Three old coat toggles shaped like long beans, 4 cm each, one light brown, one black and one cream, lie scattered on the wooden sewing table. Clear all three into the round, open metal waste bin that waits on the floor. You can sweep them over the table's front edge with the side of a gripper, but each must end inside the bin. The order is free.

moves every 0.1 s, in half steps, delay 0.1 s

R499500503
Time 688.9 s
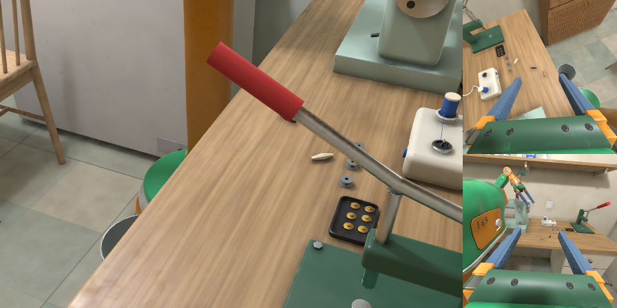C537 R436568518593508465464503407080e391598576 L544570495460573445423505563080e565565562

L495510493500496500500
L491524480502488499500
R500500500 L487540464504480499500
L485554452504472499500
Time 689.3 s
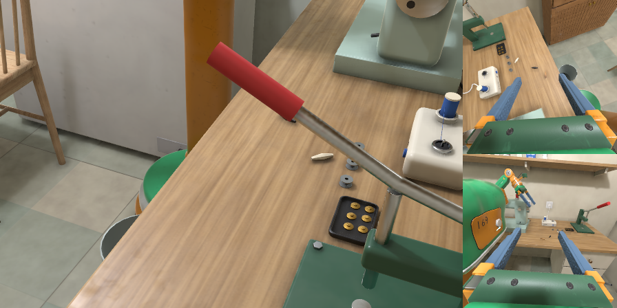C537 R436568519593508465464503407080e391598576 L543574492463574443419505559080e565565562

L482566443504468499500
L482574438502466499492
L484578438501468502500
L487580439501470502482e510496463
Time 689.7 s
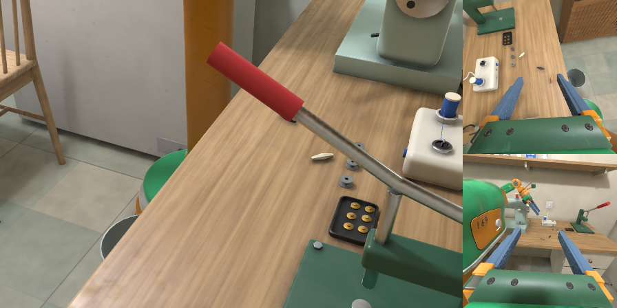C537 R436568518593508465464503407080e391598576 L539588479477576439408504540072e566564561

L491584444499476503500
L495590451493484505491
L495594474489498506500
L491592499485514505500
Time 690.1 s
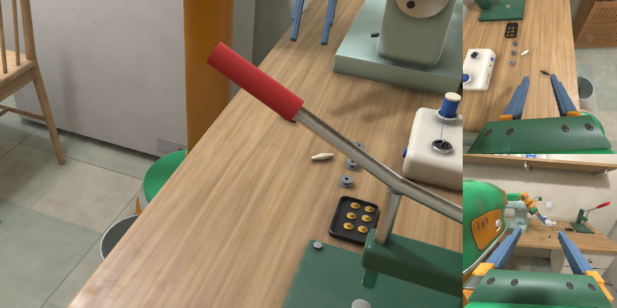C537 R436568518593508465464503407080e390598576 L537607467483574435404501527045e568564554

L481582519484524508500
L472570529484530508500
L466558531484530510500e502482495
L469548526487526507500e501500491
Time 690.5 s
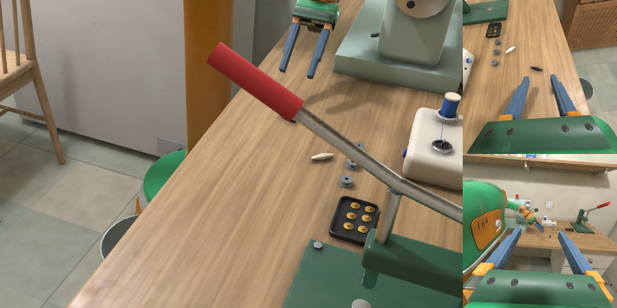C537 R436568518593508465464503407080e391598576 L533623471467565431410500544045e567565557

L474540518491520505500e494534506
L475528513493518505500
L480514509497514503500
L489506506
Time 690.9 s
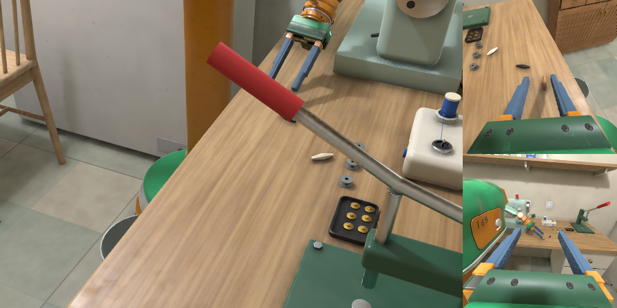C537 R436568518593508465464503407080e391598576 L527631474455559433417500556045e565571558

L497502503
L499500503500500500500
hold
L501500502500500500490
L498500501
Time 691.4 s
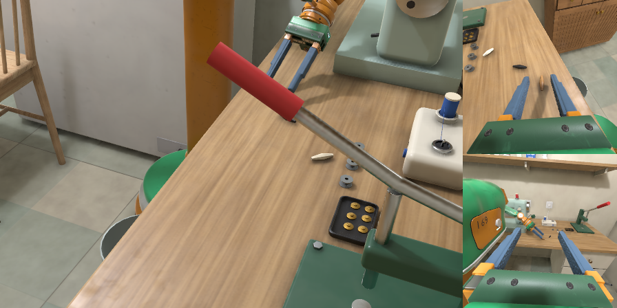C537 R436568518593508465464503407080e391598576 L526631474454559434418500557045e565573558

L495502498500500500488
L492504496
L494506496
L495508498
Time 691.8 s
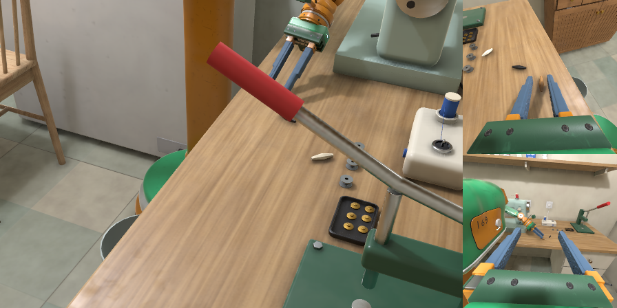C537 R436568518593508465464503407080e391598576 L526632474454559434418500557030e565572557

L497508499
L498508501
L498510501
L498510501
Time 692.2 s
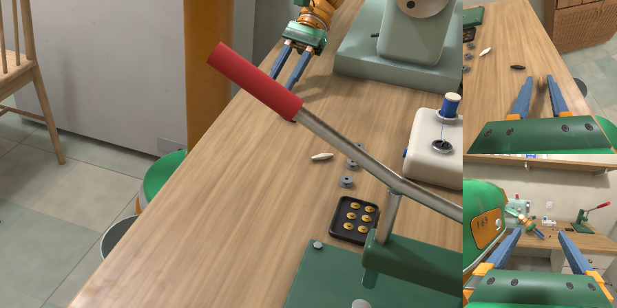C537 R436568518593508465464503407080e391598576 L525634473454559434418500557030e565573555

L498510501
L500508500e493520509
L501510502e481540524
L501510502e473548526
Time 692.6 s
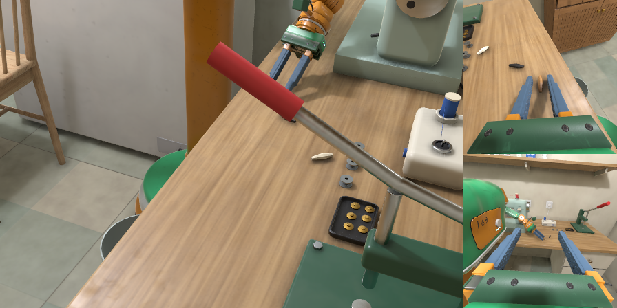C537 R436568518593508465464503407080e391598576 L525636473454559434418500557030e565576555

L501510502499500498500e472544523
L499512503e476536515
L500500500500500500500e504494499
hold
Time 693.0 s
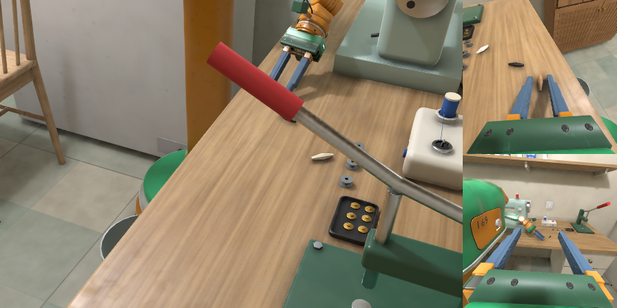C537 R436568519593508465464503407080e391598576 L525637473454558433418501557030e559585560

hold
hold
hold
hold
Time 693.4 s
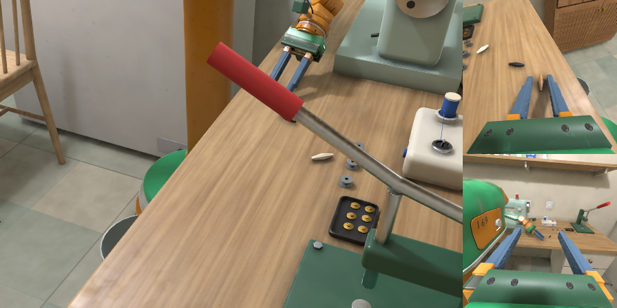C537 R436568518593508465464503407080e391598576 L525637473454558433418501557030e561582559

L499500503502500499490
L499498503500500500470e507488495
L499498503500500500500e505490496
hold
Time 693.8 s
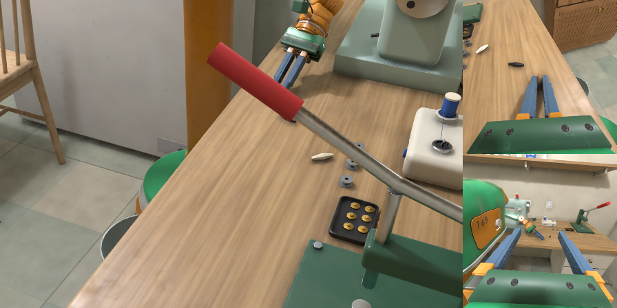C537 R436568518593508465464503407080e391598576 L525637473454559433418500557009e561581559

hold
L501498502
L501486502e509482497
L501472502e518464491
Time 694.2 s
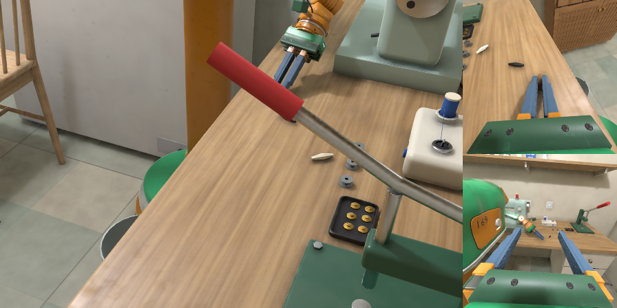C537 R436568518593508465464503407080e391598576 L525636473454559433418500557009e562581559

L500458500e520452491
L498450501e516450492
L498464501e509466497
hold
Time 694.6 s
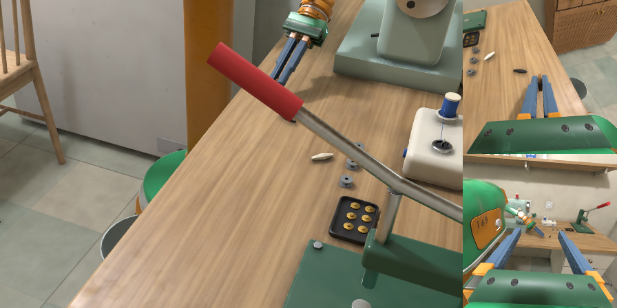C537 R436568518593508465464503407080e391598576 L525628473454559434418500557009e565571557

hold
hold
L479500507498506501500
L454498514495516504500
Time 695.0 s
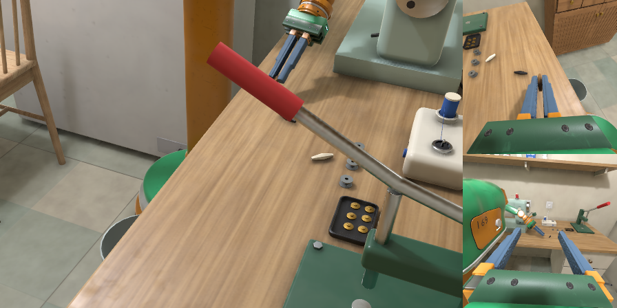C537 R436568518593508465464503407080e391598576 L525627473454559433418500557009e566570557

L429498521494524506500
L412498522494528506500e500518481
L409498519494528506500e510492445
L412500514494524506500e517454397
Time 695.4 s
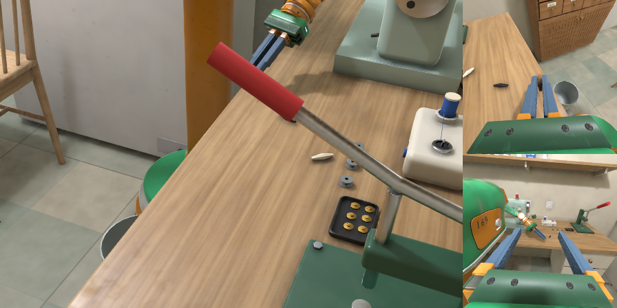C537 R436568518593508465464503407080e391598576 L510627477441554439428501570009e566572555

L407504514496522506500e507442358
L392506513496522508500e478462340
L389514509498516505500e449492348
L390520507497510503500e434516366
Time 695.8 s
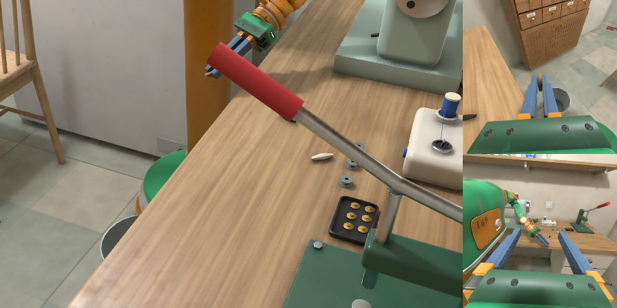C537 R436568518593508465464503407080e391598576 L489628478430549447440500580009e566563528

L394532507e420544393
L400540506500496500500e412564419
L408552503504486499500e405576442
L418568503505480496500
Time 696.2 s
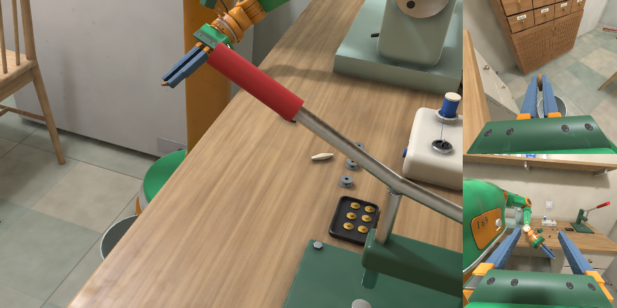C537 R436568518593508465464503407080e391598576 L467635479430547447440500580009e550571505

L433578502506474494500
L448586503506468492500
L462590505508464493500
L473592507510464492500
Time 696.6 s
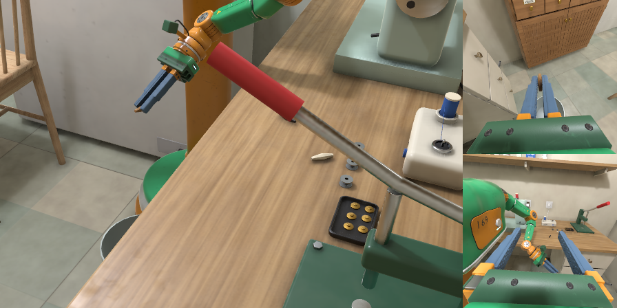C537 R436568518593508465464503407080e391598576 L454652479443552436425500566009e528589500

L484592508510464492500
L493588509511464494500
L499584509511464494500
L505576509511468496500
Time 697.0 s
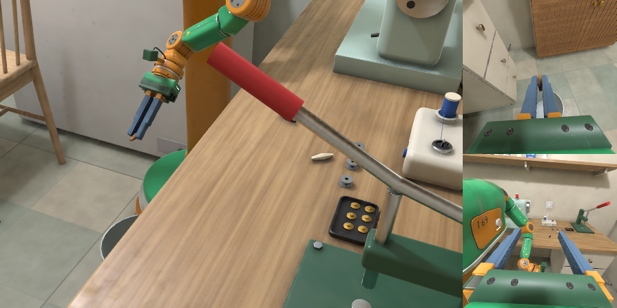C537 R436568518593508465464503407080e391598576 L450671480463558427411500545009e511602511

L507562508509474497500
L506548506508480497500
L506532506506486498500
L506516504
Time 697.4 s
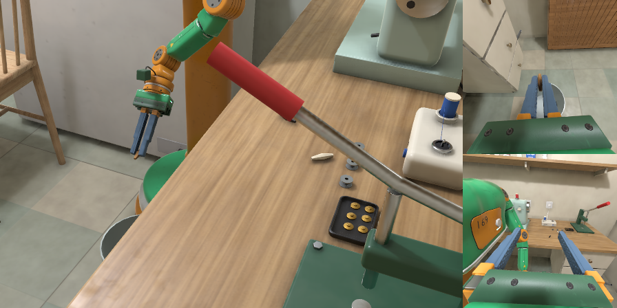C537 R436568518593508465464503407080e391598576 L450683481478562425404500529009e498607523

hold
hold
hold
hold
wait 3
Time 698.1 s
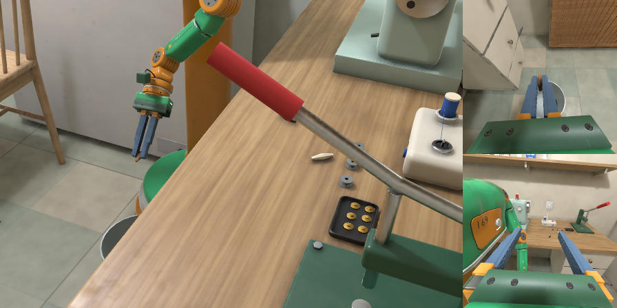C537 R436568518593507465464503407080e391598576 L451684481479563425404500527009e496607525

L503500501
R503506501e499508498 L503506501e499506496
R503516501e499516498 L503514501e499516496
R503524501e497526499 L502524499500498500500e499526498
R503532501e497532499 L502532499e497534499
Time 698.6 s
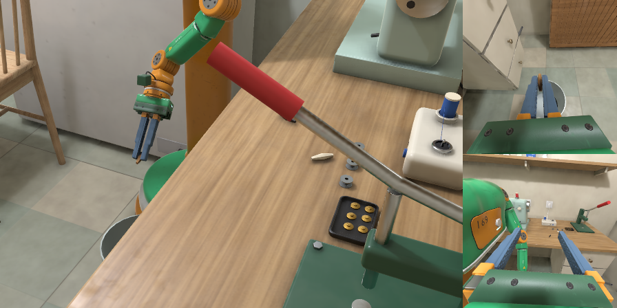C537 R436570518593507465464503407080e391599576 L451686481479563425404500527009e496608525

R503540501e499540498 L500540500e498540501
R503546501e502544499 L500546500e496544506
R503552501e503548503 L501554502e488544515
R503552501e503546503 L503552501e491544512
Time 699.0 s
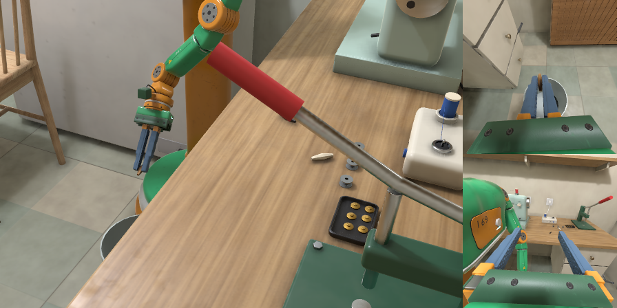C537 R436579518593507465464503407080e391607576 L451695481480563425404500526009e496616525

R503548501e503546501 L501548502e494544506
R503544501e499544498 L503544501e500542500
R503542501e499542498 L501542502e500542500
R503544501e500542500 L500544500e498542501
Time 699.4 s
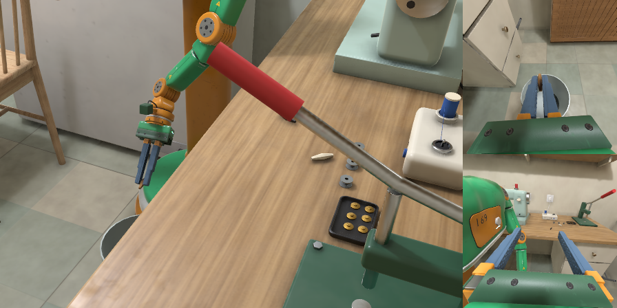C537 R436590518593507465465503407080e392617577 L451705481480563425404500527009e494626527

R503544501e500544500 L500544500e499544503
R503542501e499544498 L500542500e503544497
R503542501e499542498 L503544501e501544497
R503542501e497542499 L503542501e503544497
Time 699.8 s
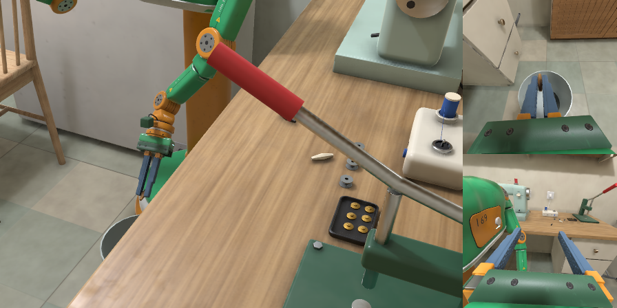C537 R436599518593507465464503407080e392626576 L451714481480563425404500527009e494635527

R503544501e500544500 L503544501e500544500
R503542501e500544500 L502542499e501542497
R503544501e500544500 L500544500e498542501
R503542501e499542498 L500542500e501544497
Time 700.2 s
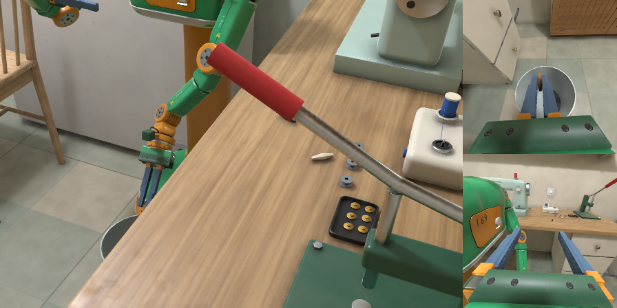C537 R436608518593507465464503407080e392636577 L451724481480563425404500527009e494644527

R503544501e499544498 L501544502e502544499
R503544501e500544500 L503544501e500544500
R503544501e500544500 L502544499e499542503
R503544501e500542500 L500542500e498542501
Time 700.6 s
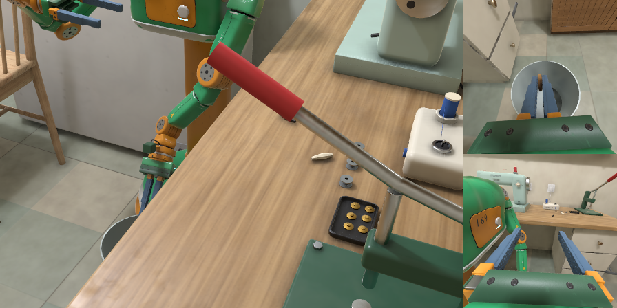C537 R436617518593507465464503407080e391645576 L451733481479563425404500527009e494654527

R503544501e500542500 L501542502e500542500
R503542501e499542498 L501540502e501542497
R503540501e499542498 L502542499e502542499
R503540501e499542498 L502542499e502544499
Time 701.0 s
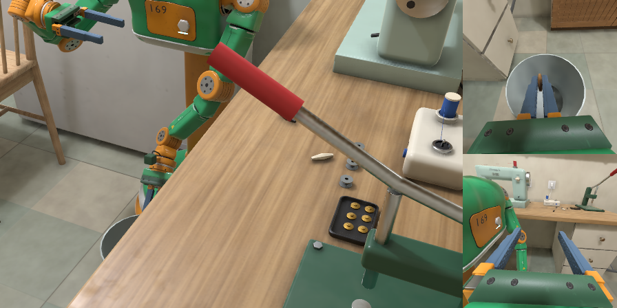C537 R436626518593507465465503407080e392654577 L451742481480563425404500527009e494662527

R503542501e499542498 L501542502e500542500
R503542501e500542500 L501542502e500542500
R503542501e500542500 L500542500e499542498
R502538499e497540497 L502538499e507542491
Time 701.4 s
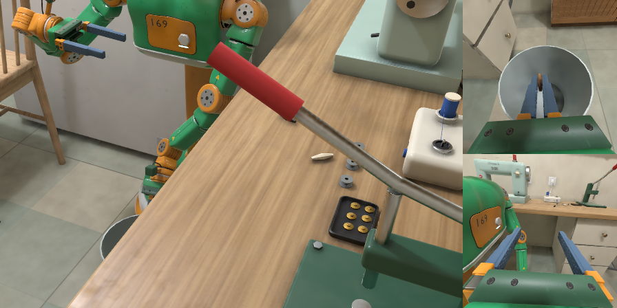C537 R436635518593507465464503407080e392663577 L451751482480563425404500526009e494671527

R502530499e494536494 L502530499e515542482
R501522502e496526495 L500522500e511530488
R501512502 L500512500e503514497
hold
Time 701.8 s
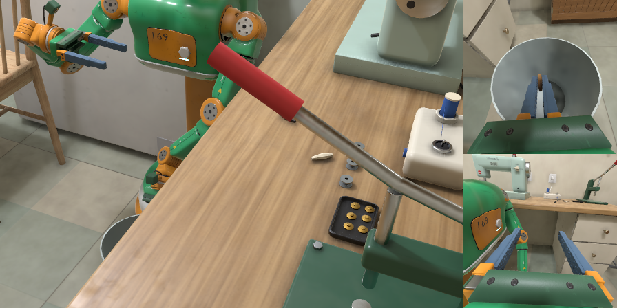C537 R436641518593508465464503407080e391670576 L451757481480563425404500527009e496680524

hold
R503502501 L502500499500500500527
hold
hold
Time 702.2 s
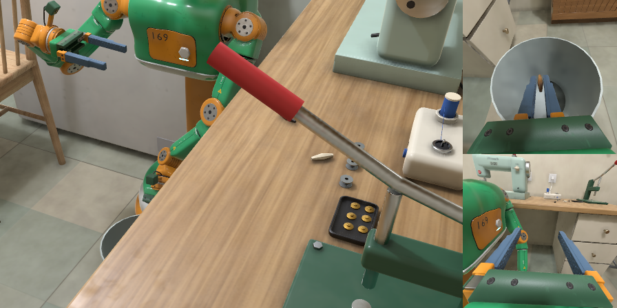C537 R436641518593507465464503407080e391671576 L451757481480563425404500527025e496680525

hold
L501500502
hold
hold
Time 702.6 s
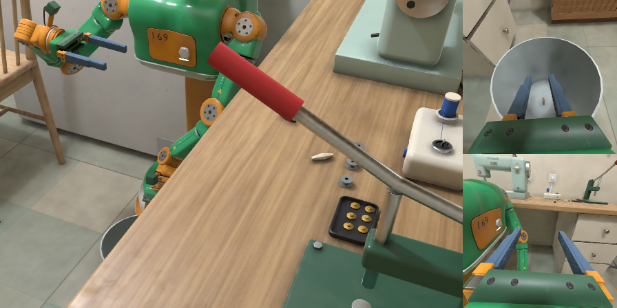C537 R436641518593507465464503407080e391671576 L451757481480563425404500527036e496680525

hold
R503498501
R503492501e500492500 L500494500e500492500
R503484501e500484500 L500484500e500484500
R503476501e502474499 L502472499e500472500
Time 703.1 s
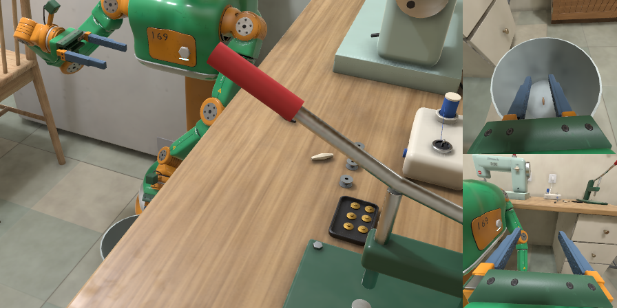C537 R436640518593507465464503407080e391670576 L451756481480563425404500527036e496680525

R503466501e502464499 L503464501e499464503
R503458501e500456500 L503456501e502458499
R503450501e497452497 L501450502e506456492
R502448499e496452495 L500448500e509456488
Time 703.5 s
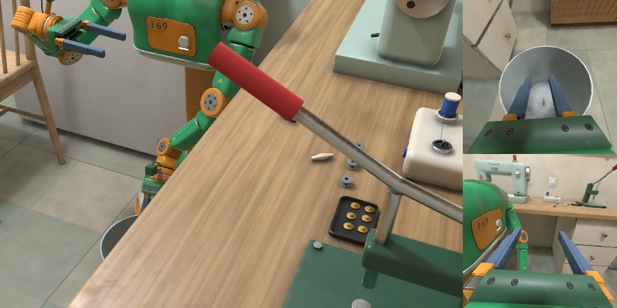C537 R436632518593507465464503407080e391663576 L451748481480563425404500527036e497673524

R502454499e499456496 L502454499e504458494
R501458502e500458500 L502456499e500458500
R501458502e500458500 L500458500e498458501
R503460501e500460500 L500460500e499458503
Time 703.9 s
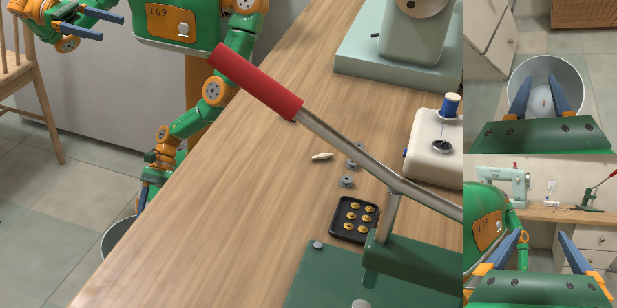C537 R436622518593508465464503407080e390654575 L451738481480563425404500526036e498664523

R503460501e502460499 L502458499e500458500
R503456501e499458498 L503454501e502456499
R503456501e500456500 L501456502e500456500
R503460501e500458500 L500460500e497458503
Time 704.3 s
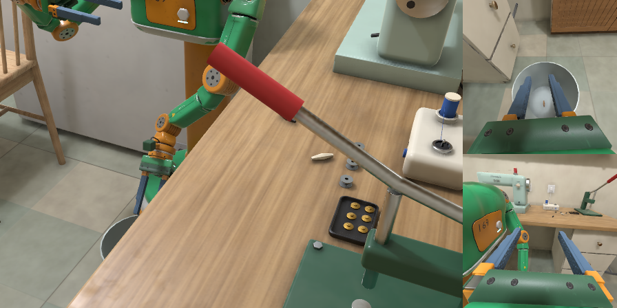C537 R436613518593507465464503407080e390645575 L451729481480563425404500526036e498655523

R503458501e500458500 L500458500e500458500
R503458501e499458498 L502458499e500458500
R503456501e499458498 L502456499e502458499
R503458501e502458499 L501458502e498458501
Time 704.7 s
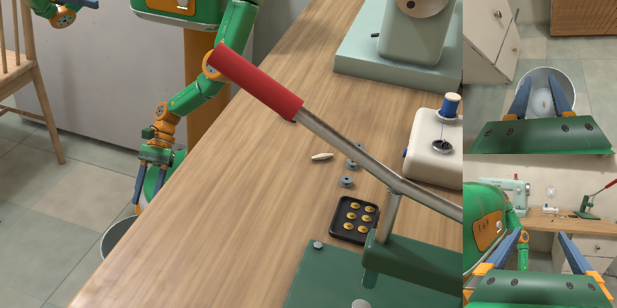C537 R436604518593508465464503407080e390636575 L451720481480563425404500527036e498646523

R503458501e500458500 L501458502e500458500
R503462501e500460500 L502460499e499458503
R503460501e502460499 L502460499e499458503
R502456499e499458498 L501456502e500456500
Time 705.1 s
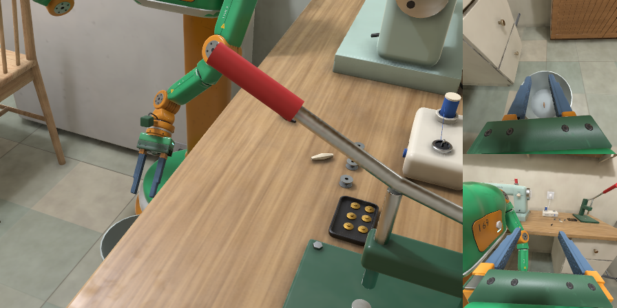C537 R436596518593507465464503407080e390627575 L451712481480563425404500527036e498637523

R503458501e500456500 L501458502e500458500
R503460501e500458500 L502460499e498458501
R503458501e500458500 L502458499e500458500
R503458501e499458498 L503456501e500458500
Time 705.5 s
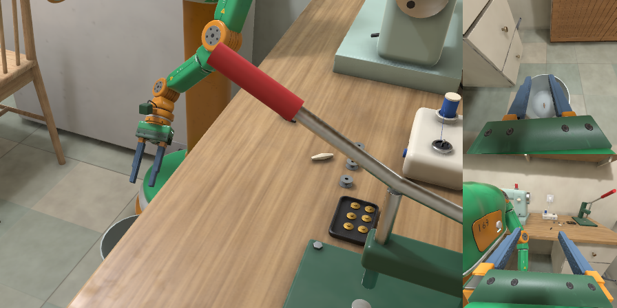C537 R436587518593507465464503407080e390619575 L451703481480563425404500527036e498629523

R503460501e502460499 L503458501e498458501
R503464501e503462501 L501464502e494458506
R503472501e506466504 L500472500e486462515
R503484501e503478503 L503482501e491474512
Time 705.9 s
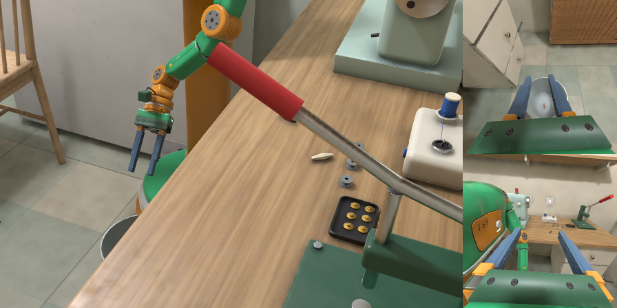C537 R436579518593507465464503407080e390610575 L451695481479563425404500527036e497620523

R503492501
hold
hold
hold
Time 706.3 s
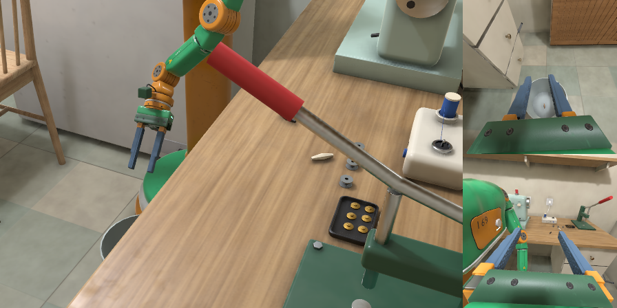C537 R436578518593507465464503407080e391607576 L451693481480563425404500527036e496617525

hold
L505478490500498500500
L507454478500496500500
L512434468499492503500
L518418460499490503500
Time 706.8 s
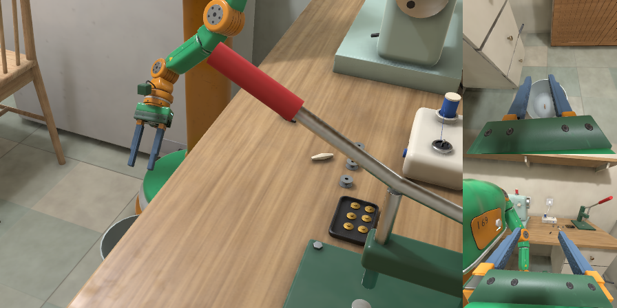C537 R436578518593507465464503407080e391607576 L452689479481563425403500525036e500616520

L522406454498488501500
L526398453498486501500
L532396453498484501500
L537396453497484499500
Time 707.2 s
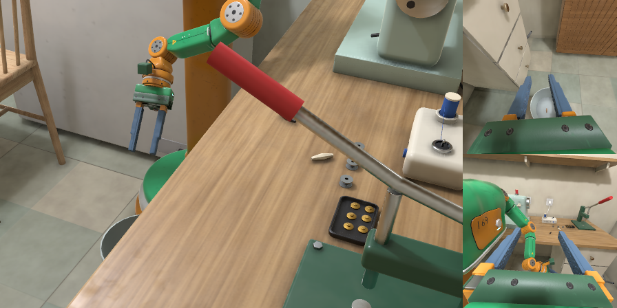C537 R436578518593507465464503407080e391607576 L456671471486564424402499517036e509609508

L543398453497484499500e530454460
L548400456497482499503e530452464
L555404457497480499500
L564408460497478499500
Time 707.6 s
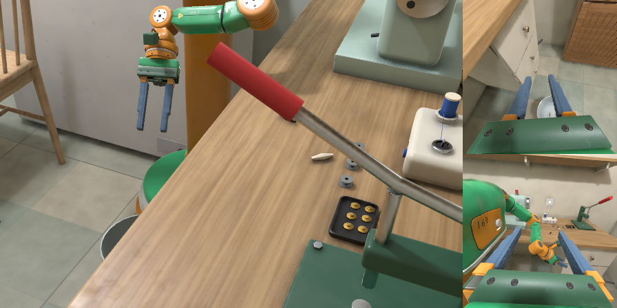C537 R436578518593507465465503407080e391607576 L464649462495564423400499506039e517600499

L575412465498476501500
L585420470498474501505
L598432476499470498500
L606444482499468498500
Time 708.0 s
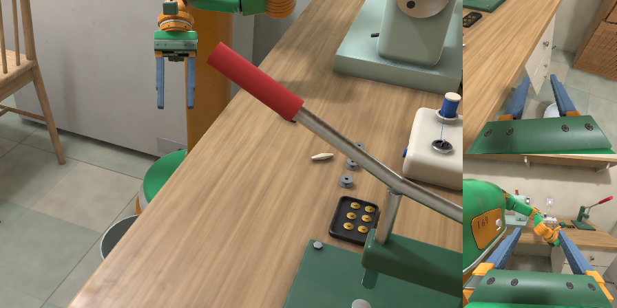C537 R436578518593507465465503407080e391607576 L479631455506564423400498491044e526591496

L613460490499466498500
L621478495502464499500
L624498503502462499500
L623512505502462499500
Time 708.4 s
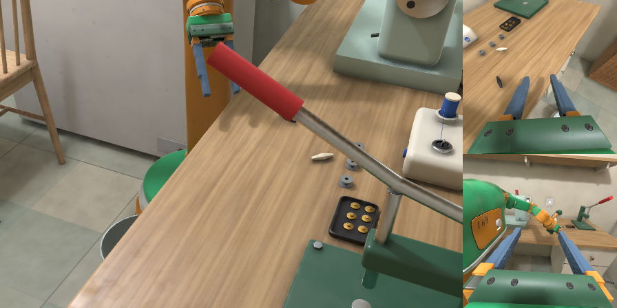C537 R436578518593507465465503407080e391607576 L502623452523565428405498469044e539585498

L609520508502464499500
L592526508502468499500
L570526507502474499500
L552522503502480499500
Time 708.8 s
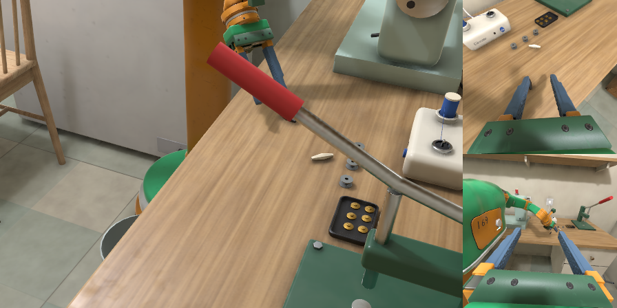C537 R436577518593508465464503407080e391607576 L524627453539566436415498447044e550582505

L529512503501488497500
hold
L501498502500498500500
hold
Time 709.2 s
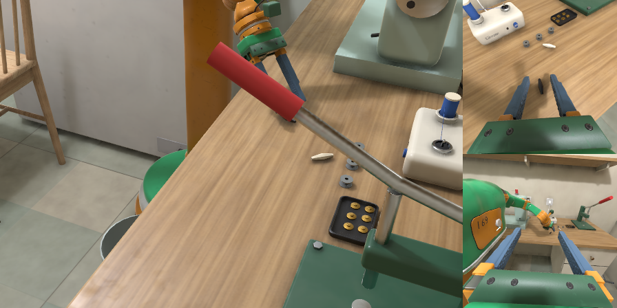C537 R436577518593508465464503407080e391607576 L531630453545567441421500439044e551582506

hold
L501500502500500500489
L499504503500496500500
L499508504499494498491
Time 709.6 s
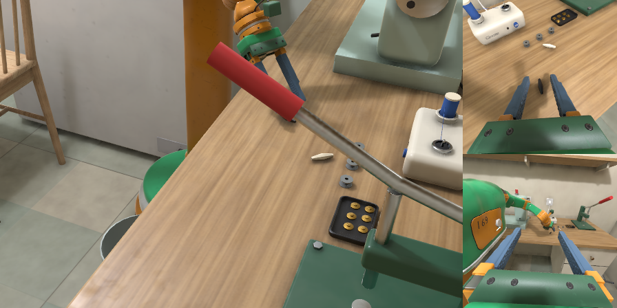C537 R436577518593508465464503407080e391607576 L531630453545567441421499439041e551581506

L499510504499494498500
L501512504500494500500
L501512502
L501510502500498500500
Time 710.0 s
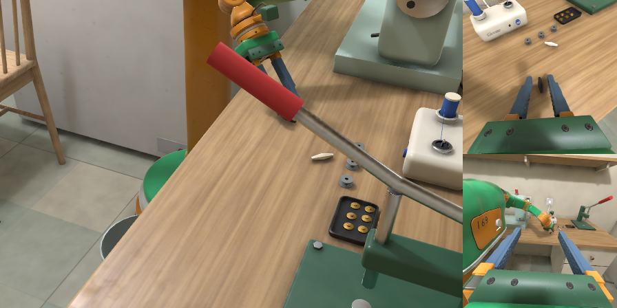C537 R436577518593508465464503407080e391607576 L531632453548567443424500435032e549583505

L501510504500498500500
L501510504500498500500
L501510502500498500500
L500510500
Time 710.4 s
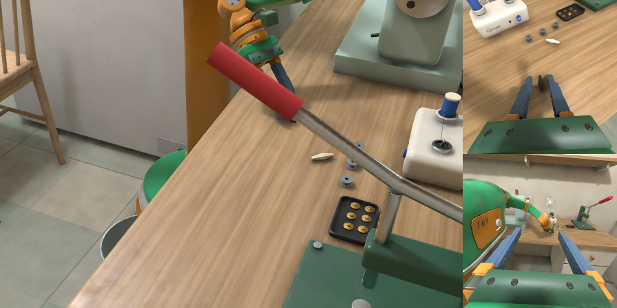C537 R436577518593508465464503407080e391607576 L531634454549567444425500434032e549584505

L501510502
L499510503
L499510503
L501510502
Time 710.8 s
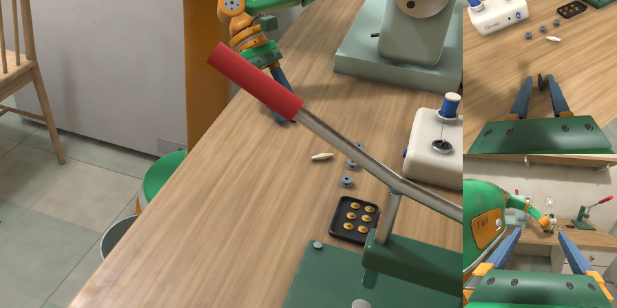C537 R436577518593508465464503407080e391607576 L531637454549567444425500434032e548585505

L501500502
hold
hold
hold
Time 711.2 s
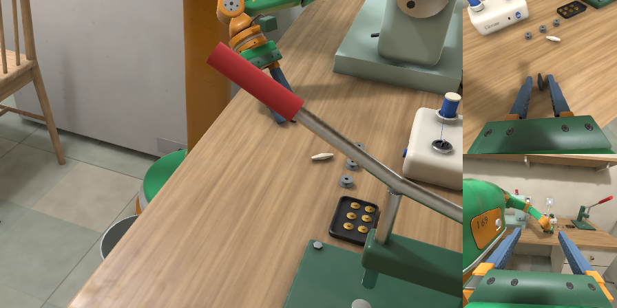C537 R436578518593508465464503407080e391607576 L531637454550566444425500434032e548585505

hold
hold
L501498502500500500488
L501498502500500500468
hold
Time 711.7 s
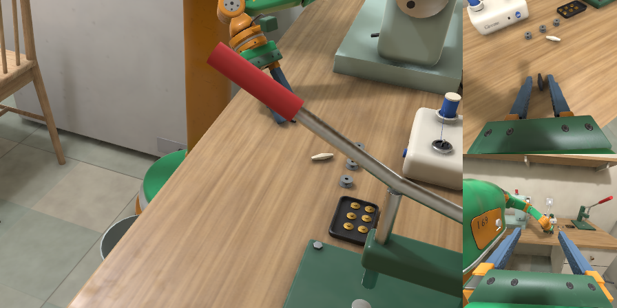C537 R436577518593508465464503407080e391607576 L531637454549567444425500434031e548585505

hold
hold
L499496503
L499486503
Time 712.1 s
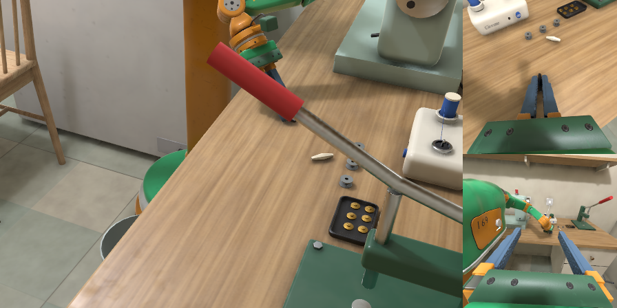C537 R436577518593508465464503407080e391607576 L531637454549567444425500434009e548585505

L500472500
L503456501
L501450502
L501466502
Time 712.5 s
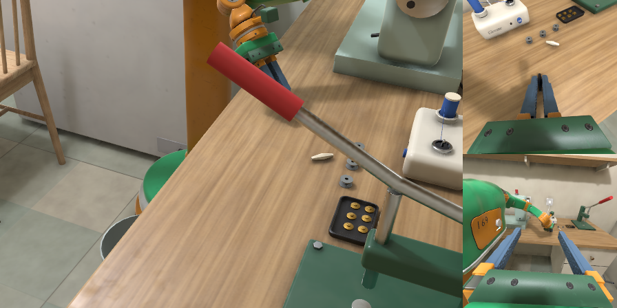C537 R436577518593508465464503407080e391607576 L531631454549567444425500434009e549583505

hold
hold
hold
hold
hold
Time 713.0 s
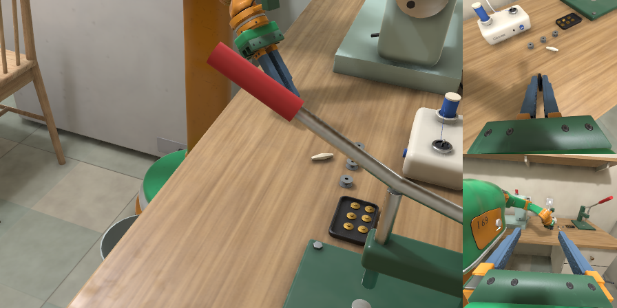C537 R436577518593508465464503407080e391607576 L531627454549567444425500434010e549582504

L499498503
hold
hold
hold
L476496504499506498500
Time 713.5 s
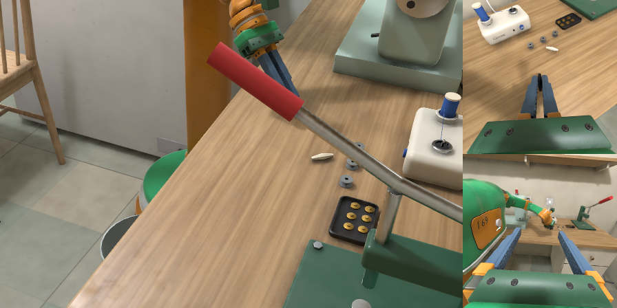C537 R436577518593508465464503407080e391607576 L531627454549567444425500434009e549582504

L452492508497512499500
L426490511497518497500
L409494513495522498500e446496462
L393498516494528496500e429468449
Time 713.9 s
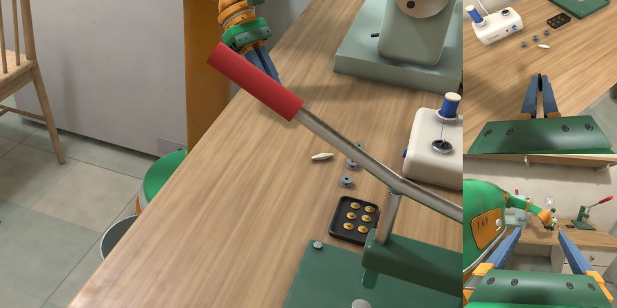C537 R436577518593508465464503407080e391607576 L522625455546565440420500440009e544584501

L390502518494530496500e417462451
L390508520495532498500e413478465
L388518520496532499500e415496477
L391532521496534499500e415504488
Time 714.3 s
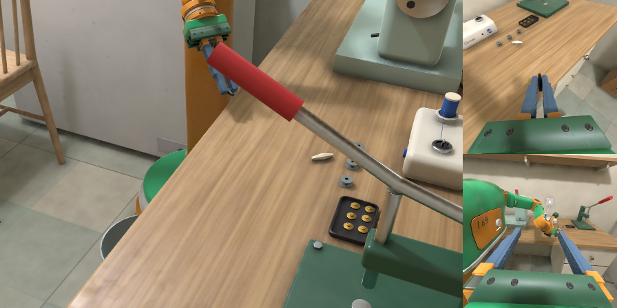C537 R436578518593508465464503407080e391607576 L499626458535560428410501457009e527579492

L393542521496536499500e420512496
L400556523498536501500
L407568526501536502500
L418580527501536504500
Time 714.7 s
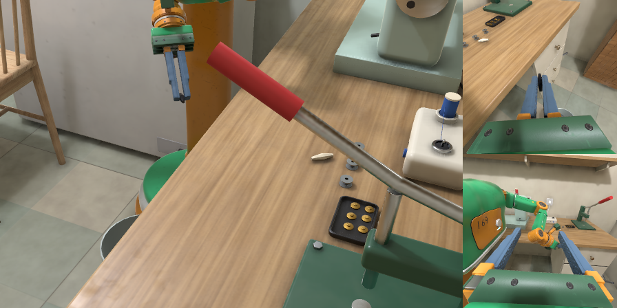C537 R436578518593508465464503407080e391607576 L477634462518556419402501480009e510583491

L429590527503538503500
L439598530505536502500
L447602531510536503500
L457606534511534502500
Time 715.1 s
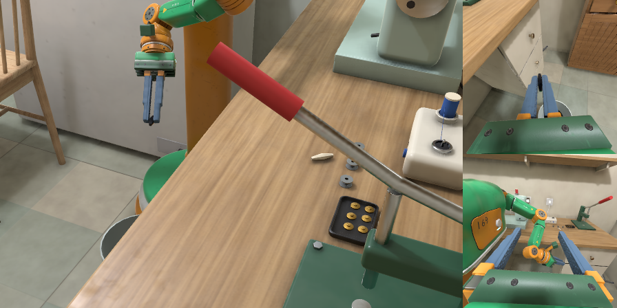C537 R436577518593508465464503407080e391607576 L461652467497556417400501504009e501592496

L464606536511534500500
L467606539513534500500e502554542
L472606542515532499500e508556548
L479596541512528498500e507552550
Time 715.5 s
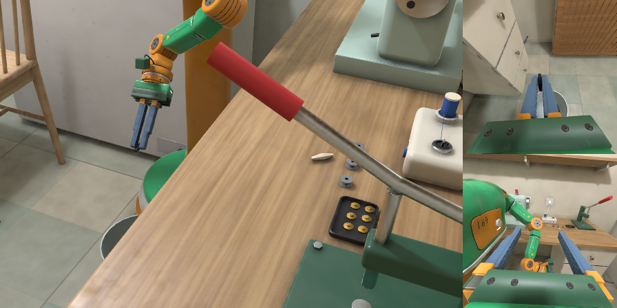C537 R436577518593508465464503407080e391607576 L453671473481560423403501525009e499603504

L482584540511526496500e498540547
L489566534509520497500
L490548527508514499500
L497526516506508498500
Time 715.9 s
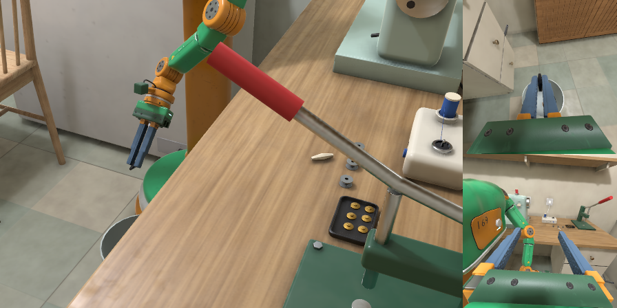C537 R436577518593508465464503407080e391607576 L447691481468567433410500544009e498612514

hold
hold
hold
hold
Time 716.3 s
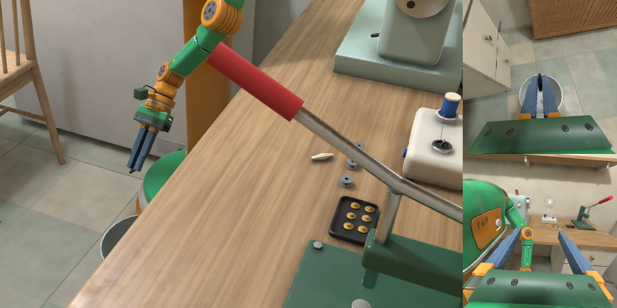C537 R436578518593507465464503407080e391607576 L447694483466569436412500547009e498613516

L501500502
R503502501 L501502502
R503508501e500508500 L501508502e503512503
R503518501e499518498 L502518499e504522501
R503528501e499528498 L502528499e504530499
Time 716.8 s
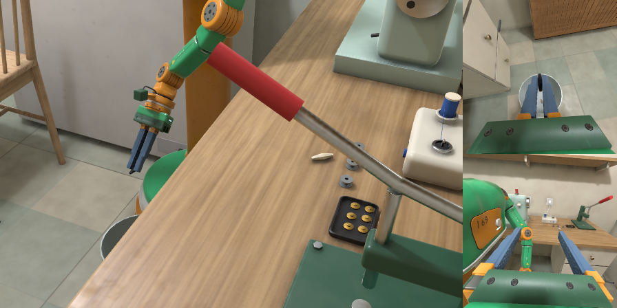C537 R436579518593507465464503407080e391608576 L447696484466569436412500547009e498614517

R503536501e499536498 L502536499e499536498
R503544501e500544500 L502544499e499544503
R503552501e503548503 L500552500e495548510
R503554501e505548502 L501554502e494548513
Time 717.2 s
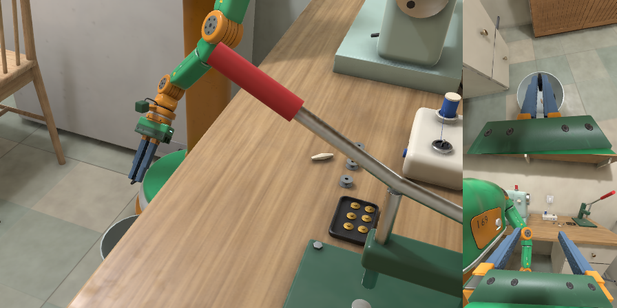C537 R436587518593507465464503407080e391615576 L447704483466569436412500547009e498621517

R503548501e503544501 L503546501e498544505
R503542501e500542500 L503542501e500542500
R503542501e499540498 L500542500e500542500
R503544501e499542498 L501544502e498544501
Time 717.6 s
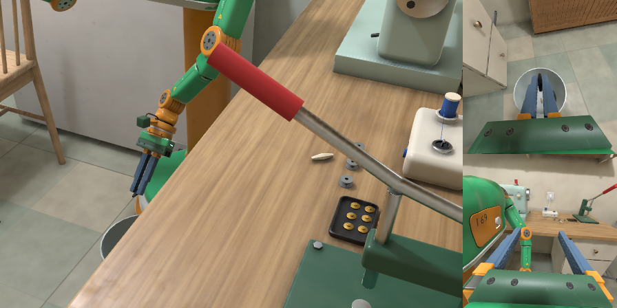C537 R436597518593507465464503407080e392625577 L447714483466569436412500547009e497631519

R503540501e499542498 L501540502e501542497
R503542501e499542498 L500542500e500542500
R503542501e499542498 L502542499e499542498
R503544501e500542500 L503542501e500544500
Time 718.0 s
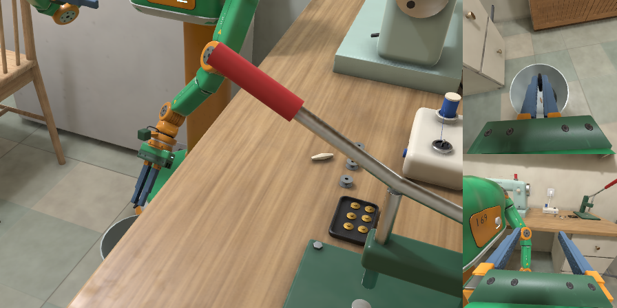C537 R436607518593507465464503407080e392634577 L447723483466569436412500547009e497640519

R503540501e499540498 L503540501e502542499
R503540501e499540498 L501540502e499542498
R503540501e499542498 L500542500e499542498
R503544501e500544500 L500544500e500544500
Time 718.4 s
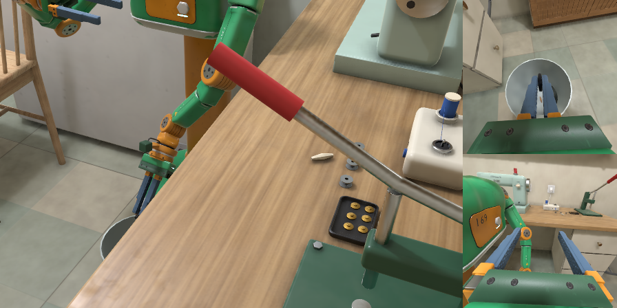C537 R436615518593507465465503407080e392643577 L447732484466569436412500547009e497649519

R503544501e500544500 L502544499e500544500
R503542501e500542500 L503542501e500542500
R503540501e499540498 L500540500e500542500
R503542501e499542498 L501542502e500542500
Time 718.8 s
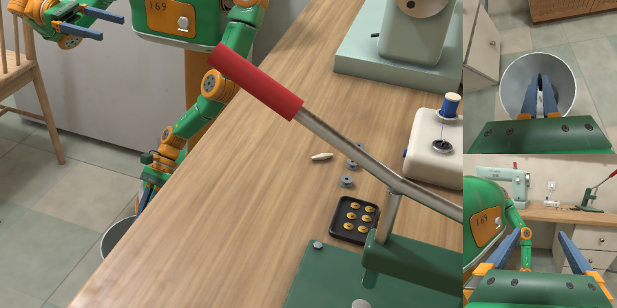C537 R436624518593507465464503407080e392652577 L447741483466569436412500547009e497658519

R503542501e499542498 L500542500e501542497
R500542500e499542498 L500542500e501542497
R500544500e500542500 L502542499e500544500
R503542501e500542500 L503542501e502542499
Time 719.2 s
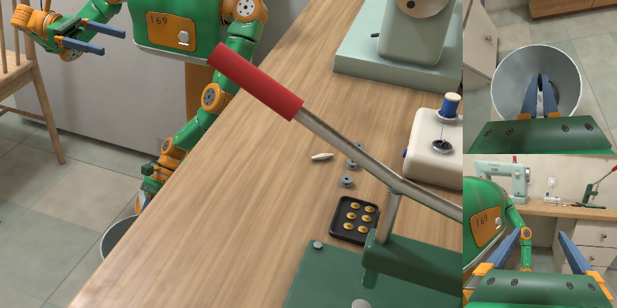C537 R436633518593507465464503407080e391661576 L446750483466569436412500547009e497667519

R503534501e497540497 L503534501e504540492
R503524501e494532494 L500524500e505532485
R503516501e497520497 L500516500e503520490
hold
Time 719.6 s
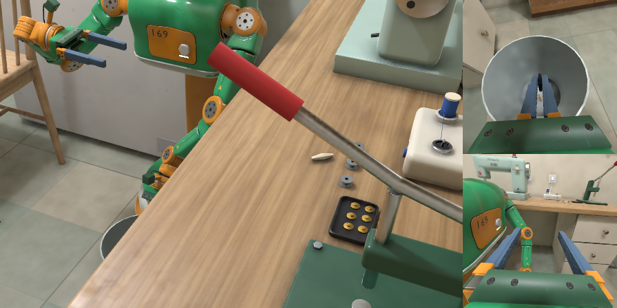C537 R436640518593508465464503407080e391669576 L447757483466569436412500547009e498675517

hold
L501500502501500502527
hold
hold
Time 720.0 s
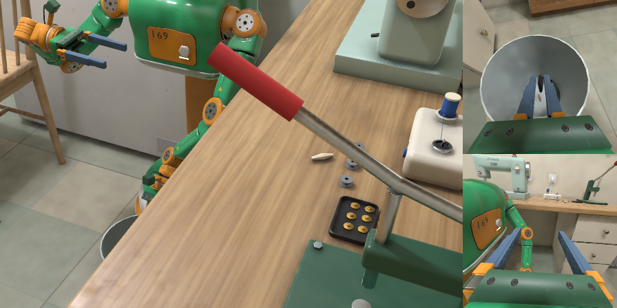C537 R436640518593507465464503407080e391670576 L447757483466569436412500547027e498676517

L502500499
hold
hold
hold
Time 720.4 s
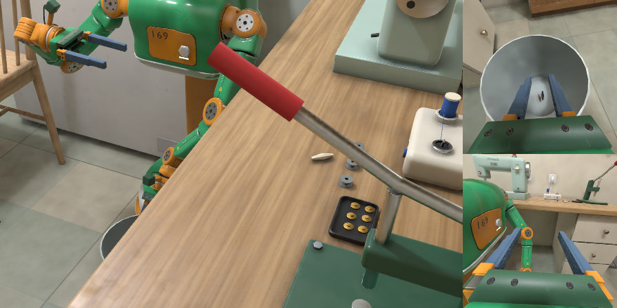C537 R436640518593507465464503407080e391670576 L447757483466569436412500547036e498676517

hold
hold
hold
hold
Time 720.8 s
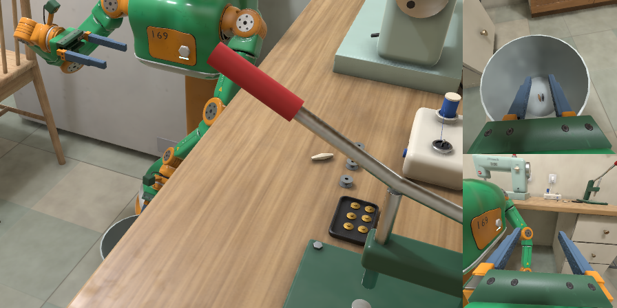C537 R436640518593507465464503407080e391670576 L447757483466569436412500547036e498676517

L502500499
R503494501 L502496499
R503486501e500486500 L503486501e499486503
R503476501e502474499 L503476501e498474505
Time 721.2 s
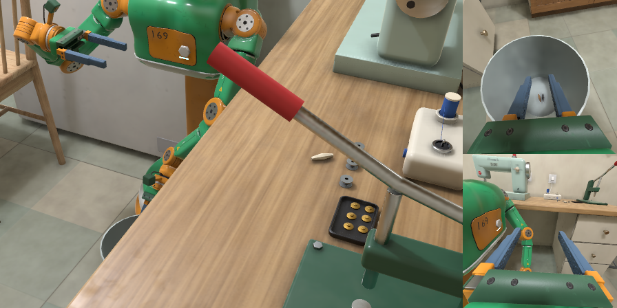C537 R436639518593507465464503407080e391670576 L447756483466569436412500547036e498676516

R503466501e503464501 L501466502e496464506
R502458499e500458500 L500458500e498458501
R500450500e497452497 L500448500e502454495
R501444502e494450496 L502442499e506452487
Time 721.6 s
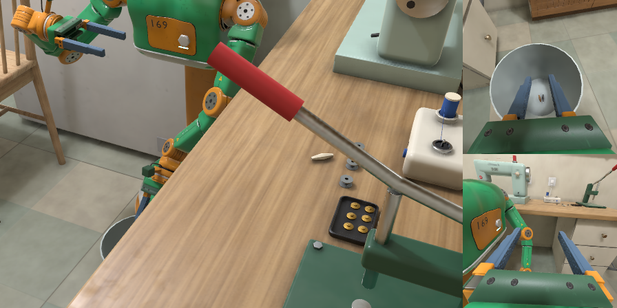C537 R436631518593507465464503407080e391663576 L447748483466569436412500547036e498669517

R503448501e497454497 L502448499e504454492
R503456501e500458500 L500456500e498456501
R503460501e502458499 L501458502e497458503
R503458501e500458500 L501456502e499456503
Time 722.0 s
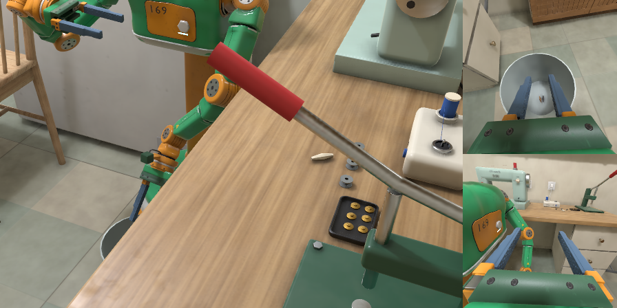C537 R436621518593508465464503407080e390653575 L447738483466569436412500547036e499659515

R503456501e500456500 L502456499e500456500
R503454501e499456498 L502454499e500456500
R503456501e500456500 L502456499e499456503
R503456501e500456500 L500456500e497456503
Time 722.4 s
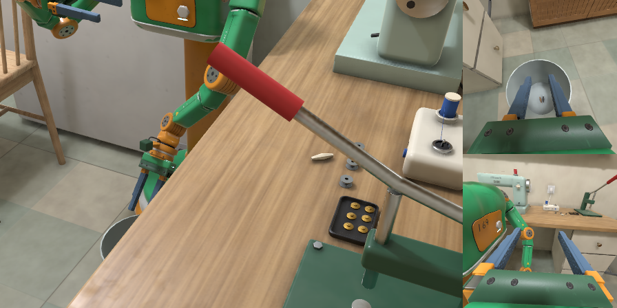C537 R436611518593507465464503407080e390643575 L447728483466569436412500547036e499649515

R503456501e499456498 L501454502e498456501
R503454501e499456498 L501452502e499456498
R503456501e500456500 L502458499e499458503
R503458501e500456500 L502458499e499458503
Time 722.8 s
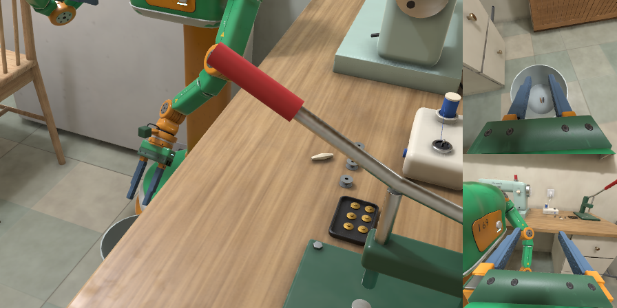C537 R436602518593508465464503407080e390634575 L447719483466569436412500547036e499640515

R503458501e500458500 L501456502e499458503
R503458501e500458500 L501456502e498456501
R503456501e499456498 L502456499e498456501
R503454501e499456498 L502454499e500456500
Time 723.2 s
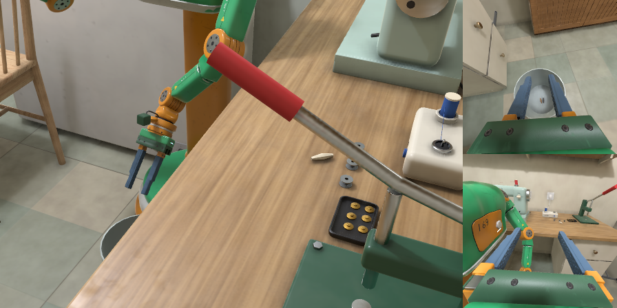C537 R436593518593507465464503407080e390625575 L447710483466569436412500547036e499631515

R503454501e499456498 L502454499e500456500
R503456501e500456500 L503456501e499458503
R503456501e500456500 L503456501e497456503
R503460501e503458501 L501460502e496458506
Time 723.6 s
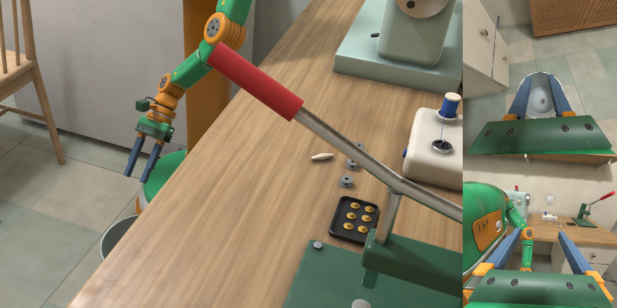C537 R436584518593507465464503407080e390615575 L447701483466569436412500547036e499622515

R503468501e505462502 L500466500e491462512
R503476501e503472503 L500476500e493472511
R503486501e501484502 L503486501e498484505
hold
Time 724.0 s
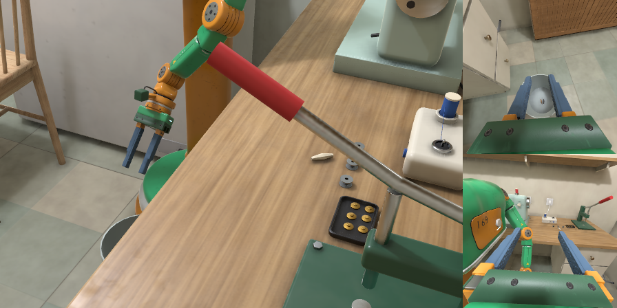C537 R436578518593507465464503407080e391608576 L447695483466569436412500547036e498614517

hold
hold
hold
L499478492498496501500
L498456482498492501500
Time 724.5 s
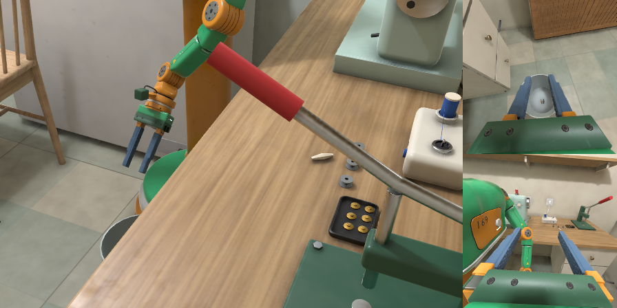C537 R436578518593507465464503407080e391607576 L447694483466569436412500547036e498613517

L498436471500486500500
L499422462500482500500
L501410455497480499500
L506404451496480499500
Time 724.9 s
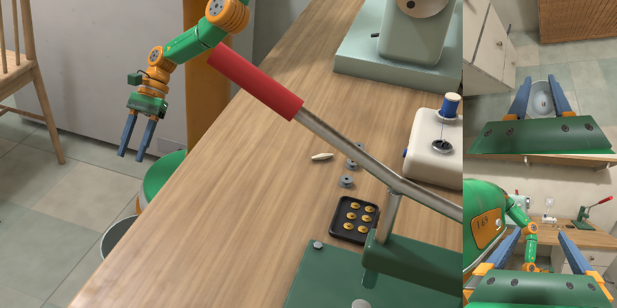C537 R436578518593507465464503407080e391607576 L446680477473569433407500537036e500608508

L514402449496478499500
L521402446498476501500e511450458
L528406446498478501500e514448461
L536410445496478499505
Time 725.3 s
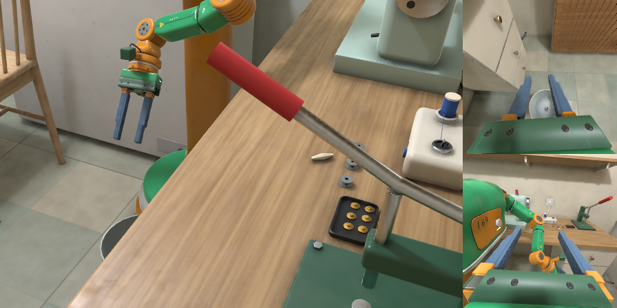C537 R436578518593507465464503407080e391607576 L449660466484568429403500522036e503598499

L546412444496478499500
L555416445496478499506
L563424444496478499500
L572430445497480499506
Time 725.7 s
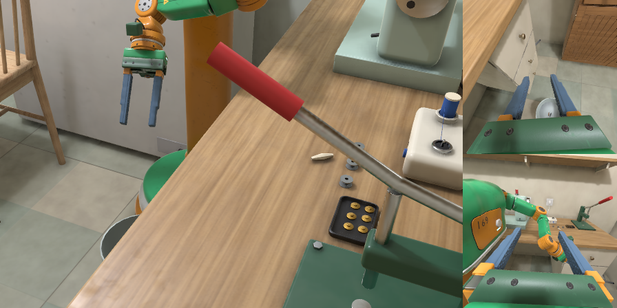C537 R436577518593507465464503407080e391607576 L459642455495567426400500508045e509588493

L579438447497480499500
L586444450496482499505
L592454453496482499500
L597460455496484499505
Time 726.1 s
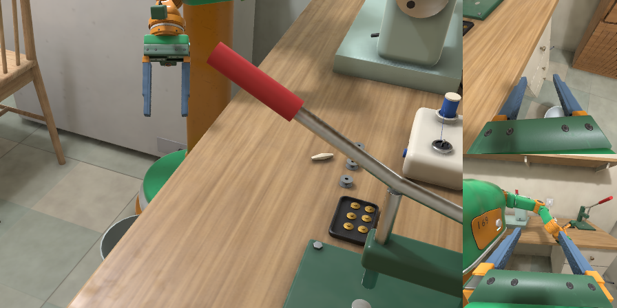C537 R436577518593507465465503407080e391607576 L475630444504566425400501495056e521580491

L599468457496484499500
L602474460496486499500
L606482465497486499500
L608488468497488497500
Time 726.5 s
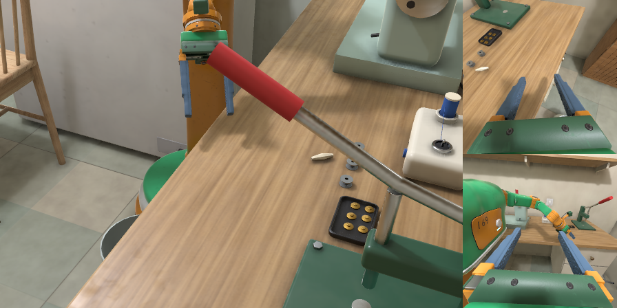C537 R436577518593507465464503407080e391607576 L496624435511565425401500485061e535575494

L608496470495490498500
L609500472496490499500
L609506479496492499500
L607512484496492499500
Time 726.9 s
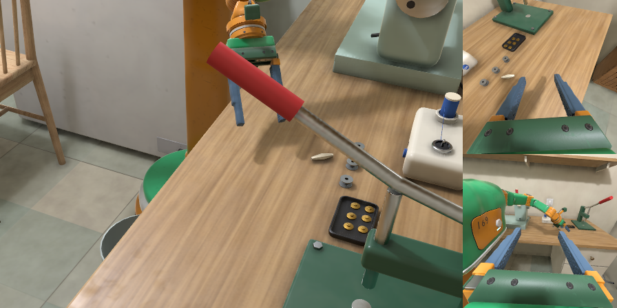C537 R436577518593507465464503407080e391607576 L518623429517563424402500478061e548574501

L596516490496494499500
L585518493496496499500
L566518500497496499500
L546516505497496499500
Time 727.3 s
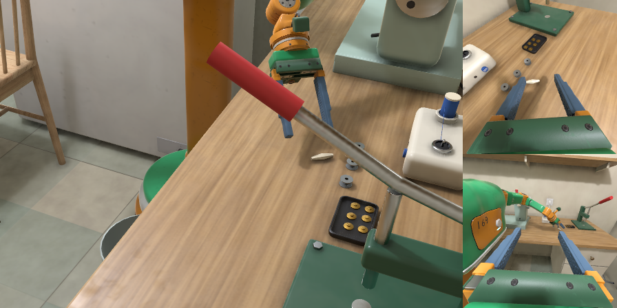C537 R436577518593508465464503407080e391607576 L538627426519561423403499475061e556573509

L523508505
hold
L501498502
hold
R499500503
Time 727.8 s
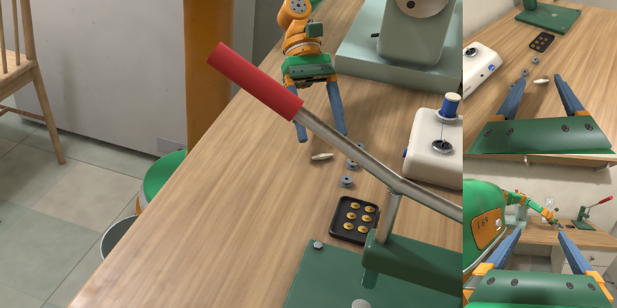C537 R436577518593508465464503407080e391607576 L542629426520560423403500474061e558573511

hold
L499498503
L497498503
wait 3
L500500500499500498497
L501500496
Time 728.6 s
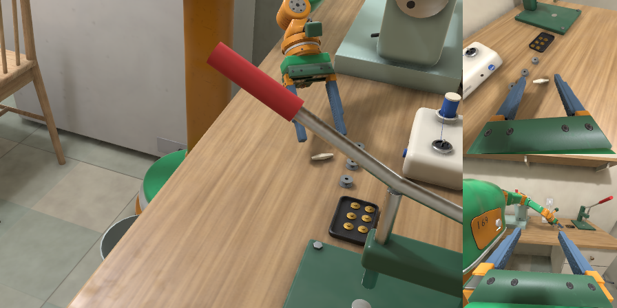C537 R436577518593508465464503407080e391607576 L542629427520560423403500474061e557573511

L502502493500498500500
L501502491
L502504493500498500500
L502506495
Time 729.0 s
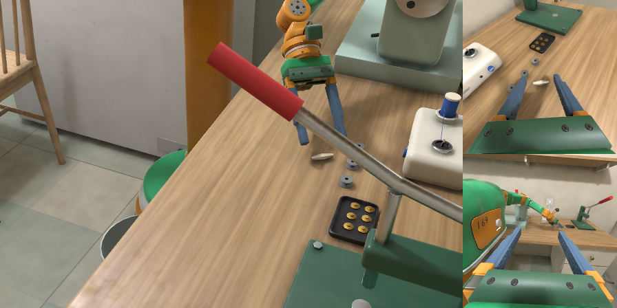C537 R436577518593508465464503407080e391607576 L542629425521560423404500473058e556573510

L502508495
L501510497
L500510500
L500510500500498500500
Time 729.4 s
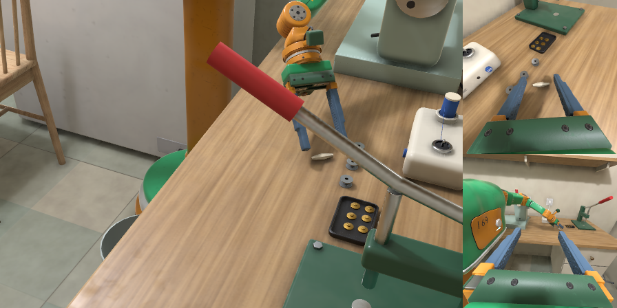C537 R436577518593508465464503407080e391607576 L543631423522560423404500473058e555574509

L500510500
L500510500
L500510500
L501510502
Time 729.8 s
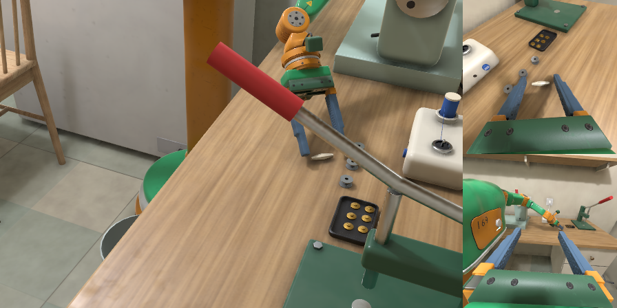C537 R436577518593508465464503407080e391607576 L543634423522560424404500472058e554575508

L499510503
L499510503e492496490
L499510503e493498492
L501508502
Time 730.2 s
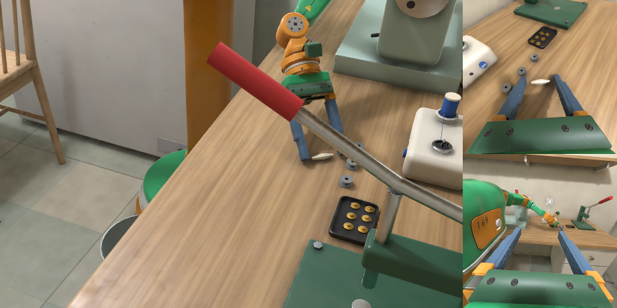C537 R436577518593508465464503407080e391607576 L543636423522560424404500472058e553575507

L501508502
L501498502
hold
hold
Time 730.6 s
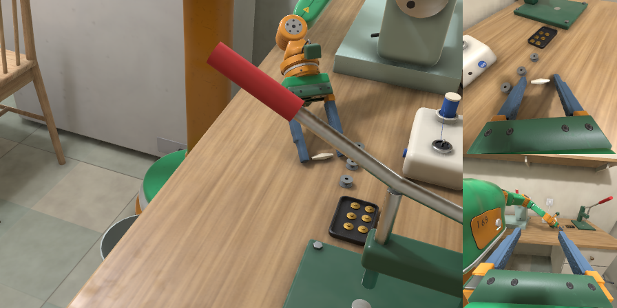C537 R436577519593507465464503407080e391607576 L543636423523560423404500472058e553576506

hold
hold
L499500503
L499500503500500500490
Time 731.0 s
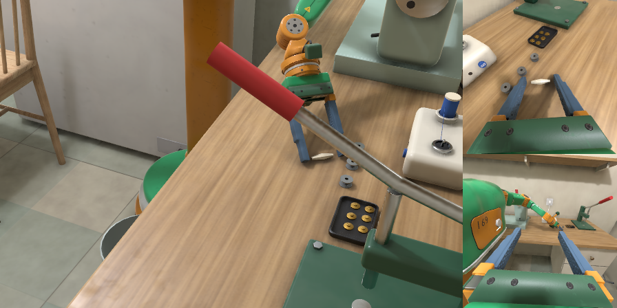C537 R436577518593508465464503407080e391607576 L543636423522560424404500472058e553575507

L499498503
L501496502500500500460
L501496502500500500460
L499498503500500500490
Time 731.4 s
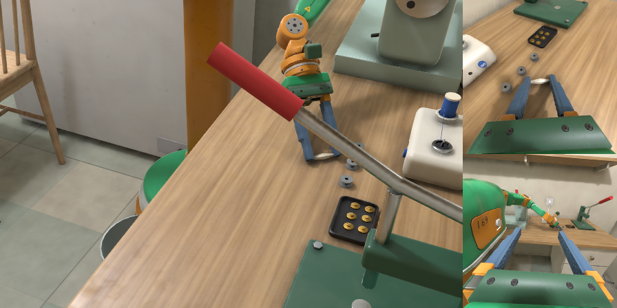C537 R436577518593508465464503407080e391607576 L543636423523561424404500472039e553575507

L499498503499500498490
L499494503499500498490
L501484502
L500470500
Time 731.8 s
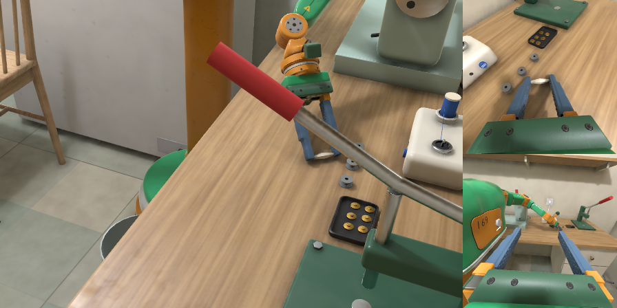C537 R436577518593508465464503407080e391607576 L543636423523560424404501472039e553575507

L498454501
L499450503
L499468503
hold
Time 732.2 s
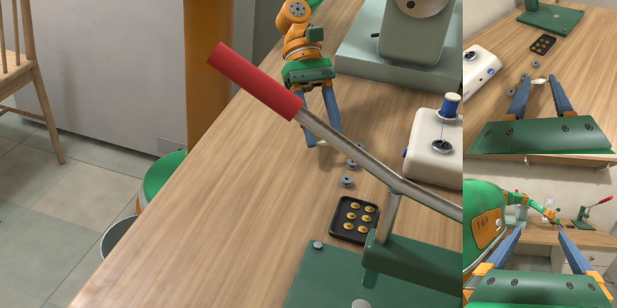C537 R436577518593508465465503407080e391607576 L543628423523561424404501472039e555573509

hold
hold
L477494508
L455486516498502501500
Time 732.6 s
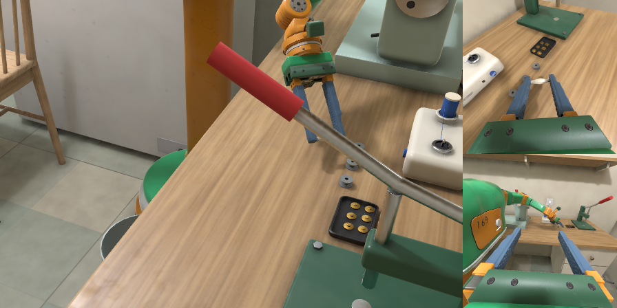C537 R436577518593508465464503407080e391607576 L543627423523560424404501472039e556572509

L431482522
L416482525498504501500
L401484531499506498500
L394488535499506498500
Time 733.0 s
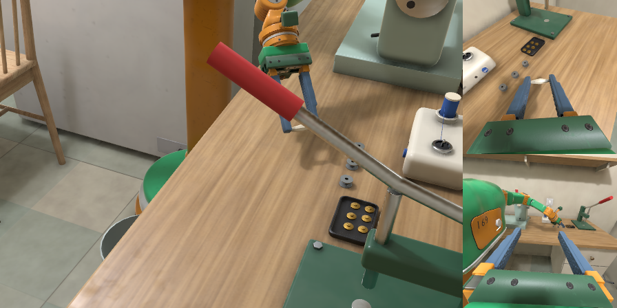C537 R436577518593508465464503407080e391607576 L530623427522559423404500473039e553573506

L390492537500506500500e447506457
L391496539498506501500e438504456
L393502540500508500500e433508460
L394510542501508502500
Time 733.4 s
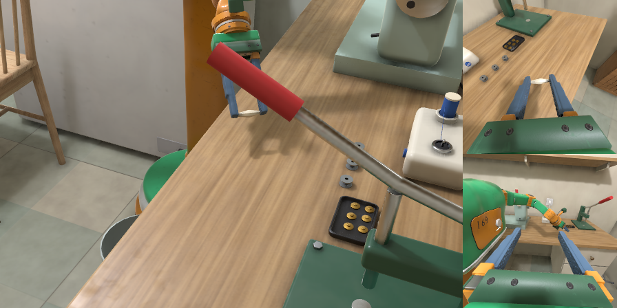C537 R436577518593508465464503407080e391607576 L508622434520558421403501477039e543574498

L394520544501510502500
L396528547501510502500
L400538548503512501500
L405548548504514501500
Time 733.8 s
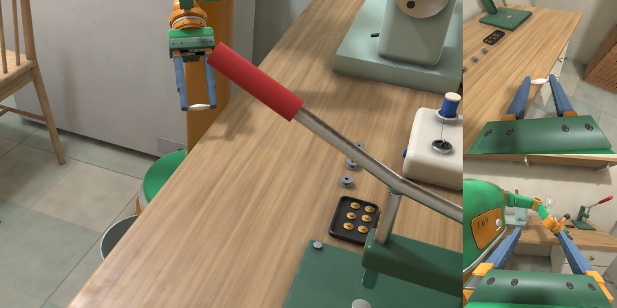C537 R436577518593508465464503407080e391607576 L486625443515558420402501482039e527579492

L414558550504514501500
L421568551505516502500
L429576552505518502500
L438584552505518502500
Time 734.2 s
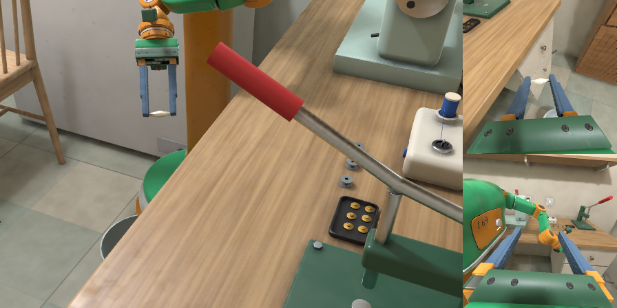C537 R436577518593508465464503407080e391607576 L467637453508560420400502492039e511587492

L446590551505518502500
L452596551507518502500
L462600549507518502500
L470604547507518502500
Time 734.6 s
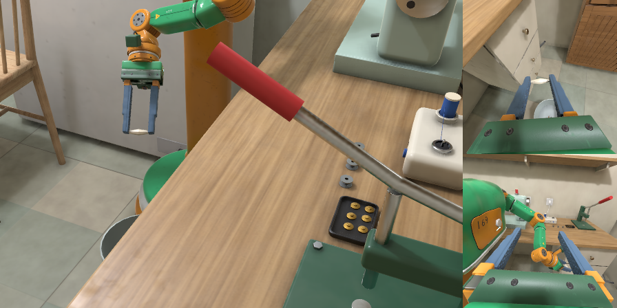C537 R436577518593508465464503407080e391607576 L455655463498562422400501503039e502597499

L478606546509520501500
L484606546509520501500
L492598539509518501500
L497586533507516502500
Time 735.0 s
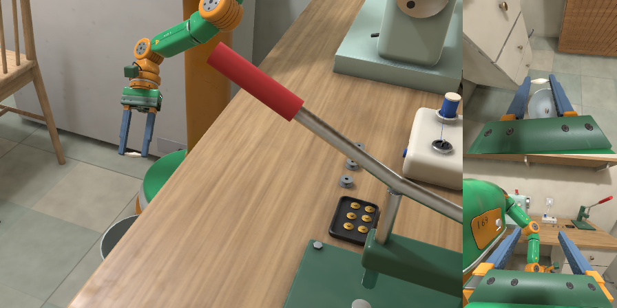C537 R436577518593508465464503407080e391607576 L450677471489565425401501516039e497607509

L499568528507512502500
L501550521504508501500
L502528512
hold
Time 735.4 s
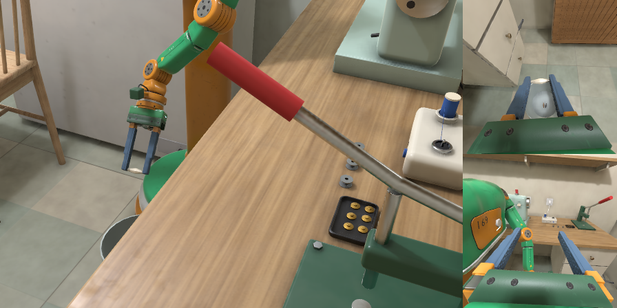C537 R436577518593508465464503407080e391607576 L449692477482568428403500524039e493613519

hold
hold
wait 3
L504500499
hold
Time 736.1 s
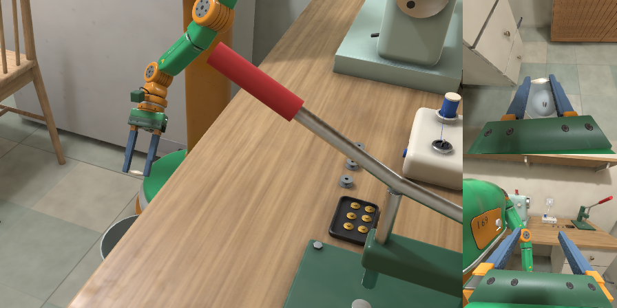C537 R436577518593507465464503407080e391607576 L449693477482568429403500525039e493613521

hold
hold
R503502501
R503508501e500508500 L501508502e499504496
R503518501e499518498 L503518501e499516496
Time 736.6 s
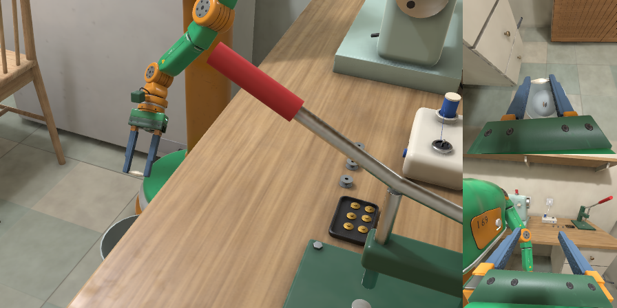C537 R436578518593507465464503407080e391607576 L449693477482568429403500525039e493613520

R503526501e499528498 L502528499e499526496
R503536501e499536498 L502536499e499536498
R503544501e500544500 L500544500e499544503
R503552501e503548501 L501552502e495548510
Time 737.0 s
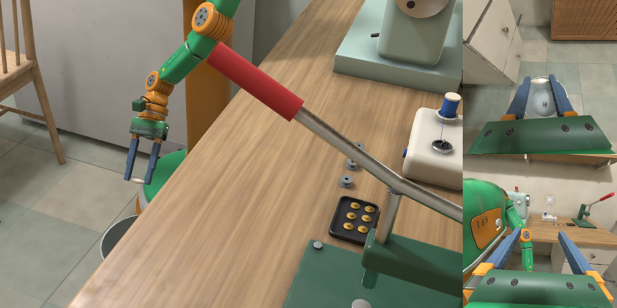C537 R436584518593507465464503407080e391613576 L449700477482568429403500525039e492618520

R503556501e505550502 L501556502e491550518
R503552501e503548503 L501552502e492548513
R503546501e500544500 L503546501e499544503
R503544501e499544498 L501544502e502544499
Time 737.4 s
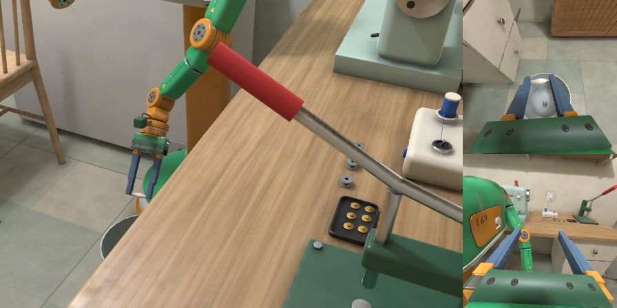C537 R436596518593507465464503407080e392623577 L449711477482568429403500525039e491629523

R503544501e499544498 L502544499e501544497
R503544501e500544500 L500544500e500544500
R503546501e500544500 L501546502e499544503
R503544501e499544498 L501544502e501544497
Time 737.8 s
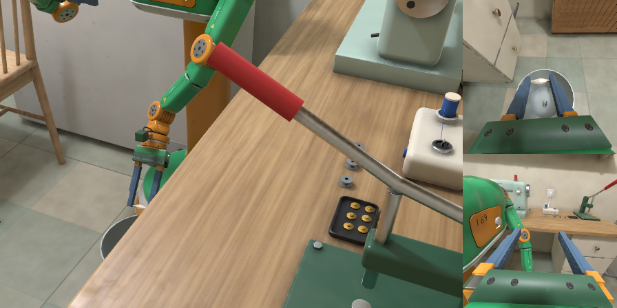C537 R436605518593507465464503407080e392632577 L449720477482568429403500525039e491638523

R503542501e499544498 L502542499e502544495
R503544501e500544500 L502544499e502544499
R503546501e500544500 L502546499e499544503
R503546501e500546500 L501546502e499546503
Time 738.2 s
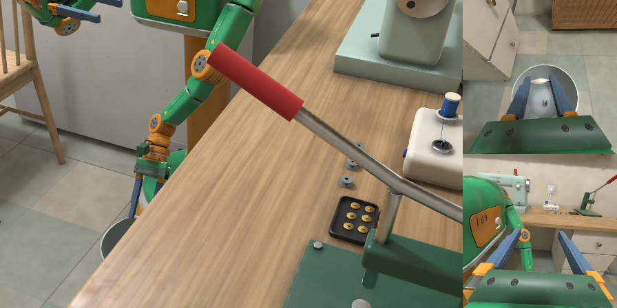C537 R436615518593507465464503407080e392642577 L449730477482568429403500525039e491647523

R503544501e499544498 L501544502e501544497
R503542501e499544498 L501542502e503544497
R503544501e500544500 L500544500e500544500
R503546501e500544500 L502546499e500544500
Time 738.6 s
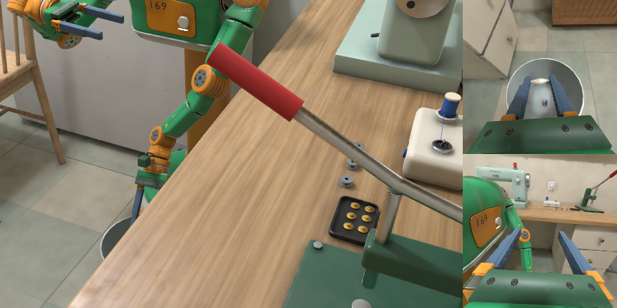C537 R436624518593507465464503407080e391651577 L449739477482568429403500525039e491657522

R503546501e502546499 L502546499e500546500
R503544501e501546497 L501544502e500544500
R502544499e499544498 L501544502e500544500
R500542500e497542499 L500542500e502544495
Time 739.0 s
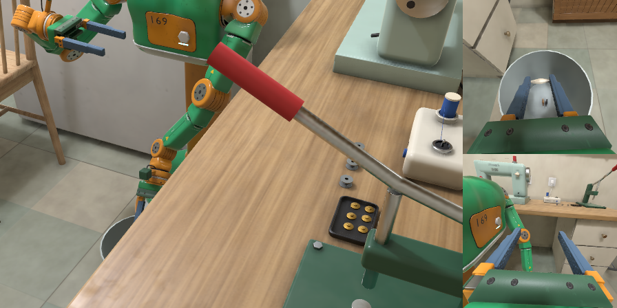C537 R436632518593507465464503407080e392661577 L449748477482568429403500525039e491667523

R501536502e496540495 L502536499e509542484
R503528501e496534495 L502526499e510534481
R503518501e497522497 L502518499e507522489
R503508501 Le501508497
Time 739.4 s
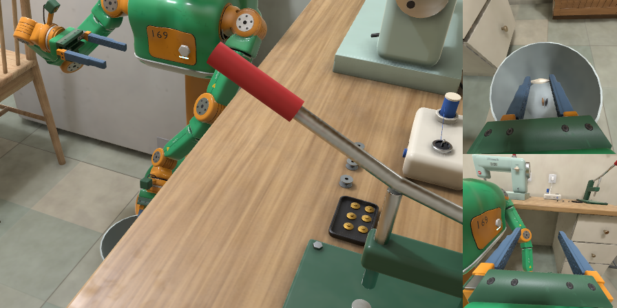C537 R436640518593508465464503407080e391669576 L449756477482568429403500525039e493675520

hold
hold
L501500502
hold
L500500500500500500540
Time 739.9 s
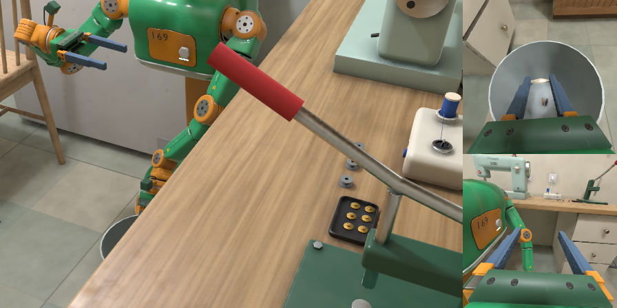C537 R436641518593507465464503407080e391671576 L449756477482568429403500525039e493676520

L500500500500500500540
L500500500500500500531
L503500501
hold
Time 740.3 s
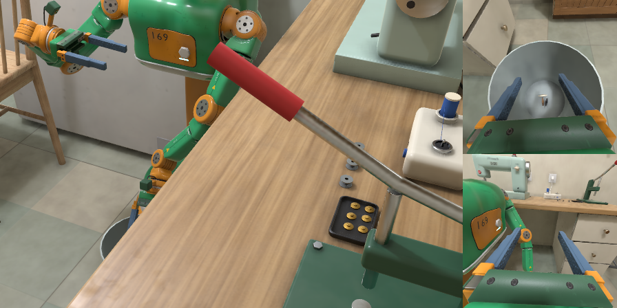C537 R436641518593507465464503407080e391671576 L449756477482568429403500525080e492676520

hold
hold
R503498501 L500498500
R503490501e500488500 L500488500e501488502
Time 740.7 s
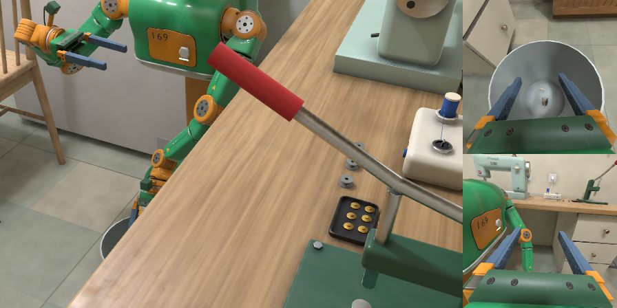C537 R436641518593507465464503407080e391671576 L449756477482568429403500525080e493676520

R503476501e500474500 L502474499e501474502
R503462501e500462500 L503462501e502462499
R503450501e496456495 L501450502e507456489
R501450502e496454495 L500448500e506454487
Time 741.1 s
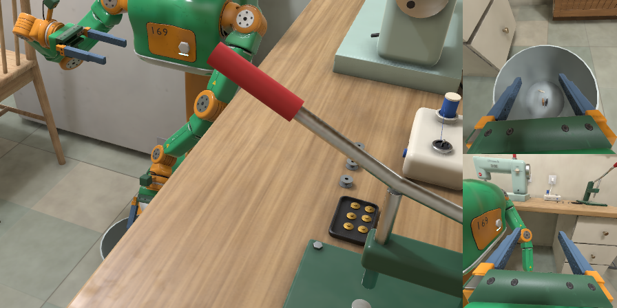C537 R436636518593507465464503407080e391666576 L449752477482568429403500525080e493672519

R501456502e499458498 L502454499e504456494
R502460499e502460499 L502460499e500458500
R502458499e500458500 L501460502e500458500
R503462501e500460500 L501462502e499460503
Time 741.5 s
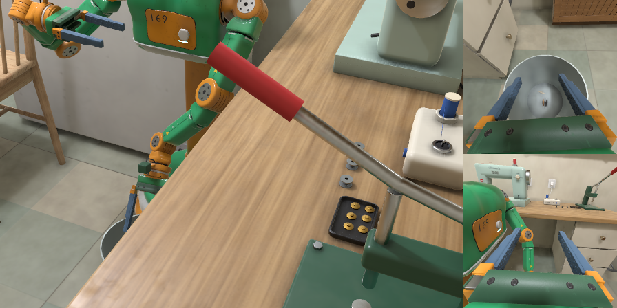C537 R436627518593508465464503407080e390657575 L449743477482568429403500525080e494662518

R503462501e503462501 L503462501e501462502
R503462501e502462499 L500460500e501460502
R503460501e502460499 L502460499e500460500
R503458501e500458500 L500458500e500458500
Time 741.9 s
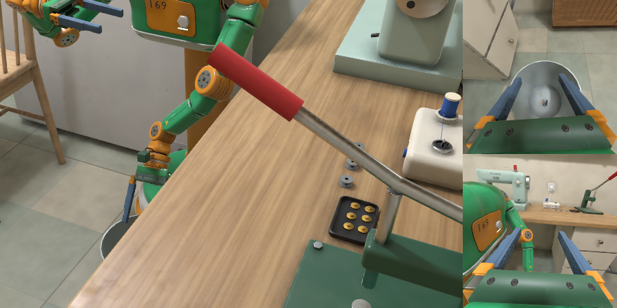C537 R436618518593507465464503407080e390648575 L449733477482568429403500525080e494654518

R503460501e500458500 L501460502e501458502
R503466501e503462501 L503464501e496460508
R503476501e508470504 L503476501e491468518
Le494482513
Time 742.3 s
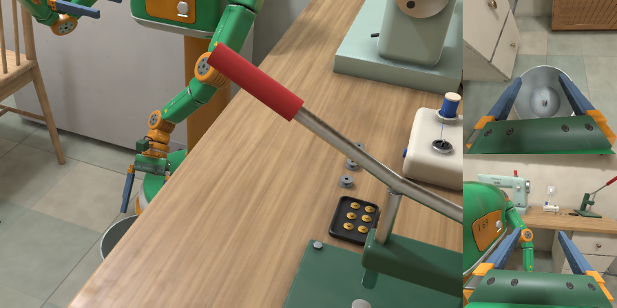C537 R436610518593507465464503407080e390640576 L449725477482568429403500525080e493646518

hold
L500500500
hold
hold
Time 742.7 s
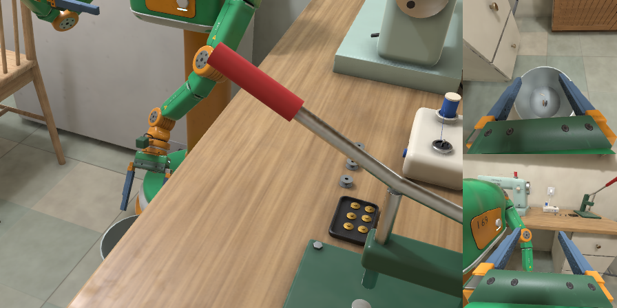C537 R436609518593507465464503407080e391638576 L449724477482568429403500525080e492644520

hold
hold
hold
hold
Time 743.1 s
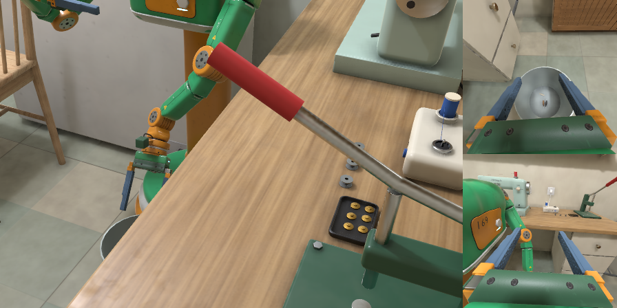C537 R436609518593507465464503407080e391638576 L449724477482568429403500525080e492644520

hold
hold
hold
hold
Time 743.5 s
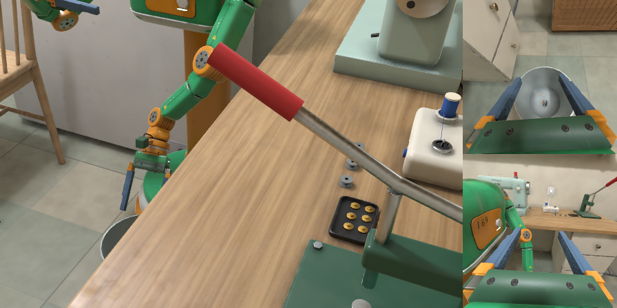C537 R436609518593507465464503407080e391638576 L449724477482568429403500525080e492644520

hold
hold
hold
hold
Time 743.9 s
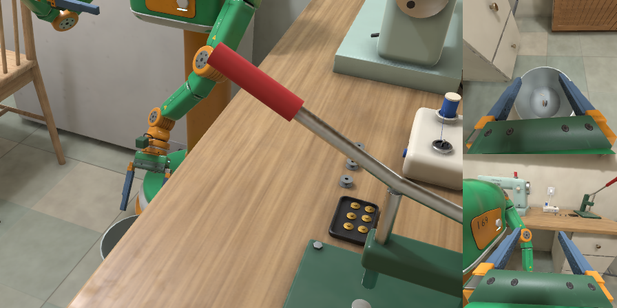C537 R436609518593507465464503407080e391638576 L449724477482568429403500525080e492644520

hold
hold
hold
hold
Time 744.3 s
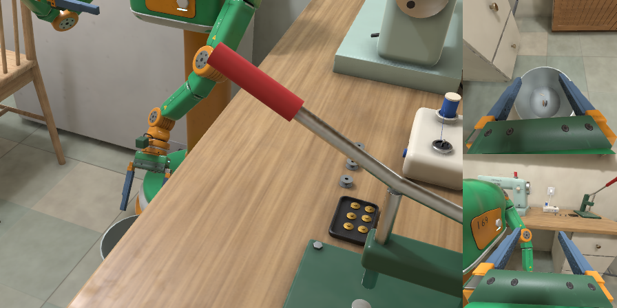C537 R436609518593507465464503407080e391638576 L449724477482568429403500525080e492644520

done
